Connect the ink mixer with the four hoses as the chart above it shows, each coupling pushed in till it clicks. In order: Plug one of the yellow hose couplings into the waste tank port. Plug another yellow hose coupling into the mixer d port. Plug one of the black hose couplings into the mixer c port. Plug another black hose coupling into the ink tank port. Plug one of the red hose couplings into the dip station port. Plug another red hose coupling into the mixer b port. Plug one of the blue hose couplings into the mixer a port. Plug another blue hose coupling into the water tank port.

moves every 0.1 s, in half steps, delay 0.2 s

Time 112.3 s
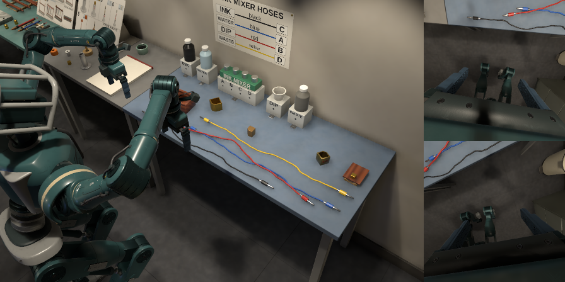C546 R459716455501600500566499425110e442672383 L399715524500600501566501425110e329673548

hold
B503499501
B511496503
B523492507
B534489510
B544486513
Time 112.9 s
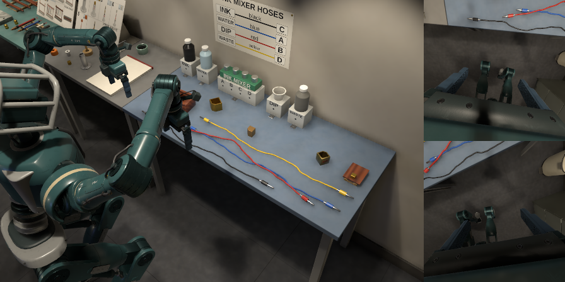C546 R463715457501600500567499426110e446672386 L402715526500600501567501426110e333673549

B552483516
B559481518
B563480519
B565479519
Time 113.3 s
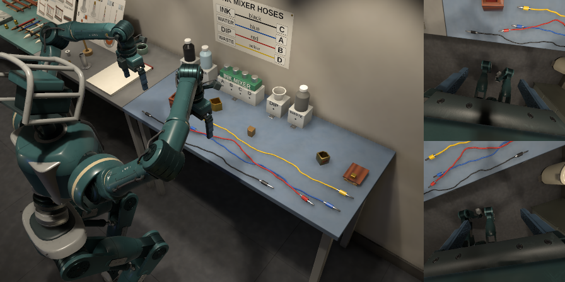C546 R480716470501600500570499428110e462672395 L416715536500600501570501428110e343673555

B564479519
B562480518
B557482517
B550484515
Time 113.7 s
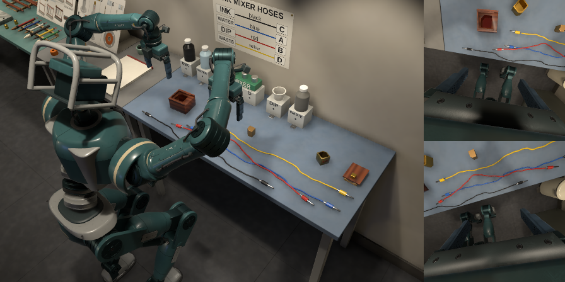C546 R507716492501600500574499433110e496672418 L439715554500600501574501433110e367673570

B542486513
B533489510
B522493507
B510497503
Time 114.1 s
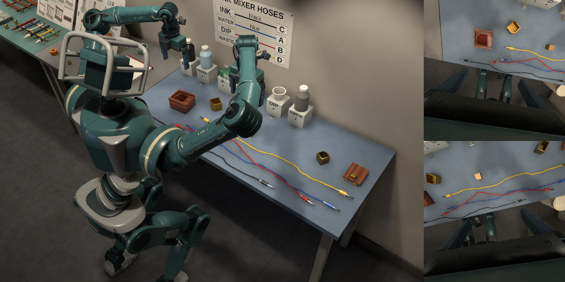C546 R521716505501600500576499435110e512672430 L451715564500600500576501435110e378673577

hold
hold
hold
hold
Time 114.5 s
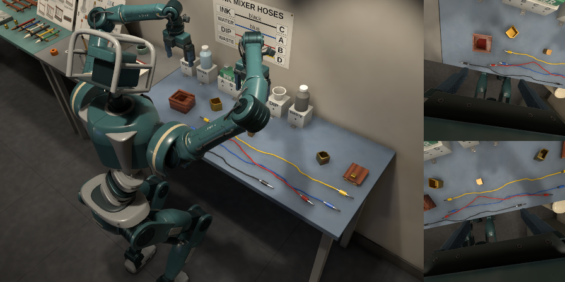C546 R524716508501600500577499436110e517672434 L453715567500600501577501436110e381673580

hold
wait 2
R504500498500502500500
R510498494500504498500
R519494489502508496500
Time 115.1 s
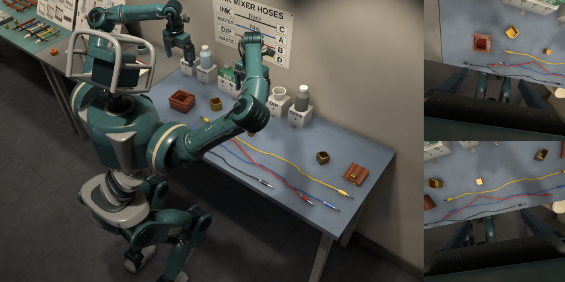C546 R524716508501600500577499436110e517672434 L453715567500600501577501436110e381673580

R525492483504512496500e493498480
R533490476504516494500e491498476
R539488470504520494500e491500472
R548486464504522492500e492502468
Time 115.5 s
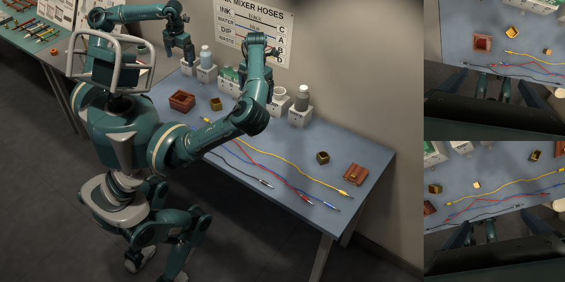C546 R528714505503600502572499431110e517672432 L454715567500600501577501436110e381673580

R554486456506526492500e488504461
R556486449506528492500e488506457
R561486441506532492500e486510453
R563488433508534492500e486512451
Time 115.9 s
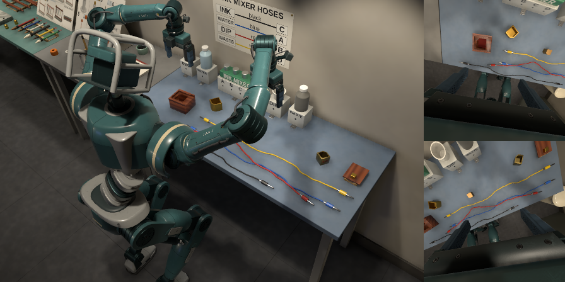C546 R539712497509599505559499419110e515673425 L453715567500600500577501436110e381673580

R566492425508536492500e484518447
R566498417508538494500e486522447
R564504413510540494500e486528447
R562512411510540496500e486534447
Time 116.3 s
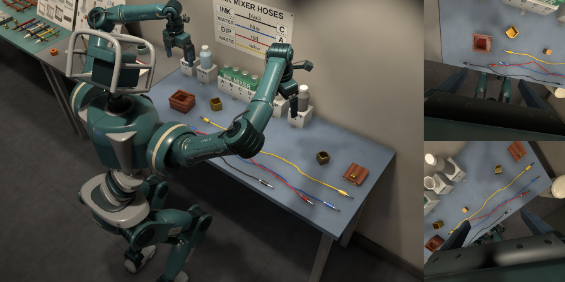C546 R552710482515598508537502407110e512676415 L453715567500600500577501436110e381673580

R558520407510540498500e488538449
R556530407510540500500e490542451
R550540408508540502500e494548456
R548550414508538504500e498552462
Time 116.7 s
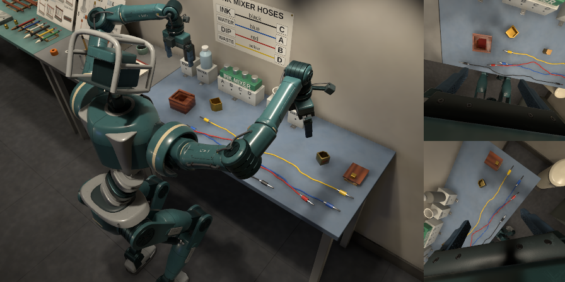C546 R566714461520597512506511401110e509685401 L454715567500600500577501436110e381673580

R544558422508536506500e501556468
R539566430506534506500e505558474
R535574442506532508500e507558480
R530578453504530508500e511560486
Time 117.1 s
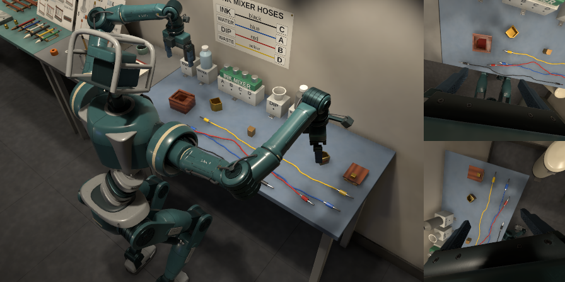C546 R574724446519597513482516403110e509694395 L453715567500600500577501436110e381673580

R528580467502526510500e514558495
R525580481500522510500e518554503
R524578491498520508500e522552509
R524570501496516506500e525548515
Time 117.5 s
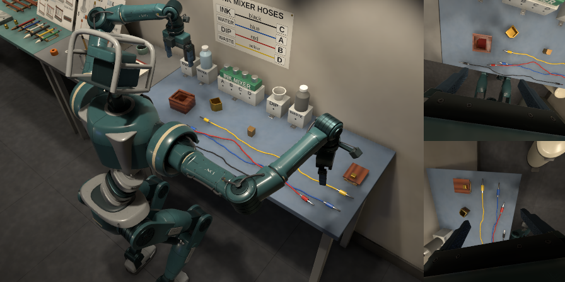C546 R580741438515598512462517409110e511706392 L453715567500600500577501436110e381673580

R524564511496514504500e527542519
R523558519494512504500e529532525
R523548523492510502500e527526527
R523538525490508500500
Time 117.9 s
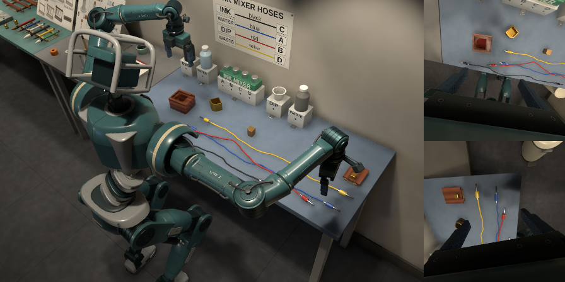C546 R586756439511599507450512414110e517718396 L454715567500600501577501436110e381673580

R525530527488508495500
R525520529486506493500e524510533
R525510527486506491500e524508533
R527500523486506491500e520492533 Le500496500
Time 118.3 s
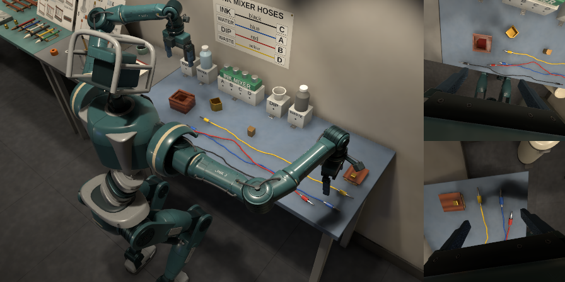C546 R591763444513599500446507416110e522721401 L454715567500600501577501436110e382673580

R527494521486506489500e519486531 Le500500496
R531482519485506487500e518480533
R533476518483506485500e518476533 Le500498498
R530474511485506485500e513476529
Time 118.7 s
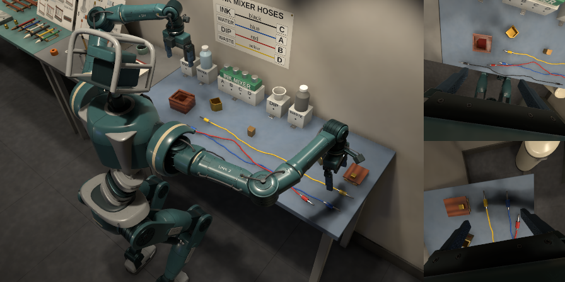C546 R595763449518598491443503418110e526721407 L453715567500600501577501436110e381672580

R522478503487506487500e507484518
R520476503489506487500e505482516
R518476501491506488500e505480514
R516474501492504490500
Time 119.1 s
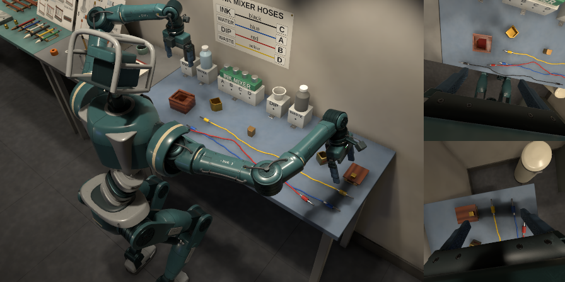C546 R601757451527594479440500420110e529717414 L454715567500600501577501436110e381672580

R514478499492504492500
R512482499492504492500
R508484496494504494500e502488506
R506488498496502496500e498488502
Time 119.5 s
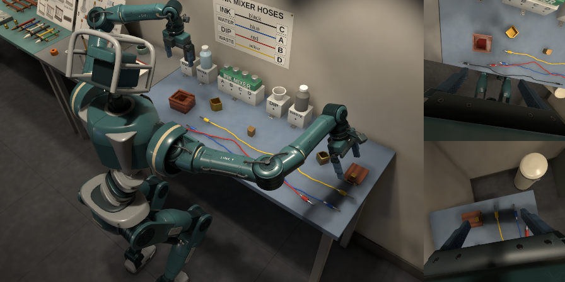C546 R604752451533590472437500423110e530714416 L454715567500600501577501436110e381672580

R504492498498502496500
hold
hold
hold
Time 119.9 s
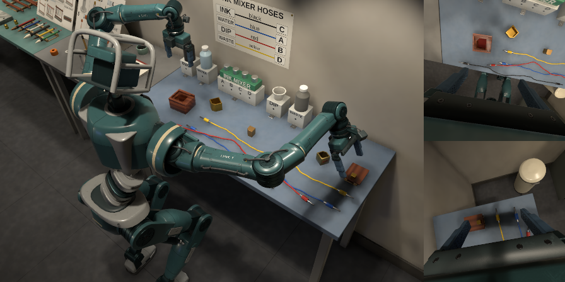C546 R606750450536588470435500424110e530712417 L454715567500600501577501436110e381672580

hold
R500504500500500500460 L471512519502488498460
R500508500500500500460 L440524539506476496460
R498508502500500500460 L417532552508470494460
R500508502500500500460 L413534556508468494460
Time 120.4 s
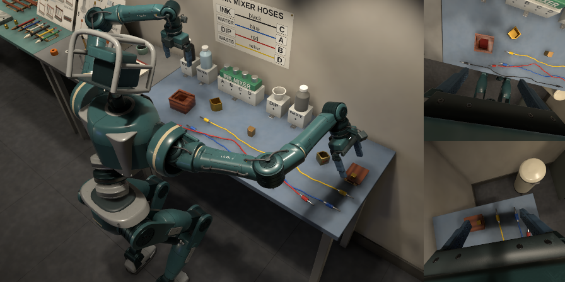C546 R606751450536588470435500424097e530712417 L448718571501600503582501443100e374674582

R500510500500500500460 L411534556508466496460
R500510500500500500460 L411534556510466496460e406534504
R500510500500500500460 L411534556510466496460e408536498
R500510500500500500462 L411532556510466498461
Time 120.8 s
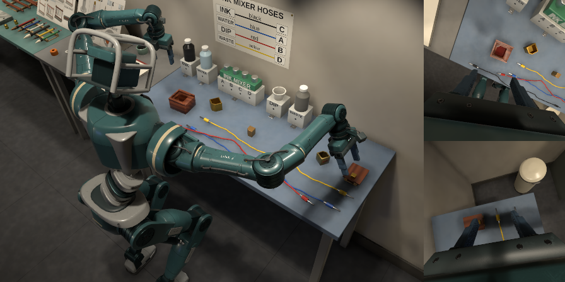C546 R606753450536588470435500424066e530712417 L432724581503600508592500461068e359679584

R500510500 L411534558510466500500
R500512500 L411536556512464501500
R500512500 L420538550512464501500
R498512500 L430538543512464501500
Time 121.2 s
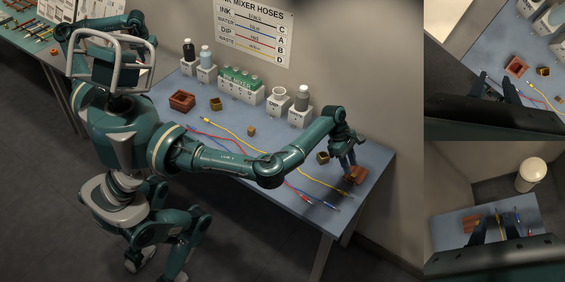C546 R606755450536588470435500424030e530713417 L413731593502599517599500485032e341689584

R500514498 L448540534512464501500e464534490
R500514498 L465544524512464503500
R500516500 L490546510512466503500
R500516500 L514548495510466502500
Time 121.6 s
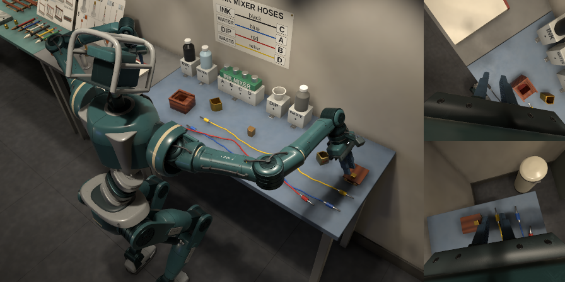C546 R605757450536588469435500424023e530714417 L400740601497597525599500511025e329699582

R500518500 L545548478510468502500
R500518500 L570548463508470504500e595444528
R500516500 L584542454508476504500e617440527
R500514500 L589536448506480502500e623452522
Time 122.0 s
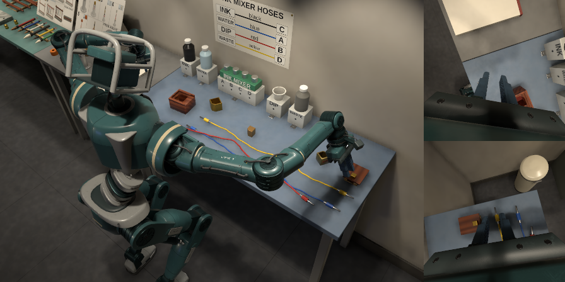C546 R605761450536588469435500424023e530715416 L407751597487594531593500537025e340694586

R500512500 L591534446504482500500e629464514
R500512500 L591532446504482500500e632476504
R500512500 L591532446504484500500e632486496
R500514500 L591532448504484500500e629496488
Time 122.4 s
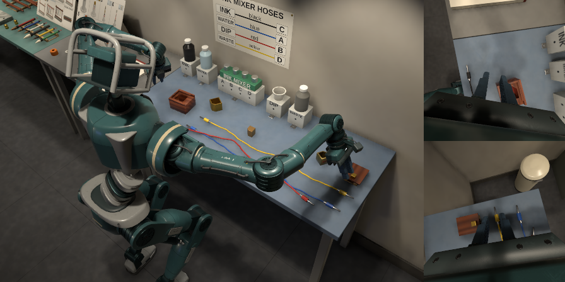C546 R605764450536588470435500424023e530715416 L426758587481593532586501550025e368686589

R500514500 L591534448504484502500
R500518500 L589536448504484502500
R500524500 L587538448504484502500
R500530500 L584542450502484502500
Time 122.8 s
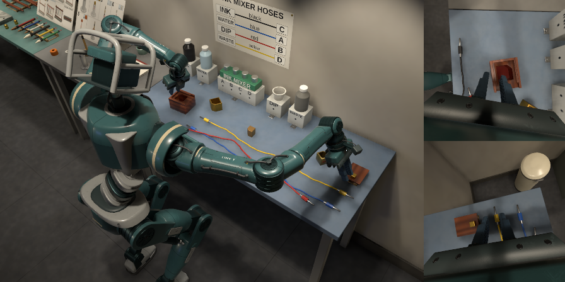C546 R606767450536588470435500424023e530716416 L442764578475591533581501559025e389686587

R500536500 L584546452502484502500
R500542500 L584546452504486500500
R498546500 L582548452504486500500e593546444
R498548500 L578548454504486502500e583548440
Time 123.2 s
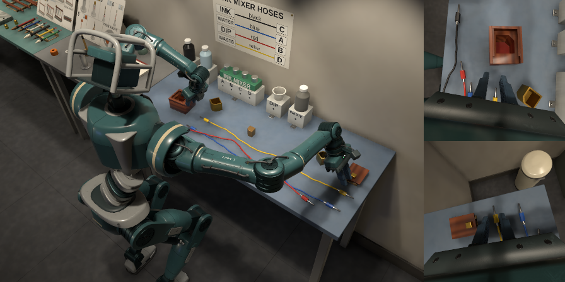C546 R606773450536588469435500424023e530717417 L460773567469590532573501568025e412693580

R500542500 L568544461502488502500e569546443
R500534500 L553534470502490500500e550540454
R500518500 L531518485502494500500e525526475
R500506500
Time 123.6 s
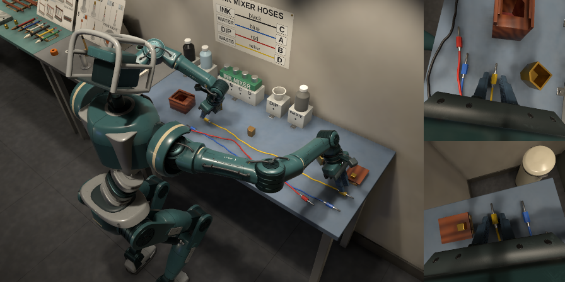C546 R606783450536588470435500424023e531719418 L475783558465588530566500575025e430703568

R500500500
hold
L500500500
hold
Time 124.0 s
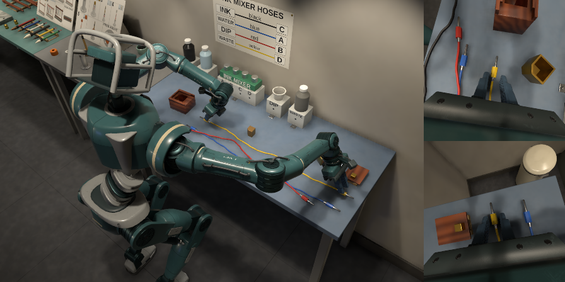C546 R605784450536588470435500424023e531719418 L478784557464588530565500576025e434706564

R500508502500498502500 L496508504
R502520506 L487522511
R502530508500498500500 L485532513
R500534506 L492536508
R500528500 L496528502
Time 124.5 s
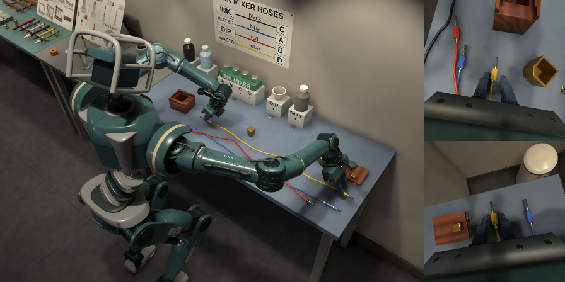C546 R606787451536588470436499423023e531719419 L476787558464588531565500576025e433707565

hold
hold
hold
R500502500500500500476 L500502500500500500476
hold
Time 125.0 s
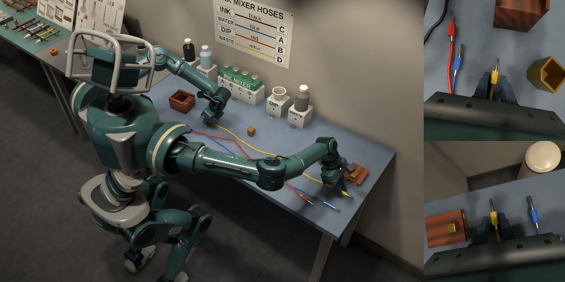C546 R606791451536588470436500423023e532720420 L475791559464588530565500576025e433710566

hold
hold
hold
hold
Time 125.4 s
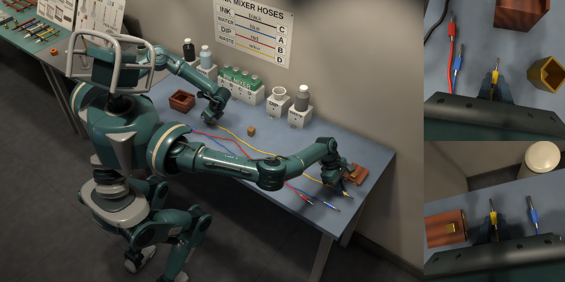C546 R606791451536588470436500423013e532720420 L475791559464588530565500576013e433710566

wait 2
R496470510500494500500 L506470502500506500500
R491434520500488500500 L510434504500510498500
R489404526500486500500e491474484 L512404507502514498500
R487396529500484500500 L512396507502516498500
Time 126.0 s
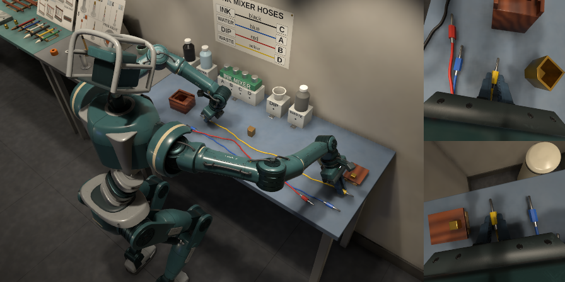C546 R605787453537588471439500421013e532720420 L476787559465588531567500574013e433709566

R487394531500484500500 L514392509502516500500
R485394531500482500500 L514392507502518500500
R482394535500480500500 L516394509502520498500
R478400543500476500500 L518400511502524496500
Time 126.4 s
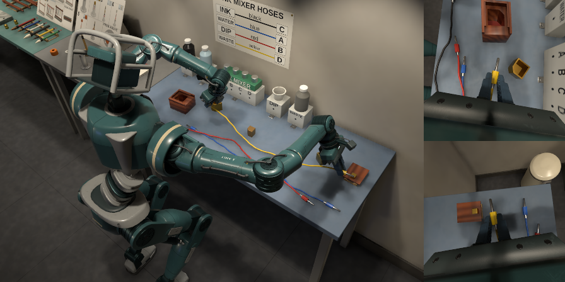C546 R602766459540588476448500415013e530716416 L479766561470588536575498566013e429697566

R474412553500470500500 L521412513502530496500
R469428561500464500500 L525428513502534496500e484462489
R467450563500462500500 L527450513502536496500
R465470564500462500500 L527470513502538496500
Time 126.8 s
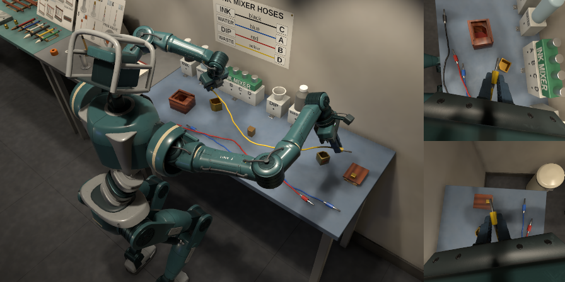C546 R596744470545588486469500405013e530711417 L484744563482588543588495548013e424685564

R463488564500462500500 L527488513502538496500
R463496564500462502500 L527494513502538494500
R463500564500462502500 L527498513502538494500
R463500564500462500500e503488514 L527500513502538494500
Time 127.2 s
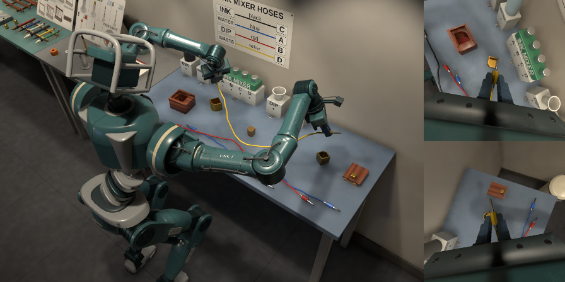C546 R588740483547588498496500400013e530709419 L489740566497588547597492522013e421682565

R463500564500462500500 L527502513500538494500
R465500564502462500500 L527502513500538494500
R465504564502462500500 L527504513500538494500
R465510564502464500500 L527508513500538494500
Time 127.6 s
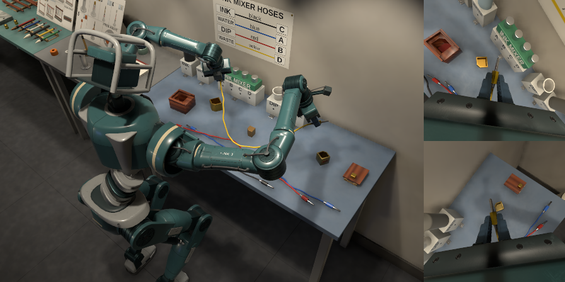C546 R581740497546588511524500403013e531707422 L495740569514587547599487494013e418683569

R465516566500462500500 L527516513498538496500
R465524568500462500500 L529526515498538496500
R467536569500462500500 L531540517498538494500
R469550569500462502500 L531552519498538494500
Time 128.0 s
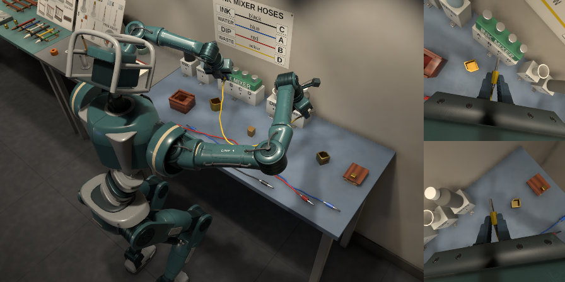C546 R574742509542588521546499411013e532707425 L500743571527587541594485471013e416686573

R473566571502464502500e508504532 L531568519498536496500
R477576567502466500500 L531578519498534496500
R483570555502472500500 L525574517498526496500
R490558540500482500500 L517558513498518496500
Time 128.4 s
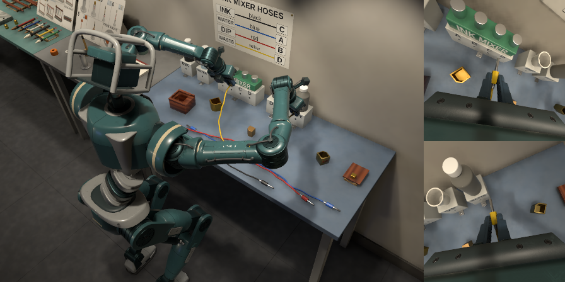C546 R568754524534589532568500427013e534708432 L507755575540586531582481447013e415694579

R495532522500490500500 L510534506500510498500
L502512502500504500500
hold
hold
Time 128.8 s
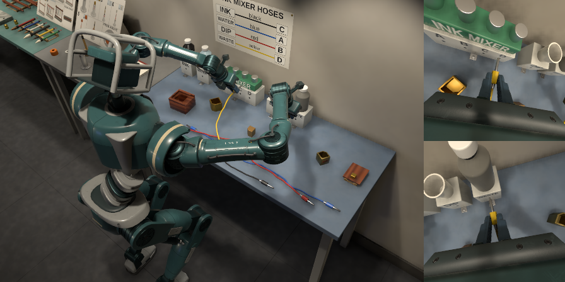C546 R566764531530589535577500436013e535710438 L510765577545586525575479437013e415703582

hold
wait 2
R498520508 L516516493
R495540518 L531534487
R493556524502500500500 L539548482
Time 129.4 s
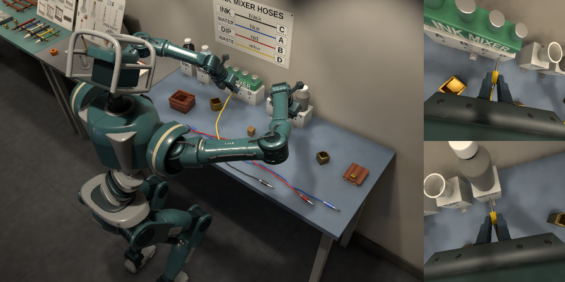C546 R566765532530588536577500436013e536711438 L511765577545586525575479438013e416704581

R493556522 L537550484498500500500
R493552516 L527548485
R496544510 L516542493
R498540506 L508536496
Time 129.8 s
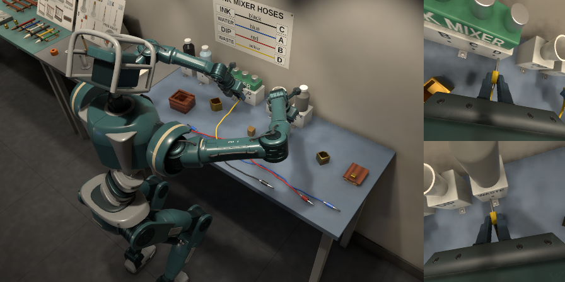C546 R565775536530588536577500436013e536713442 L518775574544586524575479438013e422709578

R500536502 L502534498
R500522500 L500522500
hold
hold
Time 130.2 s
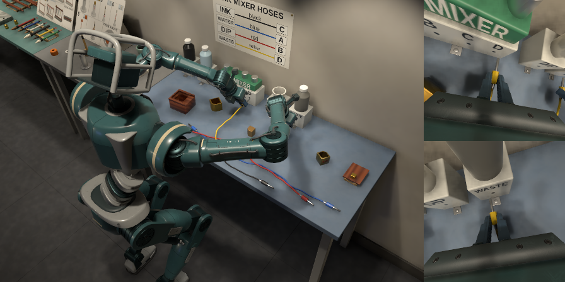C546 R565783537530588536577500436013e537716445 L520782573544586524575479438013e425714576

hold
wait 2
R510498500 L497500512
R520498503 L495502522
R522498507 L499504524
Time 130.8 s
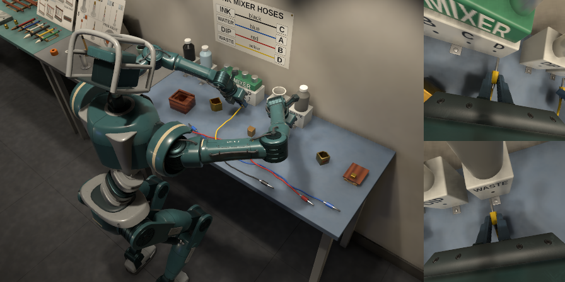C546 R565783537530588536577500436013e537717445 L519783574544586524575479438013e425715576

R516500511 L505502518
R511500513 L509500514
R511500513 L510500510
L508500508
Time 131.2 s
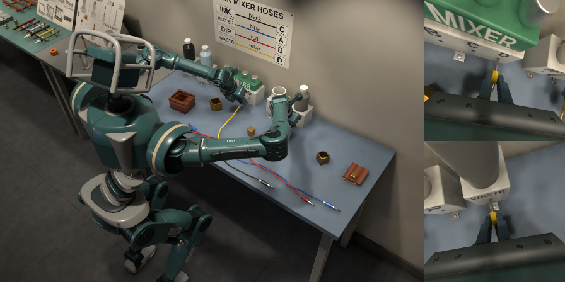C546 R569783538530588536577500436013e537717446 L520783578544586524575479438013e424716577

R502500504
hold
hold
R506500508498500500500e499490516 L506500506502500500500
R511498515498500502500e499490524 L513500515
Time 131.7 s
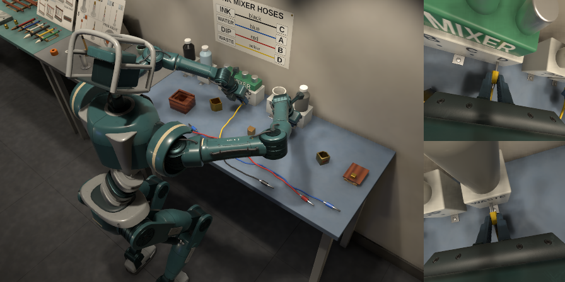C546 R570783539530588536577500436013e537717448 L521783579544586524575479438013e425717576

R517498521e499498524 L517500521502500498500
R521500525 L519500523
R519500525 L519500523
R523500529 L523500527
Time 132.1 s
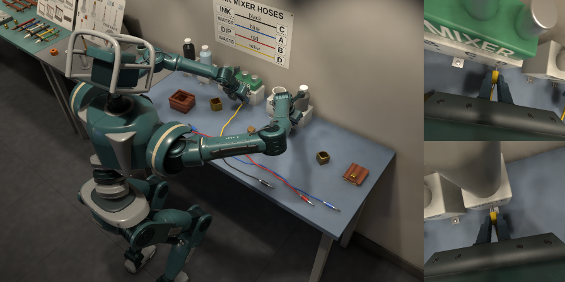C546 R571783541529589534577500436013e537716452 L522783581544586525576479438013e426718575

R521502525
hold
L510500510
hold
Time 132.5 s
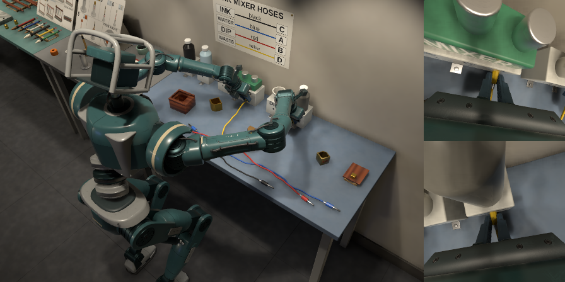C546 R573783543528590534577500436013e536717455 L524783583544587524576479438013e428719573

hold
R504502506 L504500504
R498502500 L500500500
L498500498
hold
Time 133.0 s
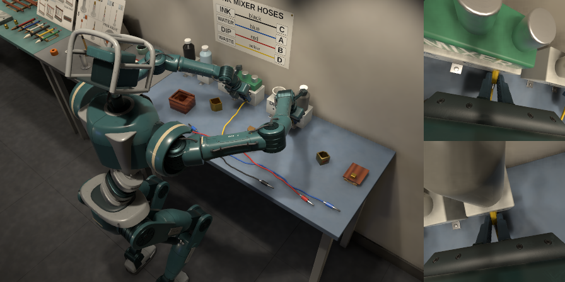C546 R573783543529589534577500436013e536717455 L524783583544586525576479438013e428719574

hold
R498500500500500500511 L500500500500500500511
hold
hold
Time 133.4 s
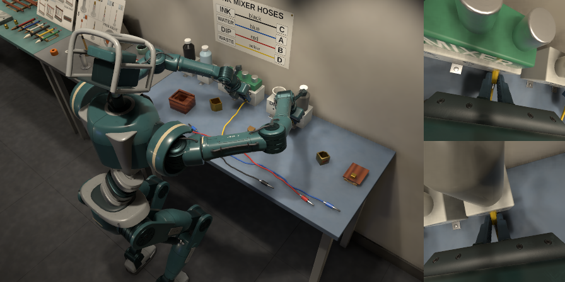C546 R573783543530589535577500436013e537717454 L524783583545586525575479438014e427718574

hold
hold
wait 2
R490476490 L486474491
R481450475 L471448483
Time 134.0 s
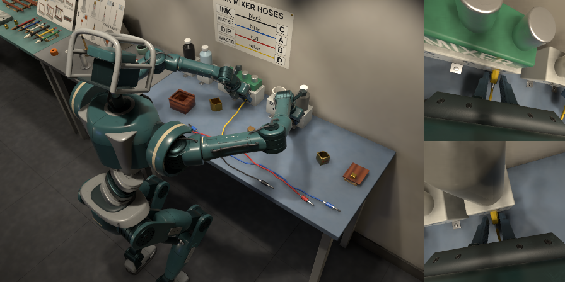C546 R573783543530589535577500436024e537717454 L524783583545586525575479438024e427718574

R470424463500502500500 L453424476500498500500e463430524
R464422454500506500500 L441422475500494502500e457426522
R463432444500516500500 L425432478500484504500
R463448436498526500500 L411448482500474504500
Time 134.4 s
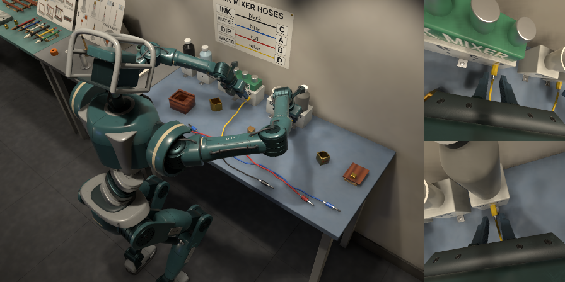C546 R569774539530589535576500435024e536713447 L519774580545586526575479438024e422710578

R467470438498532500500 L404470490502466504500
R471488441498536500500 L406488496502464506500
R473498441500538502500 L408498498502462506500
R475500443500538502500e493498472 L408502500502462506500
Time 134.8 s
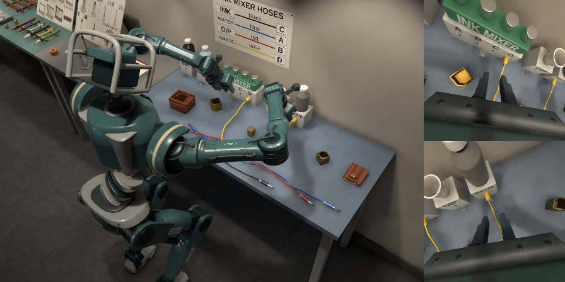C546 R562763526536589530565500424024e535710435 L501763576539586533585481451024e412697582

R475500443498538500500e493496474 L408502500502460506500
R475502443498538500500e493498474 L408502500500460506500
R475502443500538500500 L408500500500462506500
R475500443500538500500 L408500500500462508500
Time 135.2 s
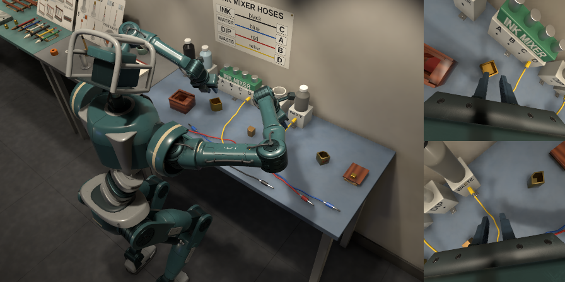C546 R556762514542589519541500409024e534710429 L482762575525587543596485475024e405691583

R475500443498538500500 L408502500500460508500
R475500443498538500500 L408502498498460506500
R475500443498538500500 L408502498498460506500e466484506
R475500443498538500500 L408500500498462506500
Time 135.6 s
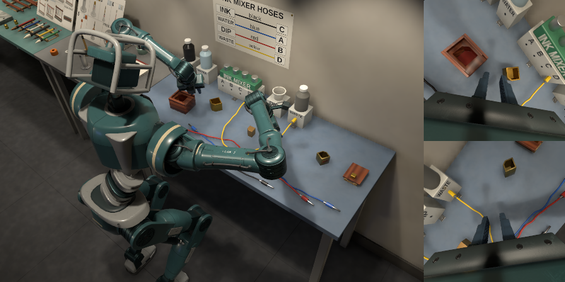C546 R551763502546588507515500401024e532711423 L463762575509587548599488502024e398688585

R475500443498538502500 L408500500500462506500
R475502445500536500500 L408502500498462508500
R475504445500538500500 L408506498498460508500
R473512443498538500500 L408512498498460506500
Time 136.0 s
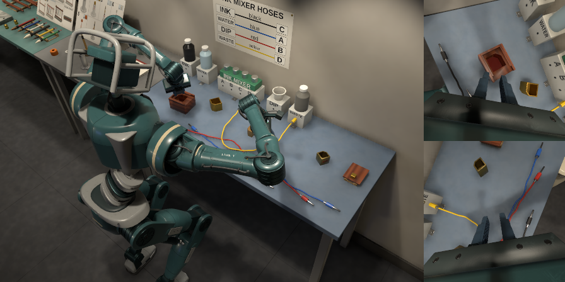C546 R545762489546589492484500401024e530713418 L441763575491588547594492532024e387685587

R473526443498538500500 L410528500498462506500
R475542443498536500500 L410544500496462504500e455518514
R477562445500536502500 L414562498496464504500e461528516
R476572451500532502500 L422570498498468504500
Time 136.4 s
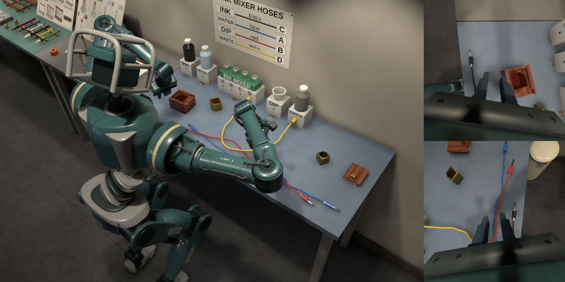C546 R539766477543588480458500409024e528716413 L422767574475588540582496557024e378688590

R482566463500526500500 L438568499498476504500
R487552473498518500500 L456554500498482502500e477554519
R493530486500510500500 L476532499498490502500e481546515
hold
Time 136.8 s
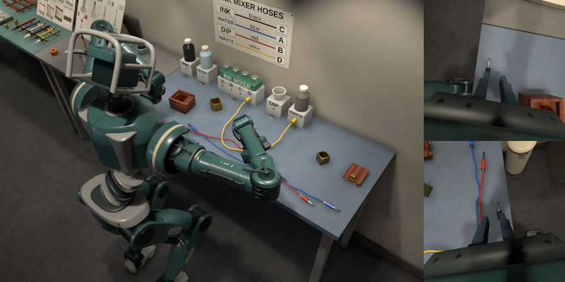C546 R535779468538589473441500419024e527720410 L408779574467588533569499572024e373694593

R500502498500500500500
R500500500
R500502500 L500502500
R502514500 L500514496
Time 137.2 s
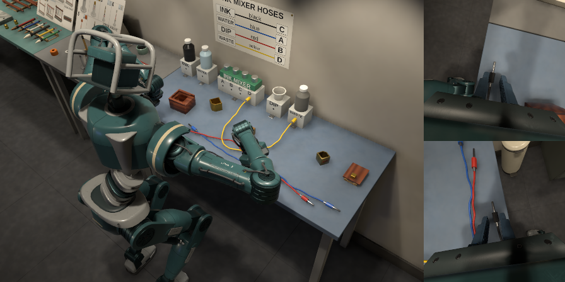C546 R534783466536588471437500422024e527721409 L405783574465588531566500575024e370700595

R502528500500498500500 L500528494
R500532500 L500532494
R500526500 L500528496e510528506
R500524500 L500524498e504532506
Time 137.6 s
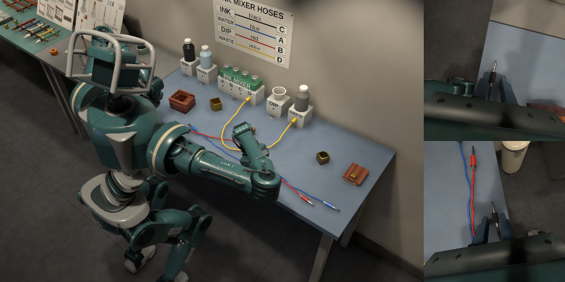C546 R535786466537588471438500422024e527721410 L405787573464588531566500575024e373702596

R500522500 L500522500e496530508
R500514500 L500514500
R500504500
hold
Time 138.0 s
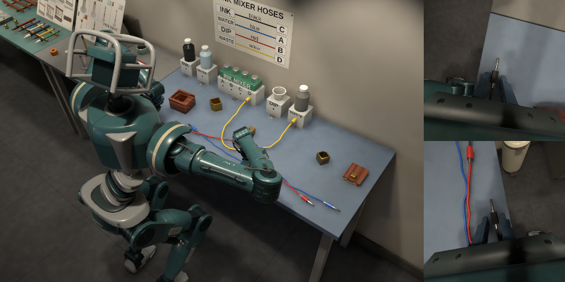C546 R535791466537588471438500421024e528721411 L405791573465588531566500575024e373708597

R500500500500500500476 L498504500500502500476
hold
hold
hold
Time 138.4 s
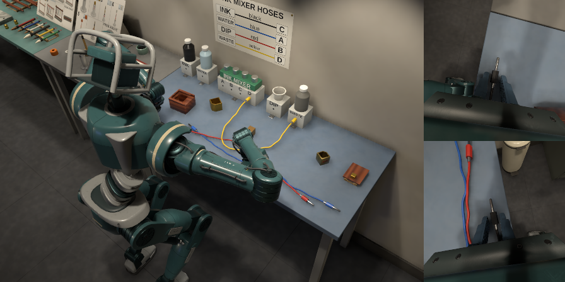C546 R535791466537588471438500421020e528721411 L405791573465588531566500575024e373708597

hold
hold
R497468514500494500500 L504470510500504500500
R495432528500490500500 L507434518498510500500
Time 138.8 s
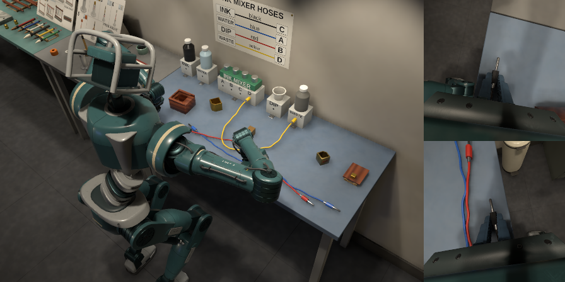C546 R535791466537588471438500421013e528721411 L405791573465588531566500575013e373708597

R490406540500486500500e509470518 L511406523498514500500
R490400542500484500500e511462527 L511398523500516500500
R492396544500482500500 L511394525502516500500
R492396544498482500500 L511394527500516500500
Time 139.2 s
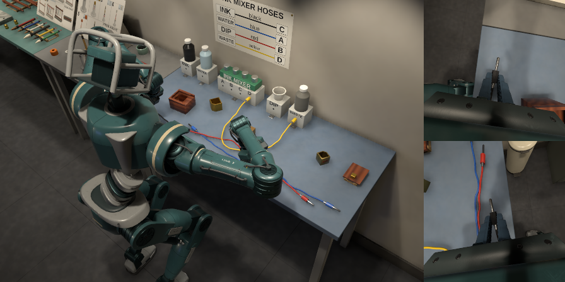C546 R533777472539588474444500417013e529719413 L407777576468588533572500570013e368701596

R490398550498482500500 L513396531500518502500
R487404557500478500500 L514402535500522502500
R485416571500472500500e505434560 L518412543500528500500e471474481
R482430585500468500500e497418566 L522426549500532500500
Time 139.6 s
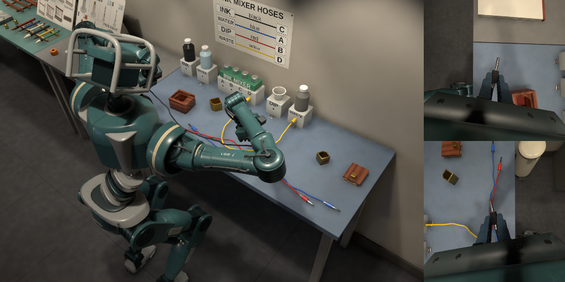C546 R531755482542588479456500410013e531710420 L409755582472588538580500560013e359692592

R480448595500464500500e491420572 L523448555502536500500
R479464599500462500500e491440572 L525466559502538500500
R477482601502462500500e493460574 L527482561502538500500
R477494601502460500500 L527494561502538500500
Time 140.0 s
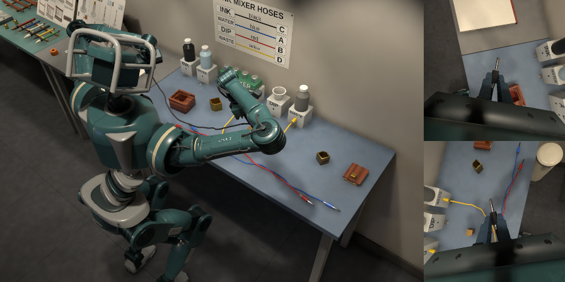C546 R526741502546588491482499402013e530692438 L415741594483588544593500536013e352690589

R477500601502460500500 L525500559502540500500
R477502601502460500500 L525500559500540500500
R477502601502460500500 L525500559500540500500
R477504601502460500500 L525500559502540498500
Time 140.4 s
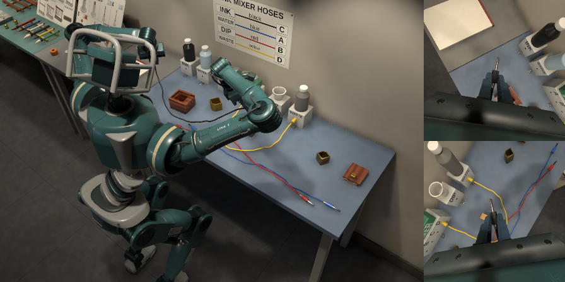C546 R522740521547588503507499400013e529688450 L419740605494588547599500512013e349692589

R477506601502462500500 L525504559502540498500
R477510601502462500500 L525508559502538500500
R479518601502460500500 L525518559500538500500e496514504
R479528599502460500500 L525528559500540500500e496516504
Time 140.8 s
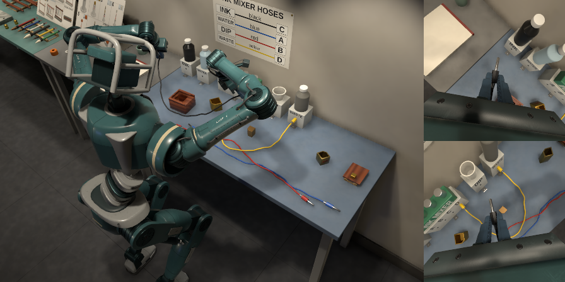C546 R517741545544588517538499407013e526689469 L426741619510588547598500480013e346698590

R479540599502460500500 L525540559502540500500e500520506
R479554597502462500500 L525552557502538500500
R480568591502464500500 L524566551500534498500
R482576581502468500500 L520574545500532498500
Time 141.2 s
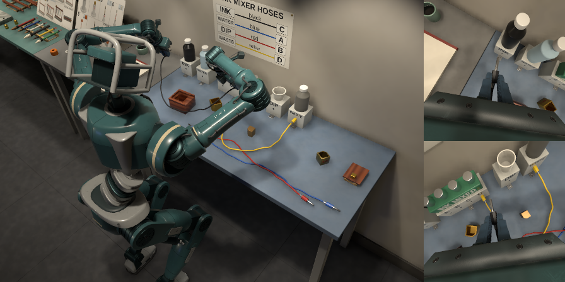C546 R512748566537588529562499422013e523694482 L431749631522588542588500453013e346702591

R487570565502476500500 L514570537500526500500
R492558546502482500500 L511556527502518500500
R497534524502490500500 L507532512502510500500
hold
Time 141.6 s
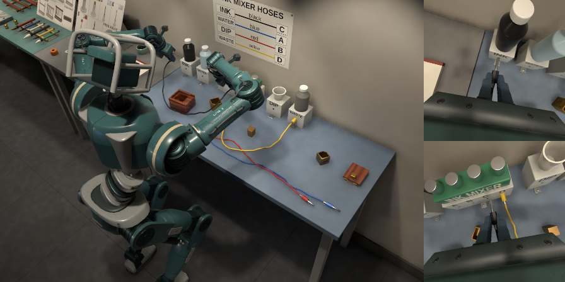C546 R509761579532588535575499434013e521701490 L434761639529588538579500438013e348707593

hold
hold
hold
hold
hold
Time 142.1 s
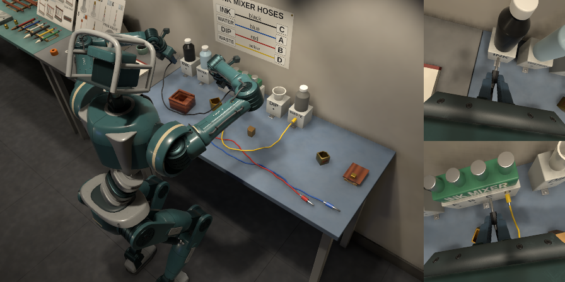C546 R509764581531588537577500436013e520704492 L435764640531588538577500436013e349708594

R498520508 L510520496
R495540516 L518540495
R493554520502498498500 L524556493
R493556518 L524556493
R493552512 L516552493e522510507
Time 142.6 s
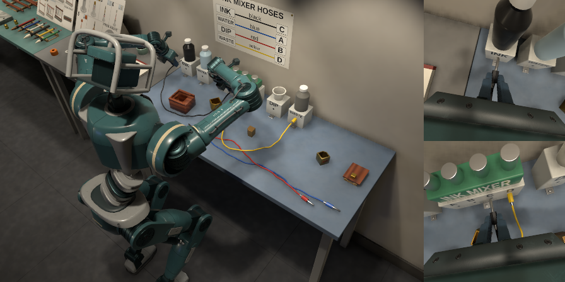C546 R508771584531588537577500436013e519708495 L438771639531588537577500436013e352710595

R496544508 L510546494e516508505
R498538504 L504540498
R500534502 L502536498
R500520500 L500520500
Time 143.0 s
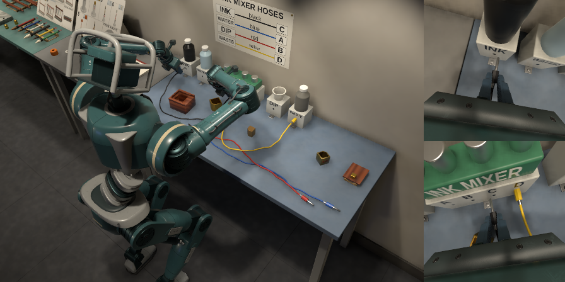C546 R507780585531587538577500437013e518712498 L441779638531588538577500436013e355712596

R500508500 L500506500
L500500500
hold
L500500502
R510498500 L497498512
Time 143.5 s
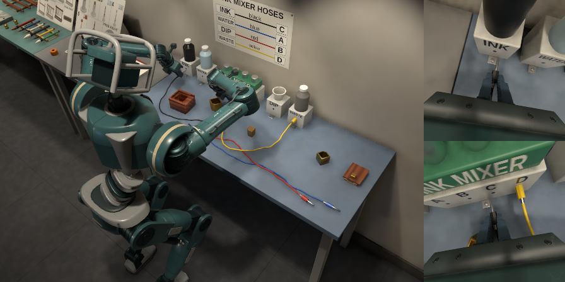C546 R507783586531587538577500437013e518715498 L441783638531588537577500436013e356713596

R520498501498502502500 L495498522
R522498505 L499500522
R516500509 L505500516
R511500513 L509500512
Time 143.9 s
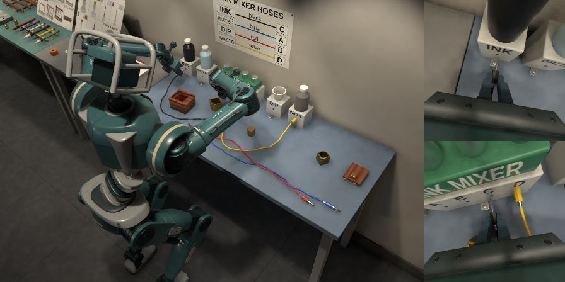C546 R510783586531588537577500436013e518715498 L440783641531588537577500436013e356714596

R509500512 L509500512
R506500508 L508500508
hold
hold
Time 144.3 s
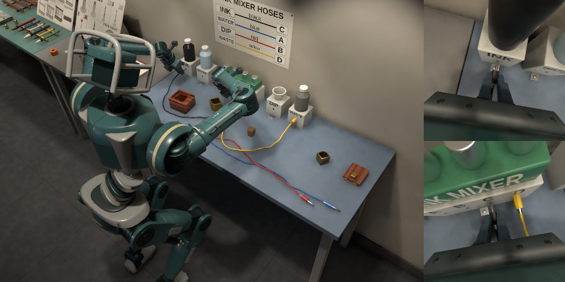C546 R512783588531588536577500436013e517715499 L442783644531588537577500436013e358714597

R506498508500500502500 L508500508
R511498515498500502500 L513500515
R517500521 L517500521
R521500525 L521500523500500498500
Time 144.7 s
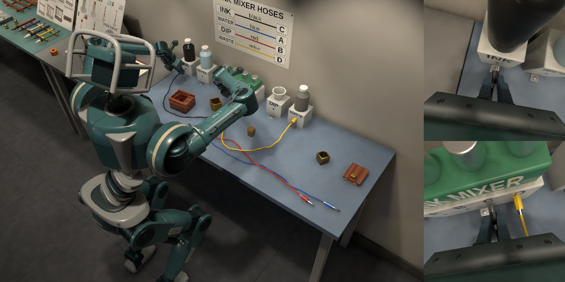C546 R512783589530589535576500436013e516716500 L443783645530588537577500436013e360714597

R521500525 L521500525
R525502529 L525500527
R521502527 L523500525
hold
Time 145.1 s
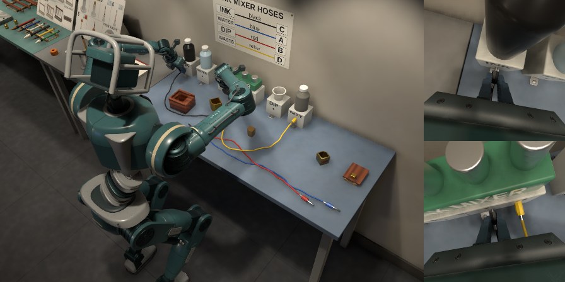C546 R515783592529589534576499436013e515717502 L446783648530588536577500437013e364715598

hold
R504502506 L506500504
R498502500 L500500498
R498502498
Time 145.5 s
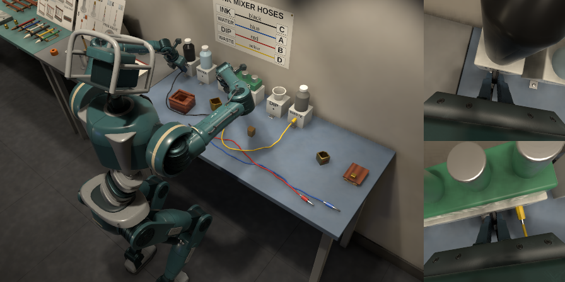C546 R515783592530589534576499436013e515717502 L446783648530588536577500437013e365715598

L500500498
hold
hold
R498502500500500502511 L500500498500500500511
hold
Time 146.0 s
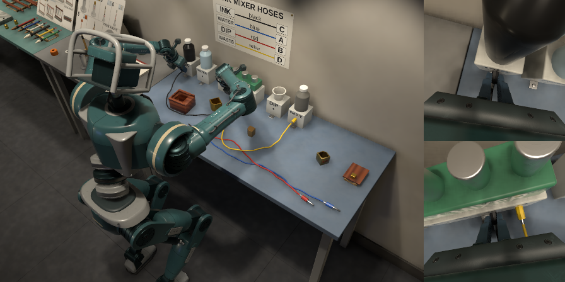C546 R515783592530588536577500436013e515717501 L446783648531588537577500437013e363715598

hold
hold
hold
hold
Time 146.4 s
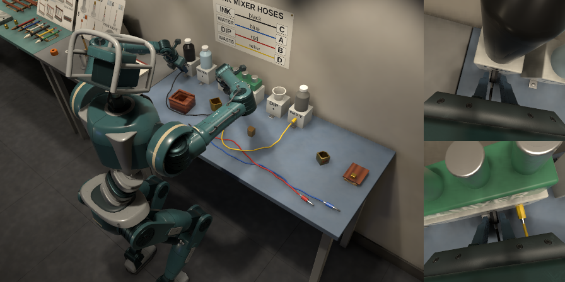C546 R515783592529589536577500436024e515717501 L446783648531588537577500437024e363715598

R491472488 L489474487
R479444473 L479444475
R474420455500502498500 L470420459500496500500e455460488
R481420437498508500500 L470418447500492500500
R498432418498518500500 L477432437498482500500
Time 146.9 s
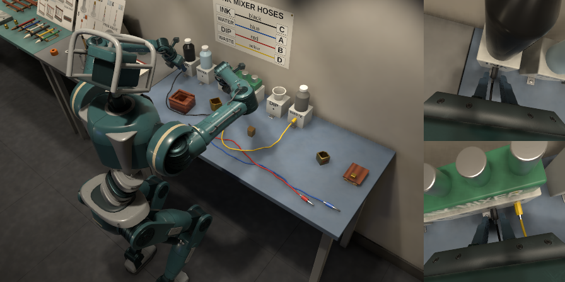C546 R513778589530589536577500436024e517713499 L443778645531588537577500437024e359713597

R517454403498528500500 L485452429498472500500
R535476394498536500500 L495474428498466502500
R545492392498538500500 L501490428500462502500
R551500390498540500500e532484421 L505500430500460502500
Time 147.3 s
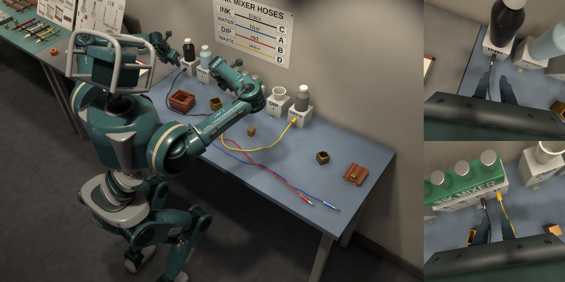C546 R512764573534588532569500427024e523703488 L438764632526588540584499446024e352706594

R553502390498540500500 L507502430500460500500
R551502390498542500500 L507500430498462500500
R551502390498542500500 L505500428498462500500
R551500390498540500500 L505500428498460500500e556478499
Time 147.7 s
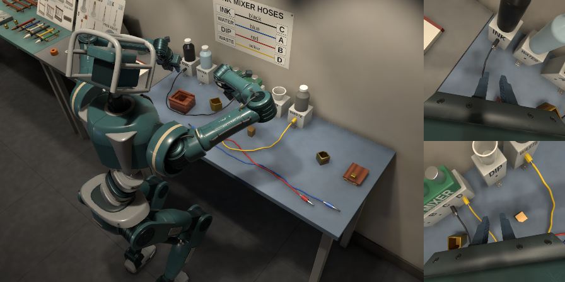C546 R523762548542588520543500410024e531700468 L439763616512588547597500475024e360701595

R553502390498540500500 L505500430500460500500e560478497
R553502392498540500500 L507500430500460500500e562482495
R551502390498542500500 L505502428498460500500e562486493
R551500390500542500500 L505502428498462500500
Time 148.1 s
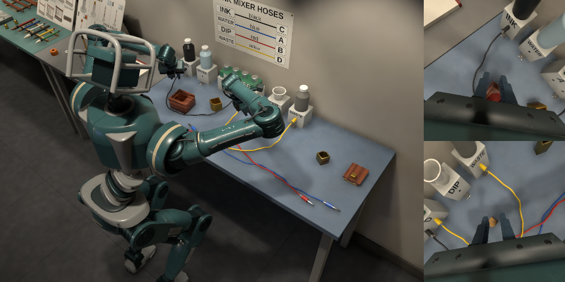C546 R534763525546588507515500401024e534702449 L440762601499588548600500503024e372697594

R551500390500540500500 L505500430500462500500
R551500392498540500500e490524413 L505500430500460500500
R551500394498540500500e484520417 L505500430498460500500
R551500394498540500500 L505500430498460500500
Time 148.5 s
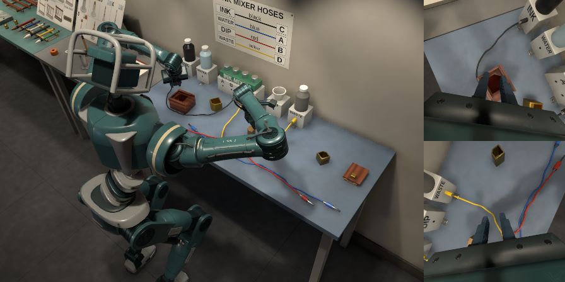C546 R543763505546589496490501401024e534706435 L441763588487588546596500528024e382695593

R551502394498538500500 L505502430498462500500
R549508392498538498500 L505510430500462500500
R549516396498538498500 L505518432500462500500
R547530400498538500500 L505532434500462500500
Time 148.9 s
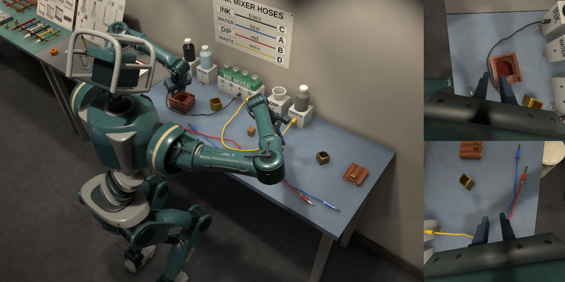C546 R553763483543589483462500407024e530712417 L442763574475588540584500554024e394694590

R545544404500536500500 L505546438498464500500
R540560410500532500500 L505560442498468500500
R538566420498530498500 L503568446500472500500
R531562435498524498500 L502564456500478500500e539532486
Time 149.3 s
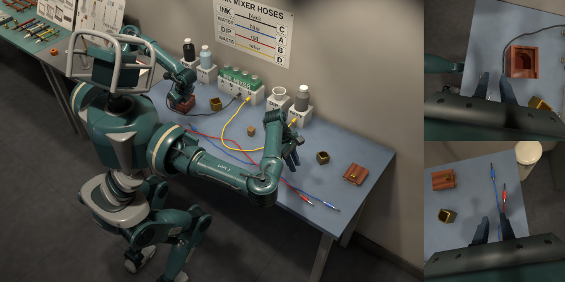C546 R563769462536589472439500421024e524720404 L443769560465588532567500574024e406698586

R522550451500518498500 L501552468500482500500
R511528472500510500500 L503528482
L500510494498496498500
hold
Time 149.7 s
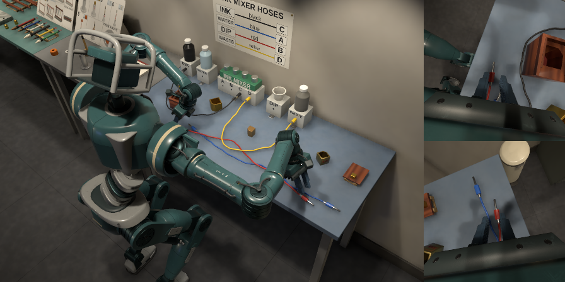C546 R570782447531588465426500433024e520724399 L444782551460588525553500585024e414705583

L500500500500500500500
R500500500 L500500500
hold
hold
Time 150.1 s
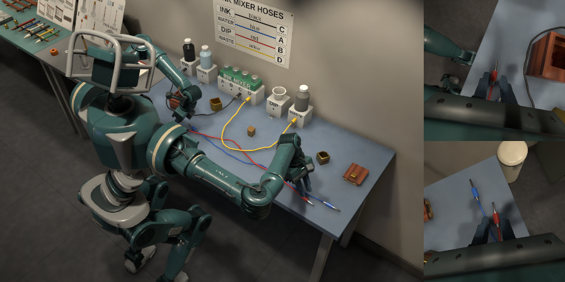C546 R570783446530588465424500434024e520725399 L444783550460588524551500586024e415706583

hold
R500514500500500500495 L500514502
R498528500 L500528504
R498532500 L500532504
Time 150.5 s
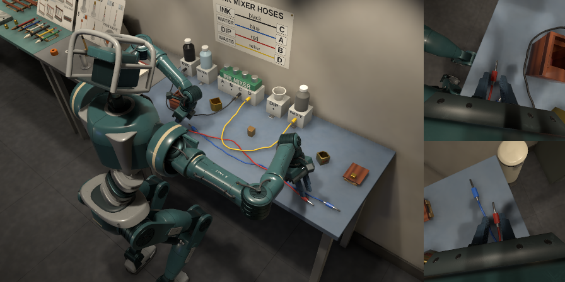C546 R570783446531588465425500434024e520725399 L444783550460588524552500586024e415706583

R498528500 L500526502
R500524500 L500524500
R500522500 L500522500
R500514500 L500514500
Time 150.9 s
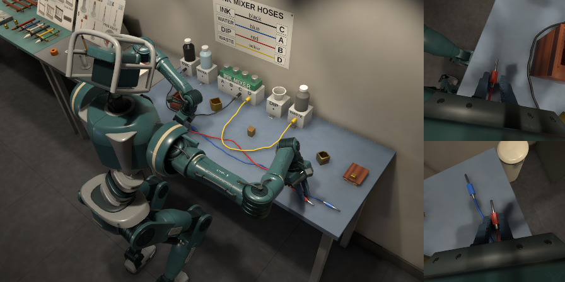C546 R570789446531588464424500434019e520724400 L444789551460588524552500586024e416709583

hold
hold
R500500500500502500481 L498504500500500500476
hold
R500500500500500500500
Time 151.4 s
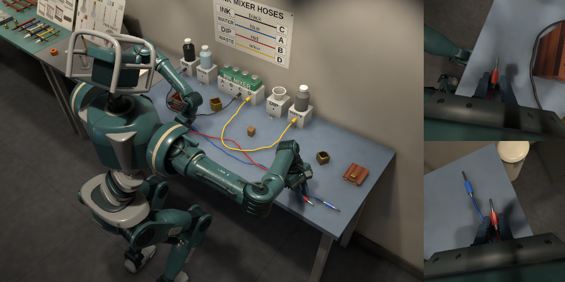C546 R570791446531588465425500434019e521724400 L444791551460588524552500586024e416711583

hold
hold
hold
R492470508500494500500 L500472500500506500500
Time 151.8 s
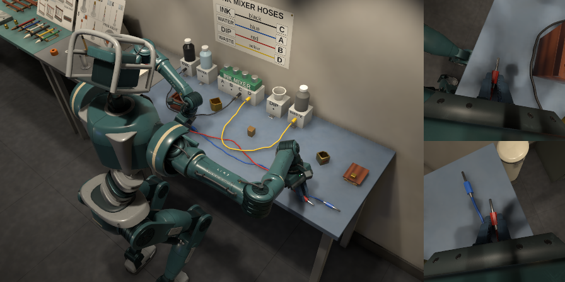C546 R570791446531588464424500435013e521724400 L444791551460588525552500586013e416711583

R485436515500488500500 L502438498498512500500
R479410519500484500500 L504410498500516500500
R475402521500480500500 L504400498500518500500
R473398525500478500500 L504396498500520500500
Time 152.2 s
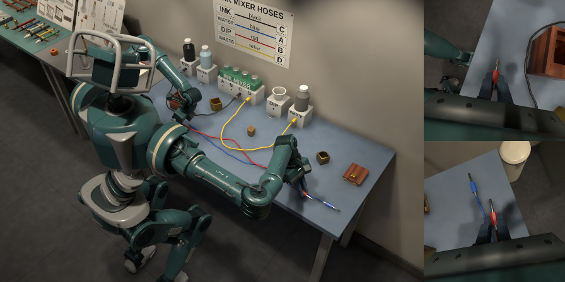C546 R568783448533588466428500431013e520725399 L444783550461588526556500583013e415708583

R473396527500478500500 L506396498500522500500e481424483
R474400535500476502500 L512400503500526502500e481412471
R474406545500472502500 L518404509500528502500e478410463
R473418557498468502500 L523416515500532500500e475434473
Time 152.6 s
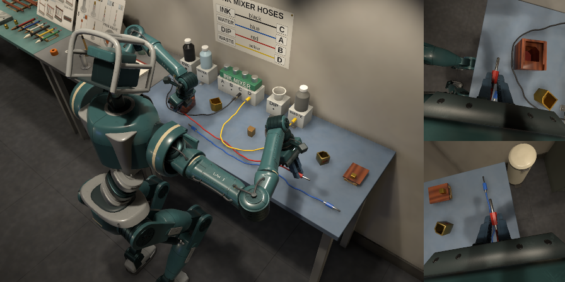C546 R561759454538589474442501419013e519723398 L445759550467588533570500571013e410689580

R475428569498464500500 L529426521500536500500e477448477
R478446575500462500500 L535444530500538500500e483460479
R482462577502462500500 L538460534502536500500e489476487
R484478581502464502500 L542478536502536500500e494496500
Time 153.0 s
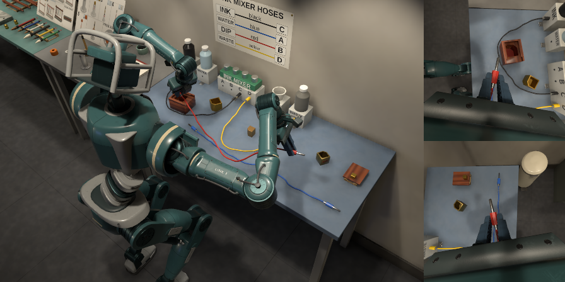C546 R556743468543588483464500407013e525717406 L451743555476588540586500551013e405677574

R486488587500464502500 L544488538500538500500
R488496588500462500500 L546496540500538498500
R488498588502462500500 L546500542500538498500
R488502588502462502500e514472545 L546502542502538500500
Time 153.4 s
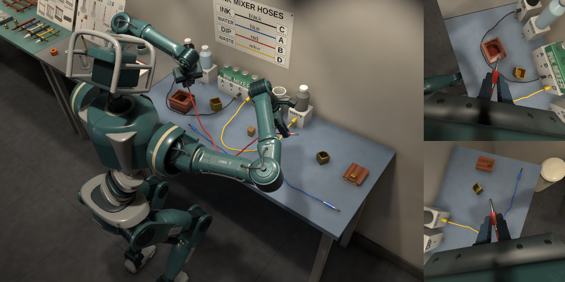C546 R553740486546589495490499400013e529711416 L460740562487588545596500527013e404678575

R488502588502462502500 L546500542502538500500
R488500588502462500500 L546500540500538498500
R488502588502462500500 L546502540500538498500
R488506588500462500500 L546506540500536500500
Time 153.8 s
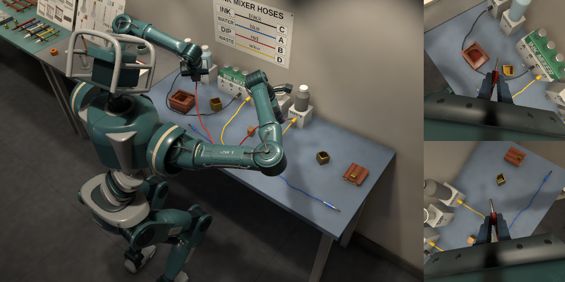C546 R551740502545589506515500401013e531706423 L469740570498588548600500503013e404680577

R488510588500462500500 L546512540500536500500
R488520588502462500500 L544520540500538498500e499534522
R490528588502462500500 L544528540502538498500
R490540590502462500500 L544540538500538500500
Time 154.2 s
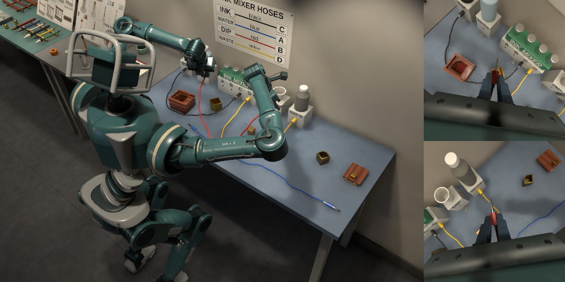C546 R548742520541589518541499409013e534703435 L479742578511588546597500476013e404684580

R490552588502464500500 L544552536500536500500
R490566584500466500500e503514556 L540564536500536498500
R490572576500468500500 L537572532502534498500
R491566562502472500500 L527566525500526500500
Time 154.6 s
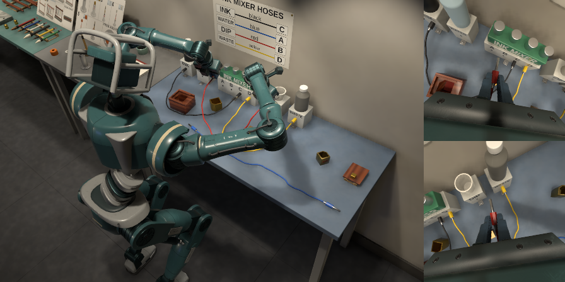C546 R546751539535589529564500423013e535705447 L488751586523588541587500451013e404693585

R496554544502480500500 L519552517500518500500
R499530522 L510528508500510498500
hold
R500498500500500500500 L500500498500500500500
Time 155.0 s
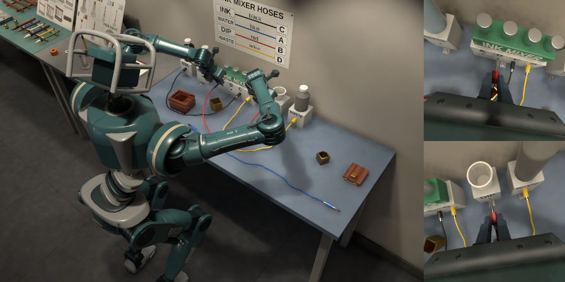C546 R545764551529589534576500436013e535709456 L493763591530588537577500437013e405702587

hold
hold
R498516504 L508512500494500506500
R495534512500500502500 L516524499487500511500
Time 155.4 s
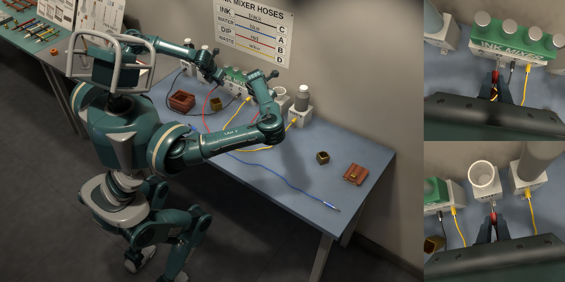C546 R545764551529589534577500436013e535710457 L494764591531588537577500436013e405702588

R493552516 L524538499481500515500
R491554518498498502500 L524542497481500515500
R493552514 L516544497485500511500
R496548508 L510542498490500508500
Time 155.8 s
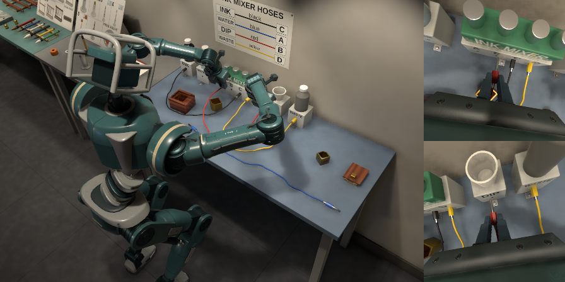C546 R544771553528590534577500436013e535712460 L497769591523593528577500436013e410706586

R498544502 L506540500
R498538502 L502536498
R500524500 L500522500
R500508500 L500508500
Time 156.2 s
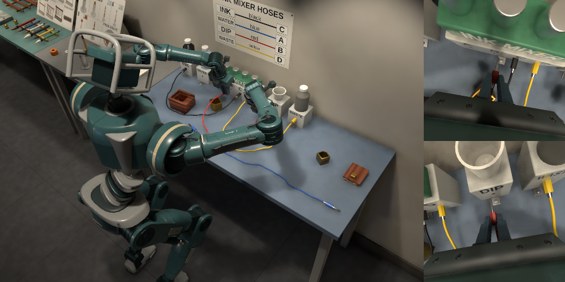C546 R543782555528590534577500437013e535717463 L499779591518596522577500436013e416714584

L500500500
hold
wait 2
R510500500 L493500512500500502500
R520500503 L491500520
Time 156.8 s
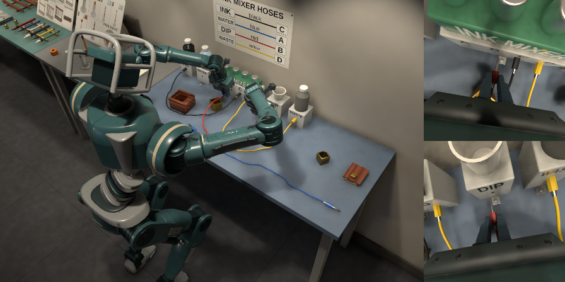C546 R543783555528590534577500437013e535718464 L499780591518596522577500436013e416714584

R520500507 L497502522
R514500509 L505504516
R508500508 L506506508504500496500
R506500506 L504506504510500490500
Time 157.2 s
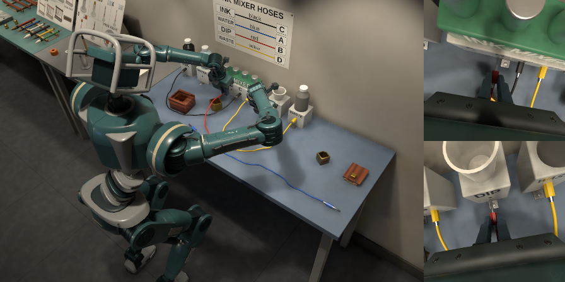C546 R546783556528590534577500437013e535718464 L499780594518596522577500436013e415715584

R504498506 L504506504515500487500
R504500506 L504508504515500487500
R504500506 L504508504515500487500
R504500506 L506506504515500489500
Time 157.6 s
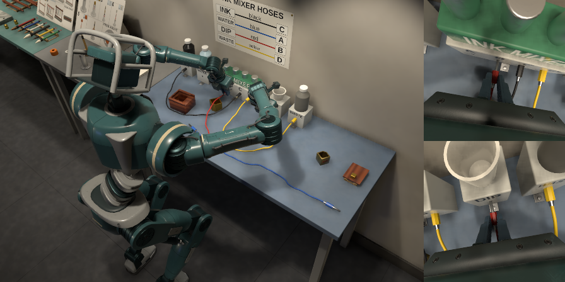C546 R547783557528590534577500437013e535718465 L499782595524593529577500436013e414715585

L504504504
hold
L502500502500502498500
hold
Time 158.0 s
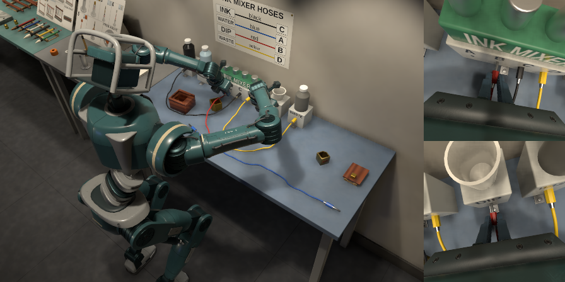C546 R548783558528590533577500436013e535719466 L500783596529588536577500437013e413714586

hold
R506500508 L508502508502500500500
R511500515 L513502515502498498500
R517500521 L515500521
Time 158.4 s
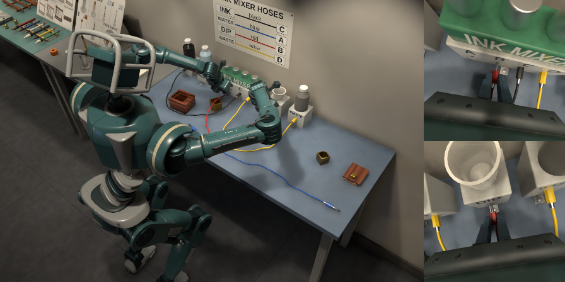C546 R548783558528590533577500436013e535719466 L500783596530588536577500436013e412714586

R519502523 L517502521
R519502523 L517500523
R523502527 L521500527
R519502523 L519500525
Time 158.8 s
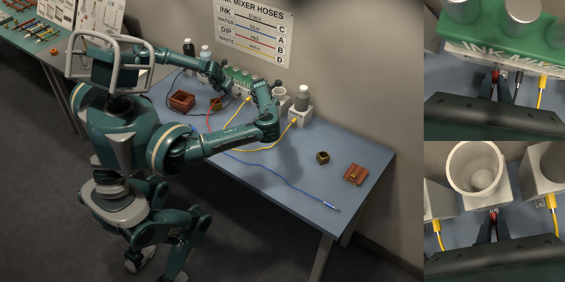C546 R550783561527591532577500436013e534719470 L502783598529589536578500437013e415716585

hold
hold
R504502506 L504500506
R500502500e502494490 L500500500
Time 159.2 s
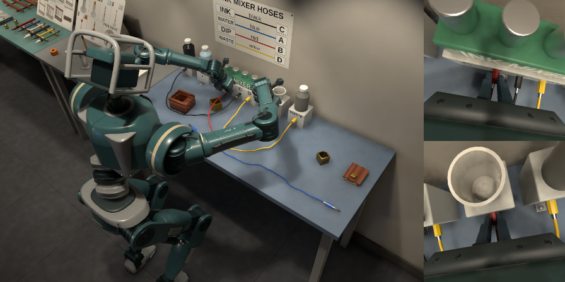C546 R551783562527591532577500436013e533720471 L503783600530588536577500437013e415716584

R498502498e502494492
Re500494496
Le500492498
R498500500
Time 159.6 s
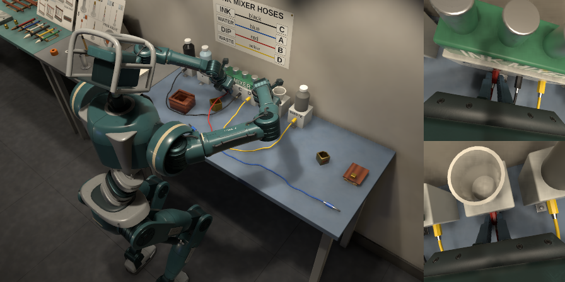C546 R551783562528590534577500437013e534719470 L503783600530588537577500437013e415715585

hold
R498500500500500500510 L500500500502500500511
hold
hold
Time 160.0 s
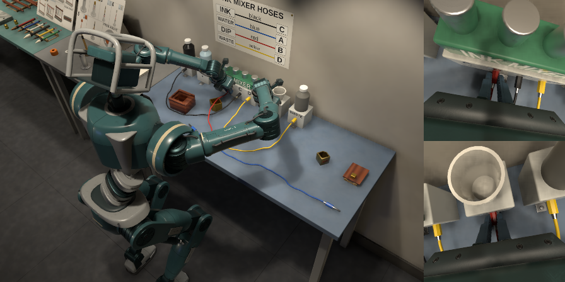C546 R551783562528590534577500436013e534718470 L503783600530588537577500437013e415715584

hold
hold
hold
R491474488 L489474487
R481446473 L479446475
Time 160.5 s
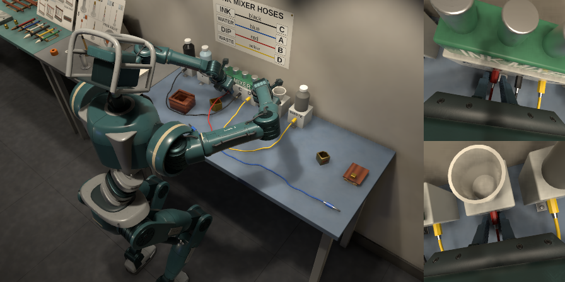C546 R551783562528590534577500437023e534718470 L503783600530588537577500437024e415714584

R474422457500504500500 L468422462500496500500
R477420443500508500500 L462422454498492500500
R494432422500518500500 L460432450498484500500
R510450406500528500500 L460452450500476500500
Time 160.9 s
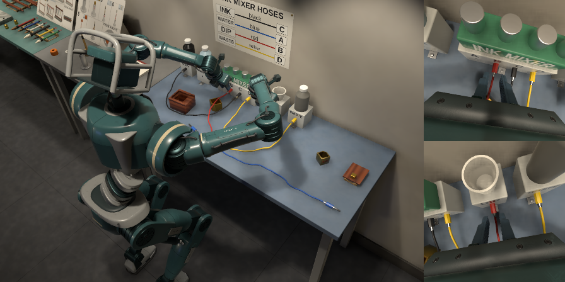C546 R547771555529590533576500435023e535713464 L498771594530588538578500438024e411708586

R527474401498534500500 L466474452500470502500
R537492402498538500500 L470490457500468502500
R543500400498540500500 L470498459498466502500
R543500402500540500500 L470500461498466500500
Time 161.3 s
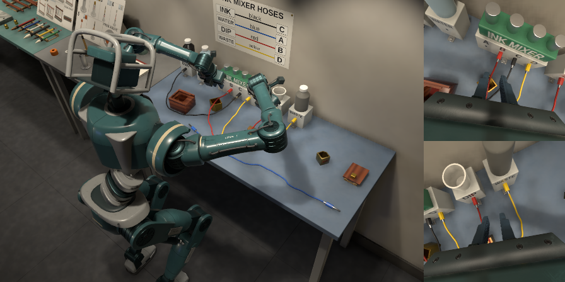C546 R550762536535590527562500421023e536709448 L490762584523588543588500453024e409699585

R541500402500538498500 L472500461500466500500
R541502402498538500500 L472502461500466502500
R541502404498540500500 L472502461498466502500
R540500406500540500500 L472500463498468500500
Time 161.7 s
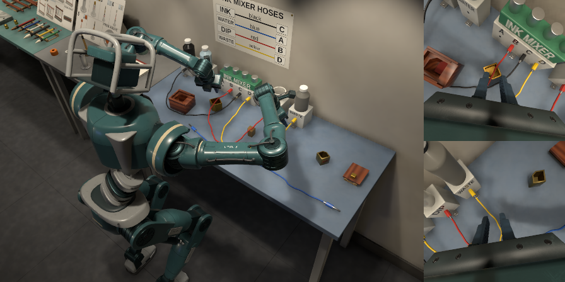C546 R558762516542589517537500407023e535711433 L484762576512588547597500476024e412697582

R541500404500538498500 L472500463500468500500
R541500402498538498500 L472500461500466500500
R541500404498538500500 L472500461500466500500
R543498404498540500500 L470500461500466500500
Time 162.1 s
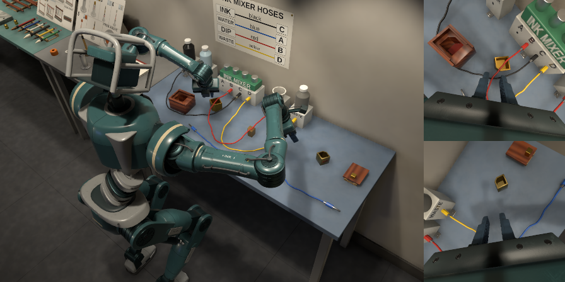C546 R567763495545589505510500400023e531715420 L478763568501588548600500500024e415696579

R541498404500540498500 L470500461498466502500
R541502404500538498500 L472502461498468502500
R541506404498538500500 L472506463500468500500
R541514404498538500500 L472514461500466500500
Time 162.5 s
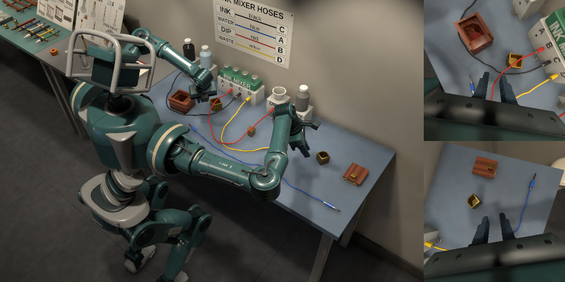C546 R575762475545589492481501402023e527718410 L472762560489588546597500524024e419695576

R540528406498538498500 L472530463498466500500e517510489
R538544408498538498500 L474546463498468500500
R536560414500536500500 L474562465500470500500
R532570423500530500500 L475570469500474502500
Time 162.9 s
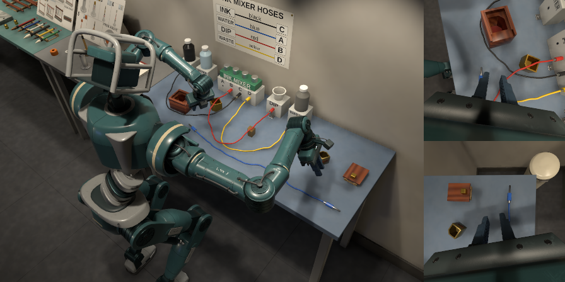C546 R585768452541589478452500412023e522722402 L465768551477588541587499549024e423697573

R525566439498524498500 L481566475500480500500
R518550457498518498500 L489552481498484500500
R509528476 L492530490
R502510492 L498510498500498500500
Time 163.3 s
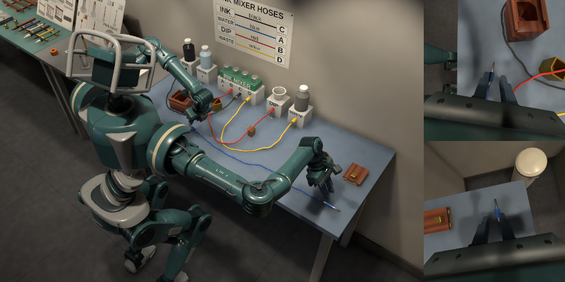C546 R590780440536588470437500422023e521723400 L462780546471588537579500561024e426704572

L500502500
L500500500
R500502500 L500502500
R500512502 L500512502500506500500
R498524502500498500500 L502524502500510500500
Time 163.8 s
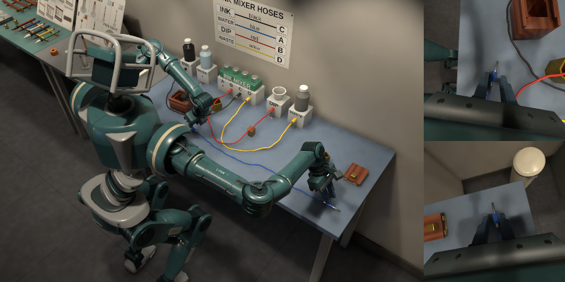C546 R591783438536588470436500423023e521723400 L461783545470588537577500563024e427706572

R498530502 L502528500500510500500
R498528500 L500526500500508500500
R500526500 L500526500
R500524500 L500526500
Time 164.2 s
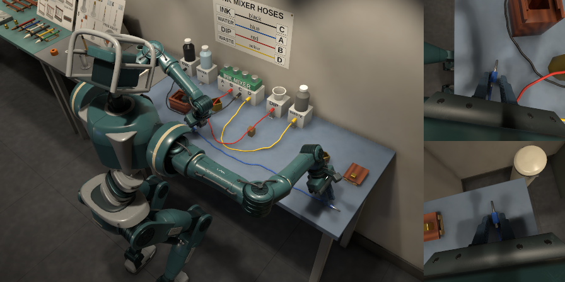C546 R590788438536588470436500423023e521723400 L461787545472588538581500559024e428709572

R500516500 L500516500
hold
hold
R500502500500498502477 L500504500500500500476
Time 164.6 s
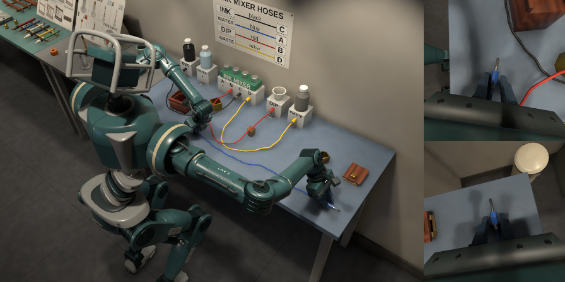C546 R590791438536588470436500423023e521723401 L461791545473588539582500558024e429711572

hold
R500502500500500500500
hold
hold
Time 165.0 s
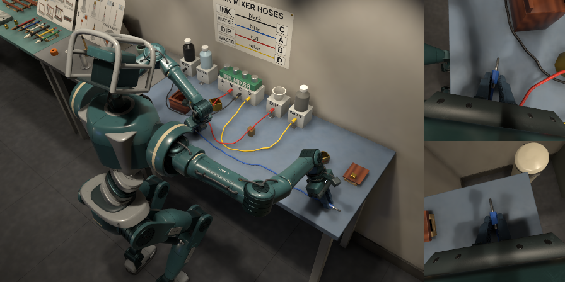C546 R590791438536588470437500422014e521723401 L461791545473588539582500558015e429711571

hold
R487476511502496500500 L498478506500504500500
R475446523502490500500 L494450510500508498500
R460422534500486498500 L487422511500510498500
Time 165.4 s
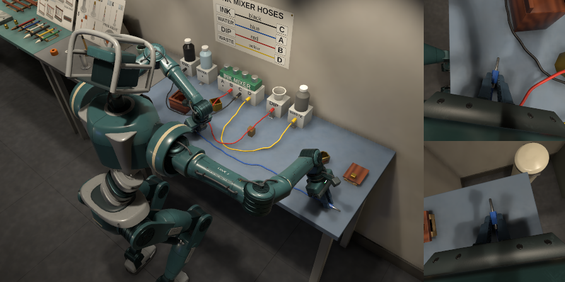C546 R590791438536588470437500422013e521723401 L461791545473588539582500557013e429711571

R450414542500484498500 L483414513500512500500
R444416549502482500500 L483414515500516500500
R439418553502480500500 L481420517502518498500
R433424557500478500500 L479424517502518498500
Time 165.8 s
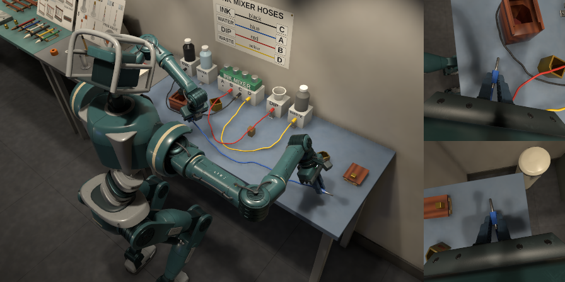C546 R580773447541588476447502415013e518723396 L458773548478588541587499549013e421699575

R431430559500476500500 L479430519500518498500
R427440563502476500500 L479438519500520500500
R423446568504474500500 L477446521502522498500
R419454570502474500500 L475454521502522498500
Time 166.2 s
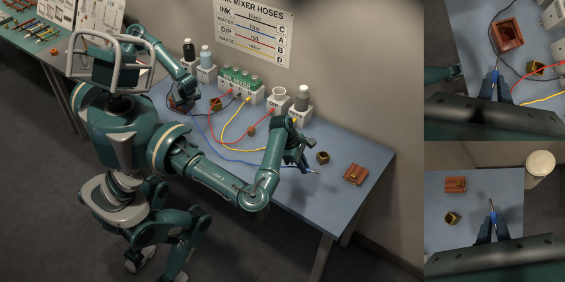C546 R567760458544588483460502408013e518723397 L454760552485588544592497538013e414692578

R417462572502472500500 L475462523502522498500
R414470574502472500500 L475470523502522498500
R412476574504472500500 L475474523500524498500
R412482576504472500500e531468556 L473478523500524498500
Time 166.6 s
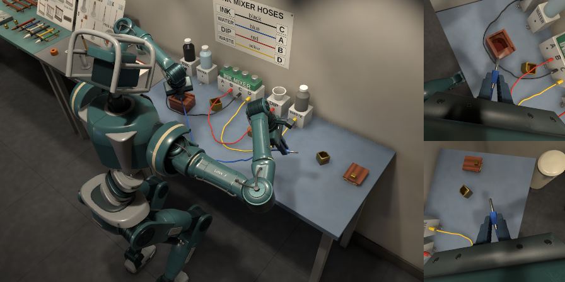C546 R550751472547588494478504402013e522721402 L449751556494588547597495522013e403686582

R410484576504470502500e531462564 L473482525500524498500
R410482576502470502500e533458572 L473482525500524496500
R410484576502470502500e528456587 L473482525500524496500
R412482578504470502500 L475482525500524496500
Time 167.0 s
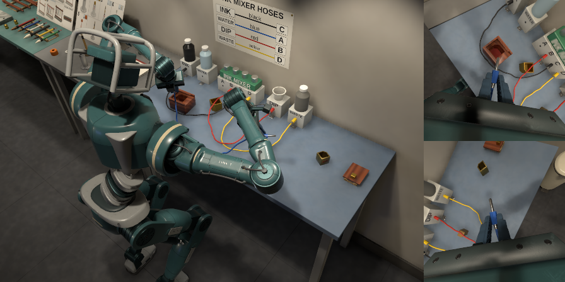C546 R529746490547588507502507400013e530713417 L443746561505588548600493502013e387686587

R414484578504470502500 L477484527500522498500
R418486586504470502500 L480484533500522498500
R426488593504472502500 L486486539500524498500e428516509
R435488599504472502500 L496488548500524496500
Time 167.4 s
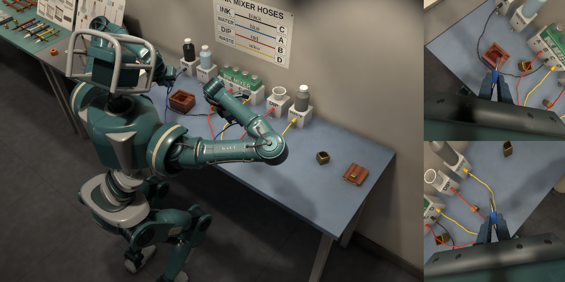C546 R511742506544588519523509403013e534703438 L438742567515588546598491485013e373688591

R445490604504472502500e489474600 L503490554500522496500
R457494610504474502500e484480593 L511494565500522498500
R469498613504474502500 L517498571500520498500
R479500615504476502500 L525500575500518498500
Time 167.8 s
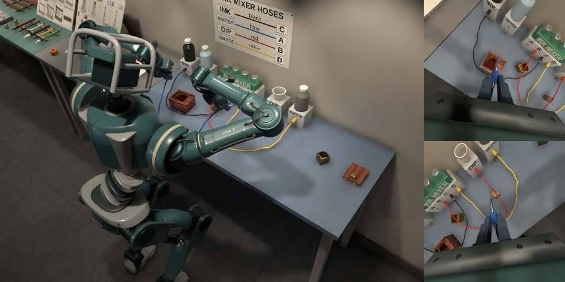C546 R499740528539588528541511410013e532698460 L438740578524587542594489469013e360694592

R485500615504478500500 L529500575500518496500
R487504616504478500500 L530504578500518496500
R489508616504478500500 L528510577500518498500
R491518616504478502500 L531518576500518498500
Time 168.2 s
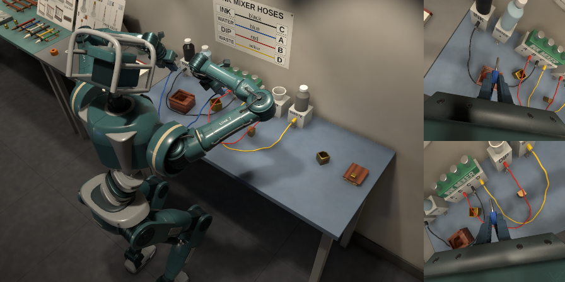C546 R496740549534588535554512417013e529698473 L443740592531587538590487458013e356699593

R491528614504478502500 L529528573500518498500
R491540608504480500500 L527542571500516498500e504522506
R491552602504482500500 L527552567500516498500e508522506
R492566594502482502500 L525566561500514498500e512530509
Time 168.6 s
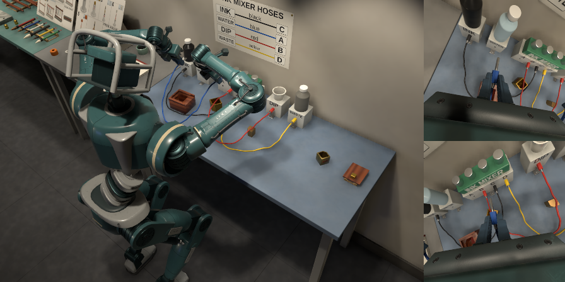C546 R493745573526588541566514426013e523702488 L449745608536587534583486447013e355704595

R494574584502484500500 L521574555500512498500e512534509
R495570566504488500500 L516570543500510498500e510530506
R498558546504492500500 L513558529500508498500e508522504
R503532524502496500500 L507532512
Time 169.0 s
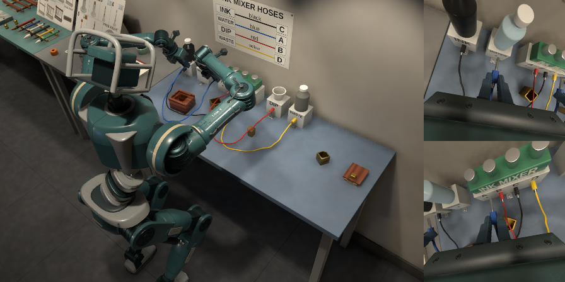C546 R490758592521587544574515435013e515710500 L454759620540587529578485439013e357710596

hold
L500500500
hold
hold
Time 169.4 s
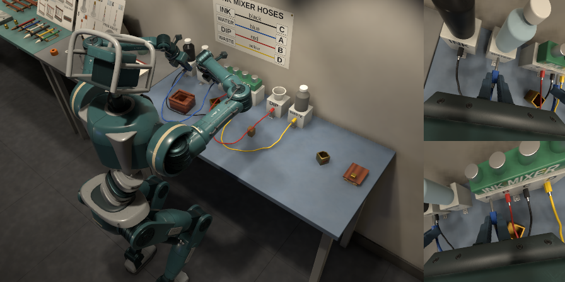C546 R490764596520587546576516437013e513715504 L455764623542586528576484437013e359713597

hold
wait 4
R491518512 L512516493
R485538521 L525534487
R481554527 L533550488
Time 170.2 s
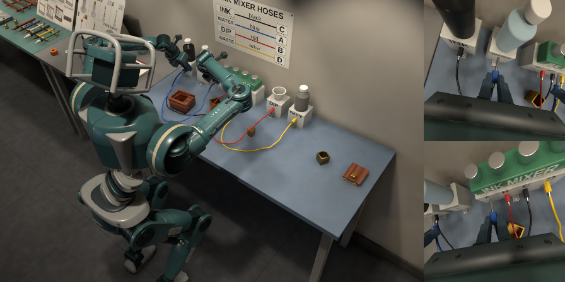C546 R490764596520587546576516437013e513715504 L455765623542586528576484437013e359713597

R485554527 L531554487
R487550519 L523550489
R491544512 L512544493
R496538506 L506538496
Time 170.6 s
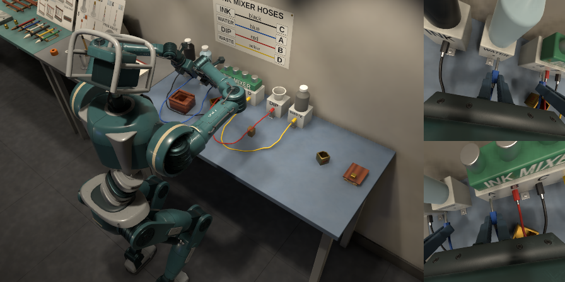C546 R487775602520587545576516437013e508720508 L462775620541587528576484437013e365716598

R498536502 L502534498
R500522500 L500520500
L500508500
hold
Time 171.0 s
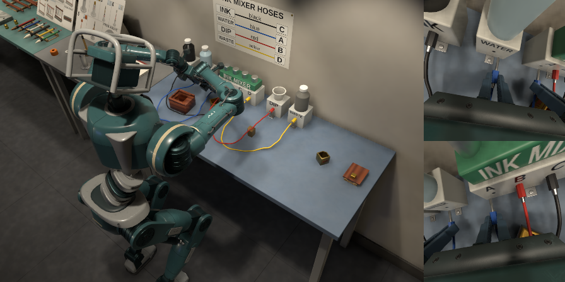C546 R486783603520587546576516437013e506725510 L463782620542586528576484437013e367720598

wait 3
R510500500 L495500512
R520500501 L493502524
R522500505 L497502526
R516500509 L505500518
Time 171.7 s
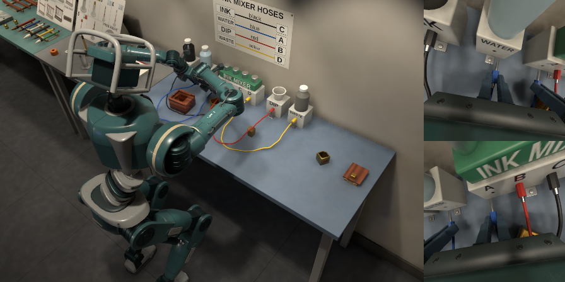C546 R486783603520587546576516437013e506725510 L463783620542586528576484437013e367720598

R511500513 L511500515
R509500512 L511500513
R508500508 L508500508
hold
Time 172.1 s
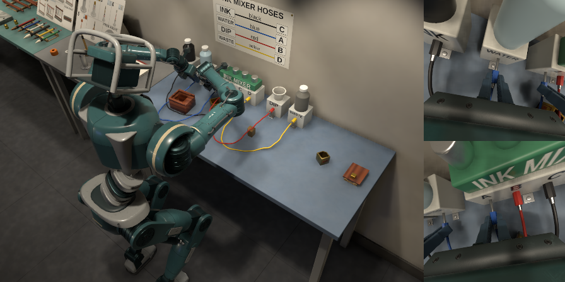C546 R490783605520587546576516437013e506726510 L463783625542586528576484437013e368721598

hold
R506500508 L506500508
R513500515 L511500515
R517500521 L517500521
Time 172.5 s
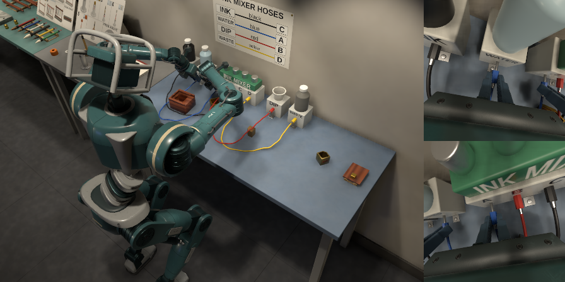C546 R491783605520587546576516437013e505726510 L464783626542586528576484437013e369721598

R519500523 L519500523
R521500525 L521500525
R525500527 L523500529
R519502523 L521500525
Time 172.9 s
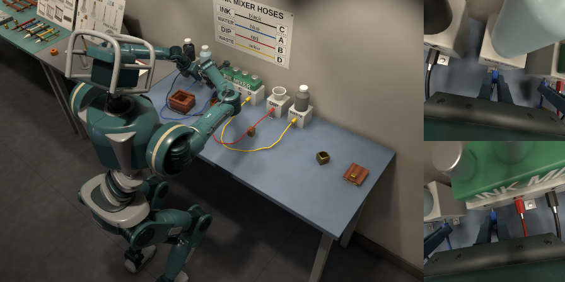C546 R493783608519588544576515437013e502727512 L466783628540588527576484437013e373721598

L511500513
hold
hold
R506500506 L506500506
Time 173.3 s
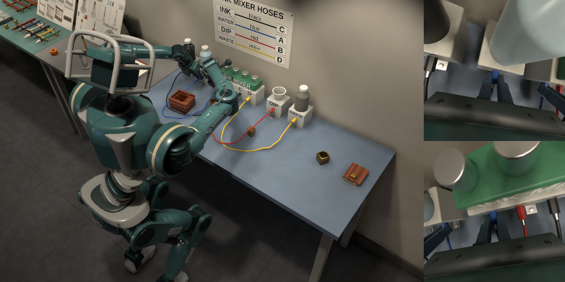C546 R494783609519588544576515437013e501727513 L468783630540587527576484437013e374722598

R500500500 L500500500
R500500498
L500500500
R500500500 L500500500
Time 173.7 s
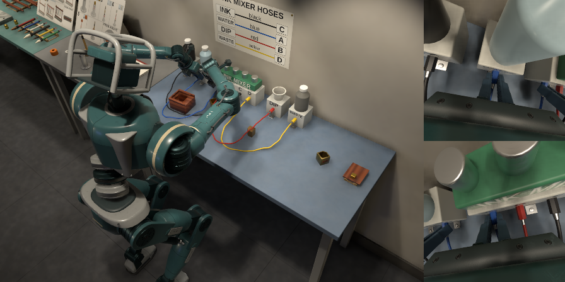C546 R494783609519587545576516437013e502727512 L468783630541587528576484437013e374721598

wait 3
L498500498
R498500498
hold
hold
R498500498500500500511 L498500498500500500511
hold
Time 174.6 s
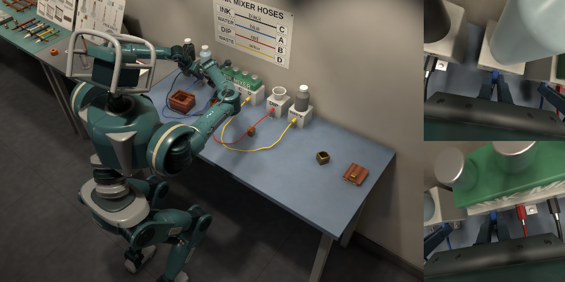C546 R494783609520587546576516437013e503726512 L468783630542586528576484437013e373721598

R498500500
hold
R498496498 L498496498
R495476488 L488478491
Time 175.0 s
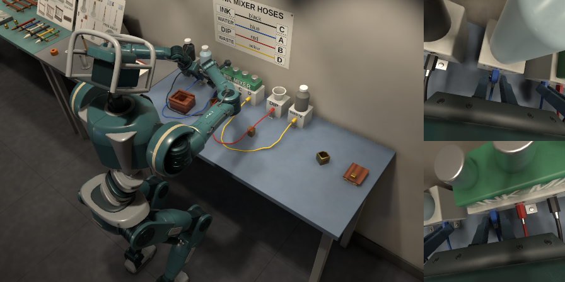C546 R494783609520587546576516437024e503726512 L467783629542586528576484437024e373722598

R489454475 L477454485
R482432461 L465432476e460466498
R476424453498500502536 L459422468500500500536e448458494
R470422447 L454422462
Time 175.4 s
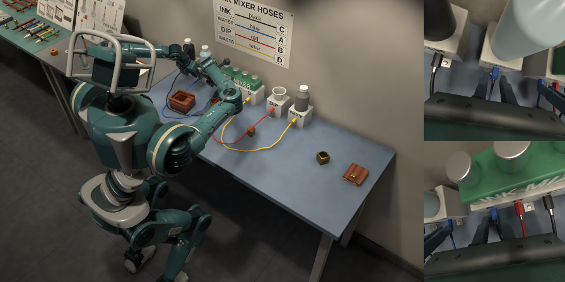C546 R492777606520587546576516437024e507721509 L464777627542586529576484437024e367717598

R463428444498500500500 L450430454
R457434440 L450434448
R453446440 L451444444
R458458448 L456456450
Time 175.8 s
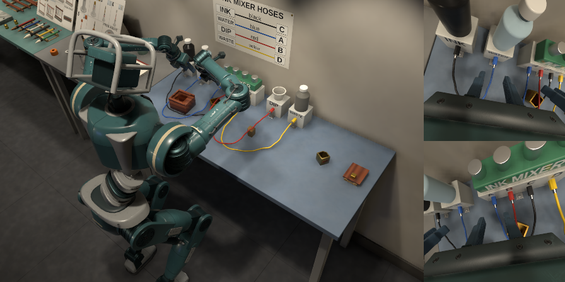C546 R486763596519587546576516437045e511714505 L455763620542586529576484437045e358712597

R468470460 L466470460498500502500
R481484477 L481486477
L494494492
hold
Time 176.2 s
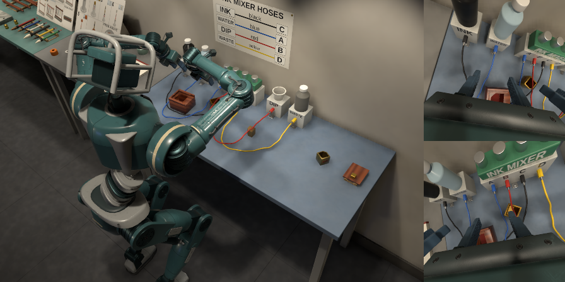C546 R478753585520587546576516437060e514708501 L446753610542586529576484437060e349710594

hold
hold
hold
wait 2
L502500502
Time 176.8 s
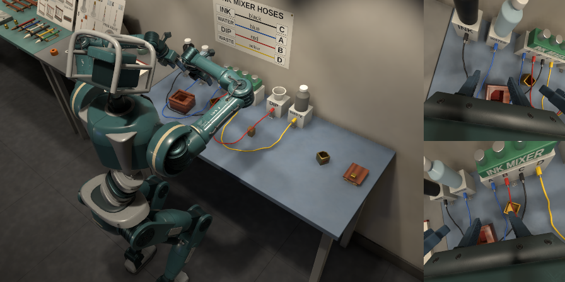C546 R477753584519587545576516437060e514707501 L446753609541587528576484437060e348709594

hold
L500500500
hold
hold
hold
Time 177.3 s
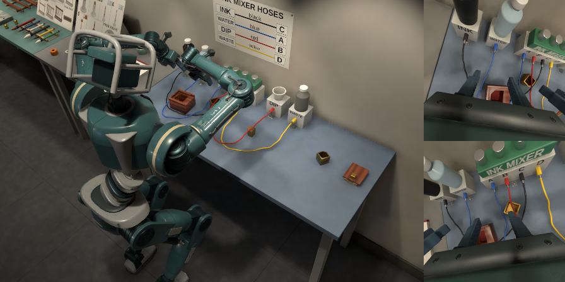C546 R477753584519587545576516437060e514707501 L446753609541587528576484437060e348709594

hold
hold
hold
hold
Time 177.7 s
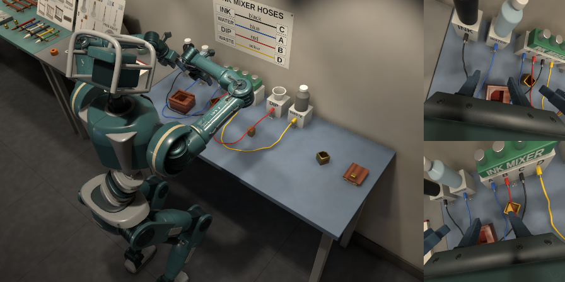C546 R477753584519587545576516437060e514707501 L446753609541587528576484437060e348709594

hold
hold
hold
hold
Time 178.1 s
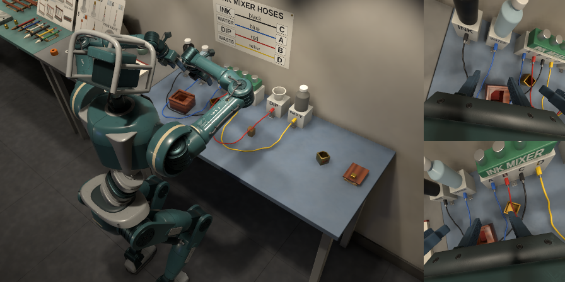C546 R477753584519587545576516437060e514707501 L446753609541587528576484437060e348709594

done
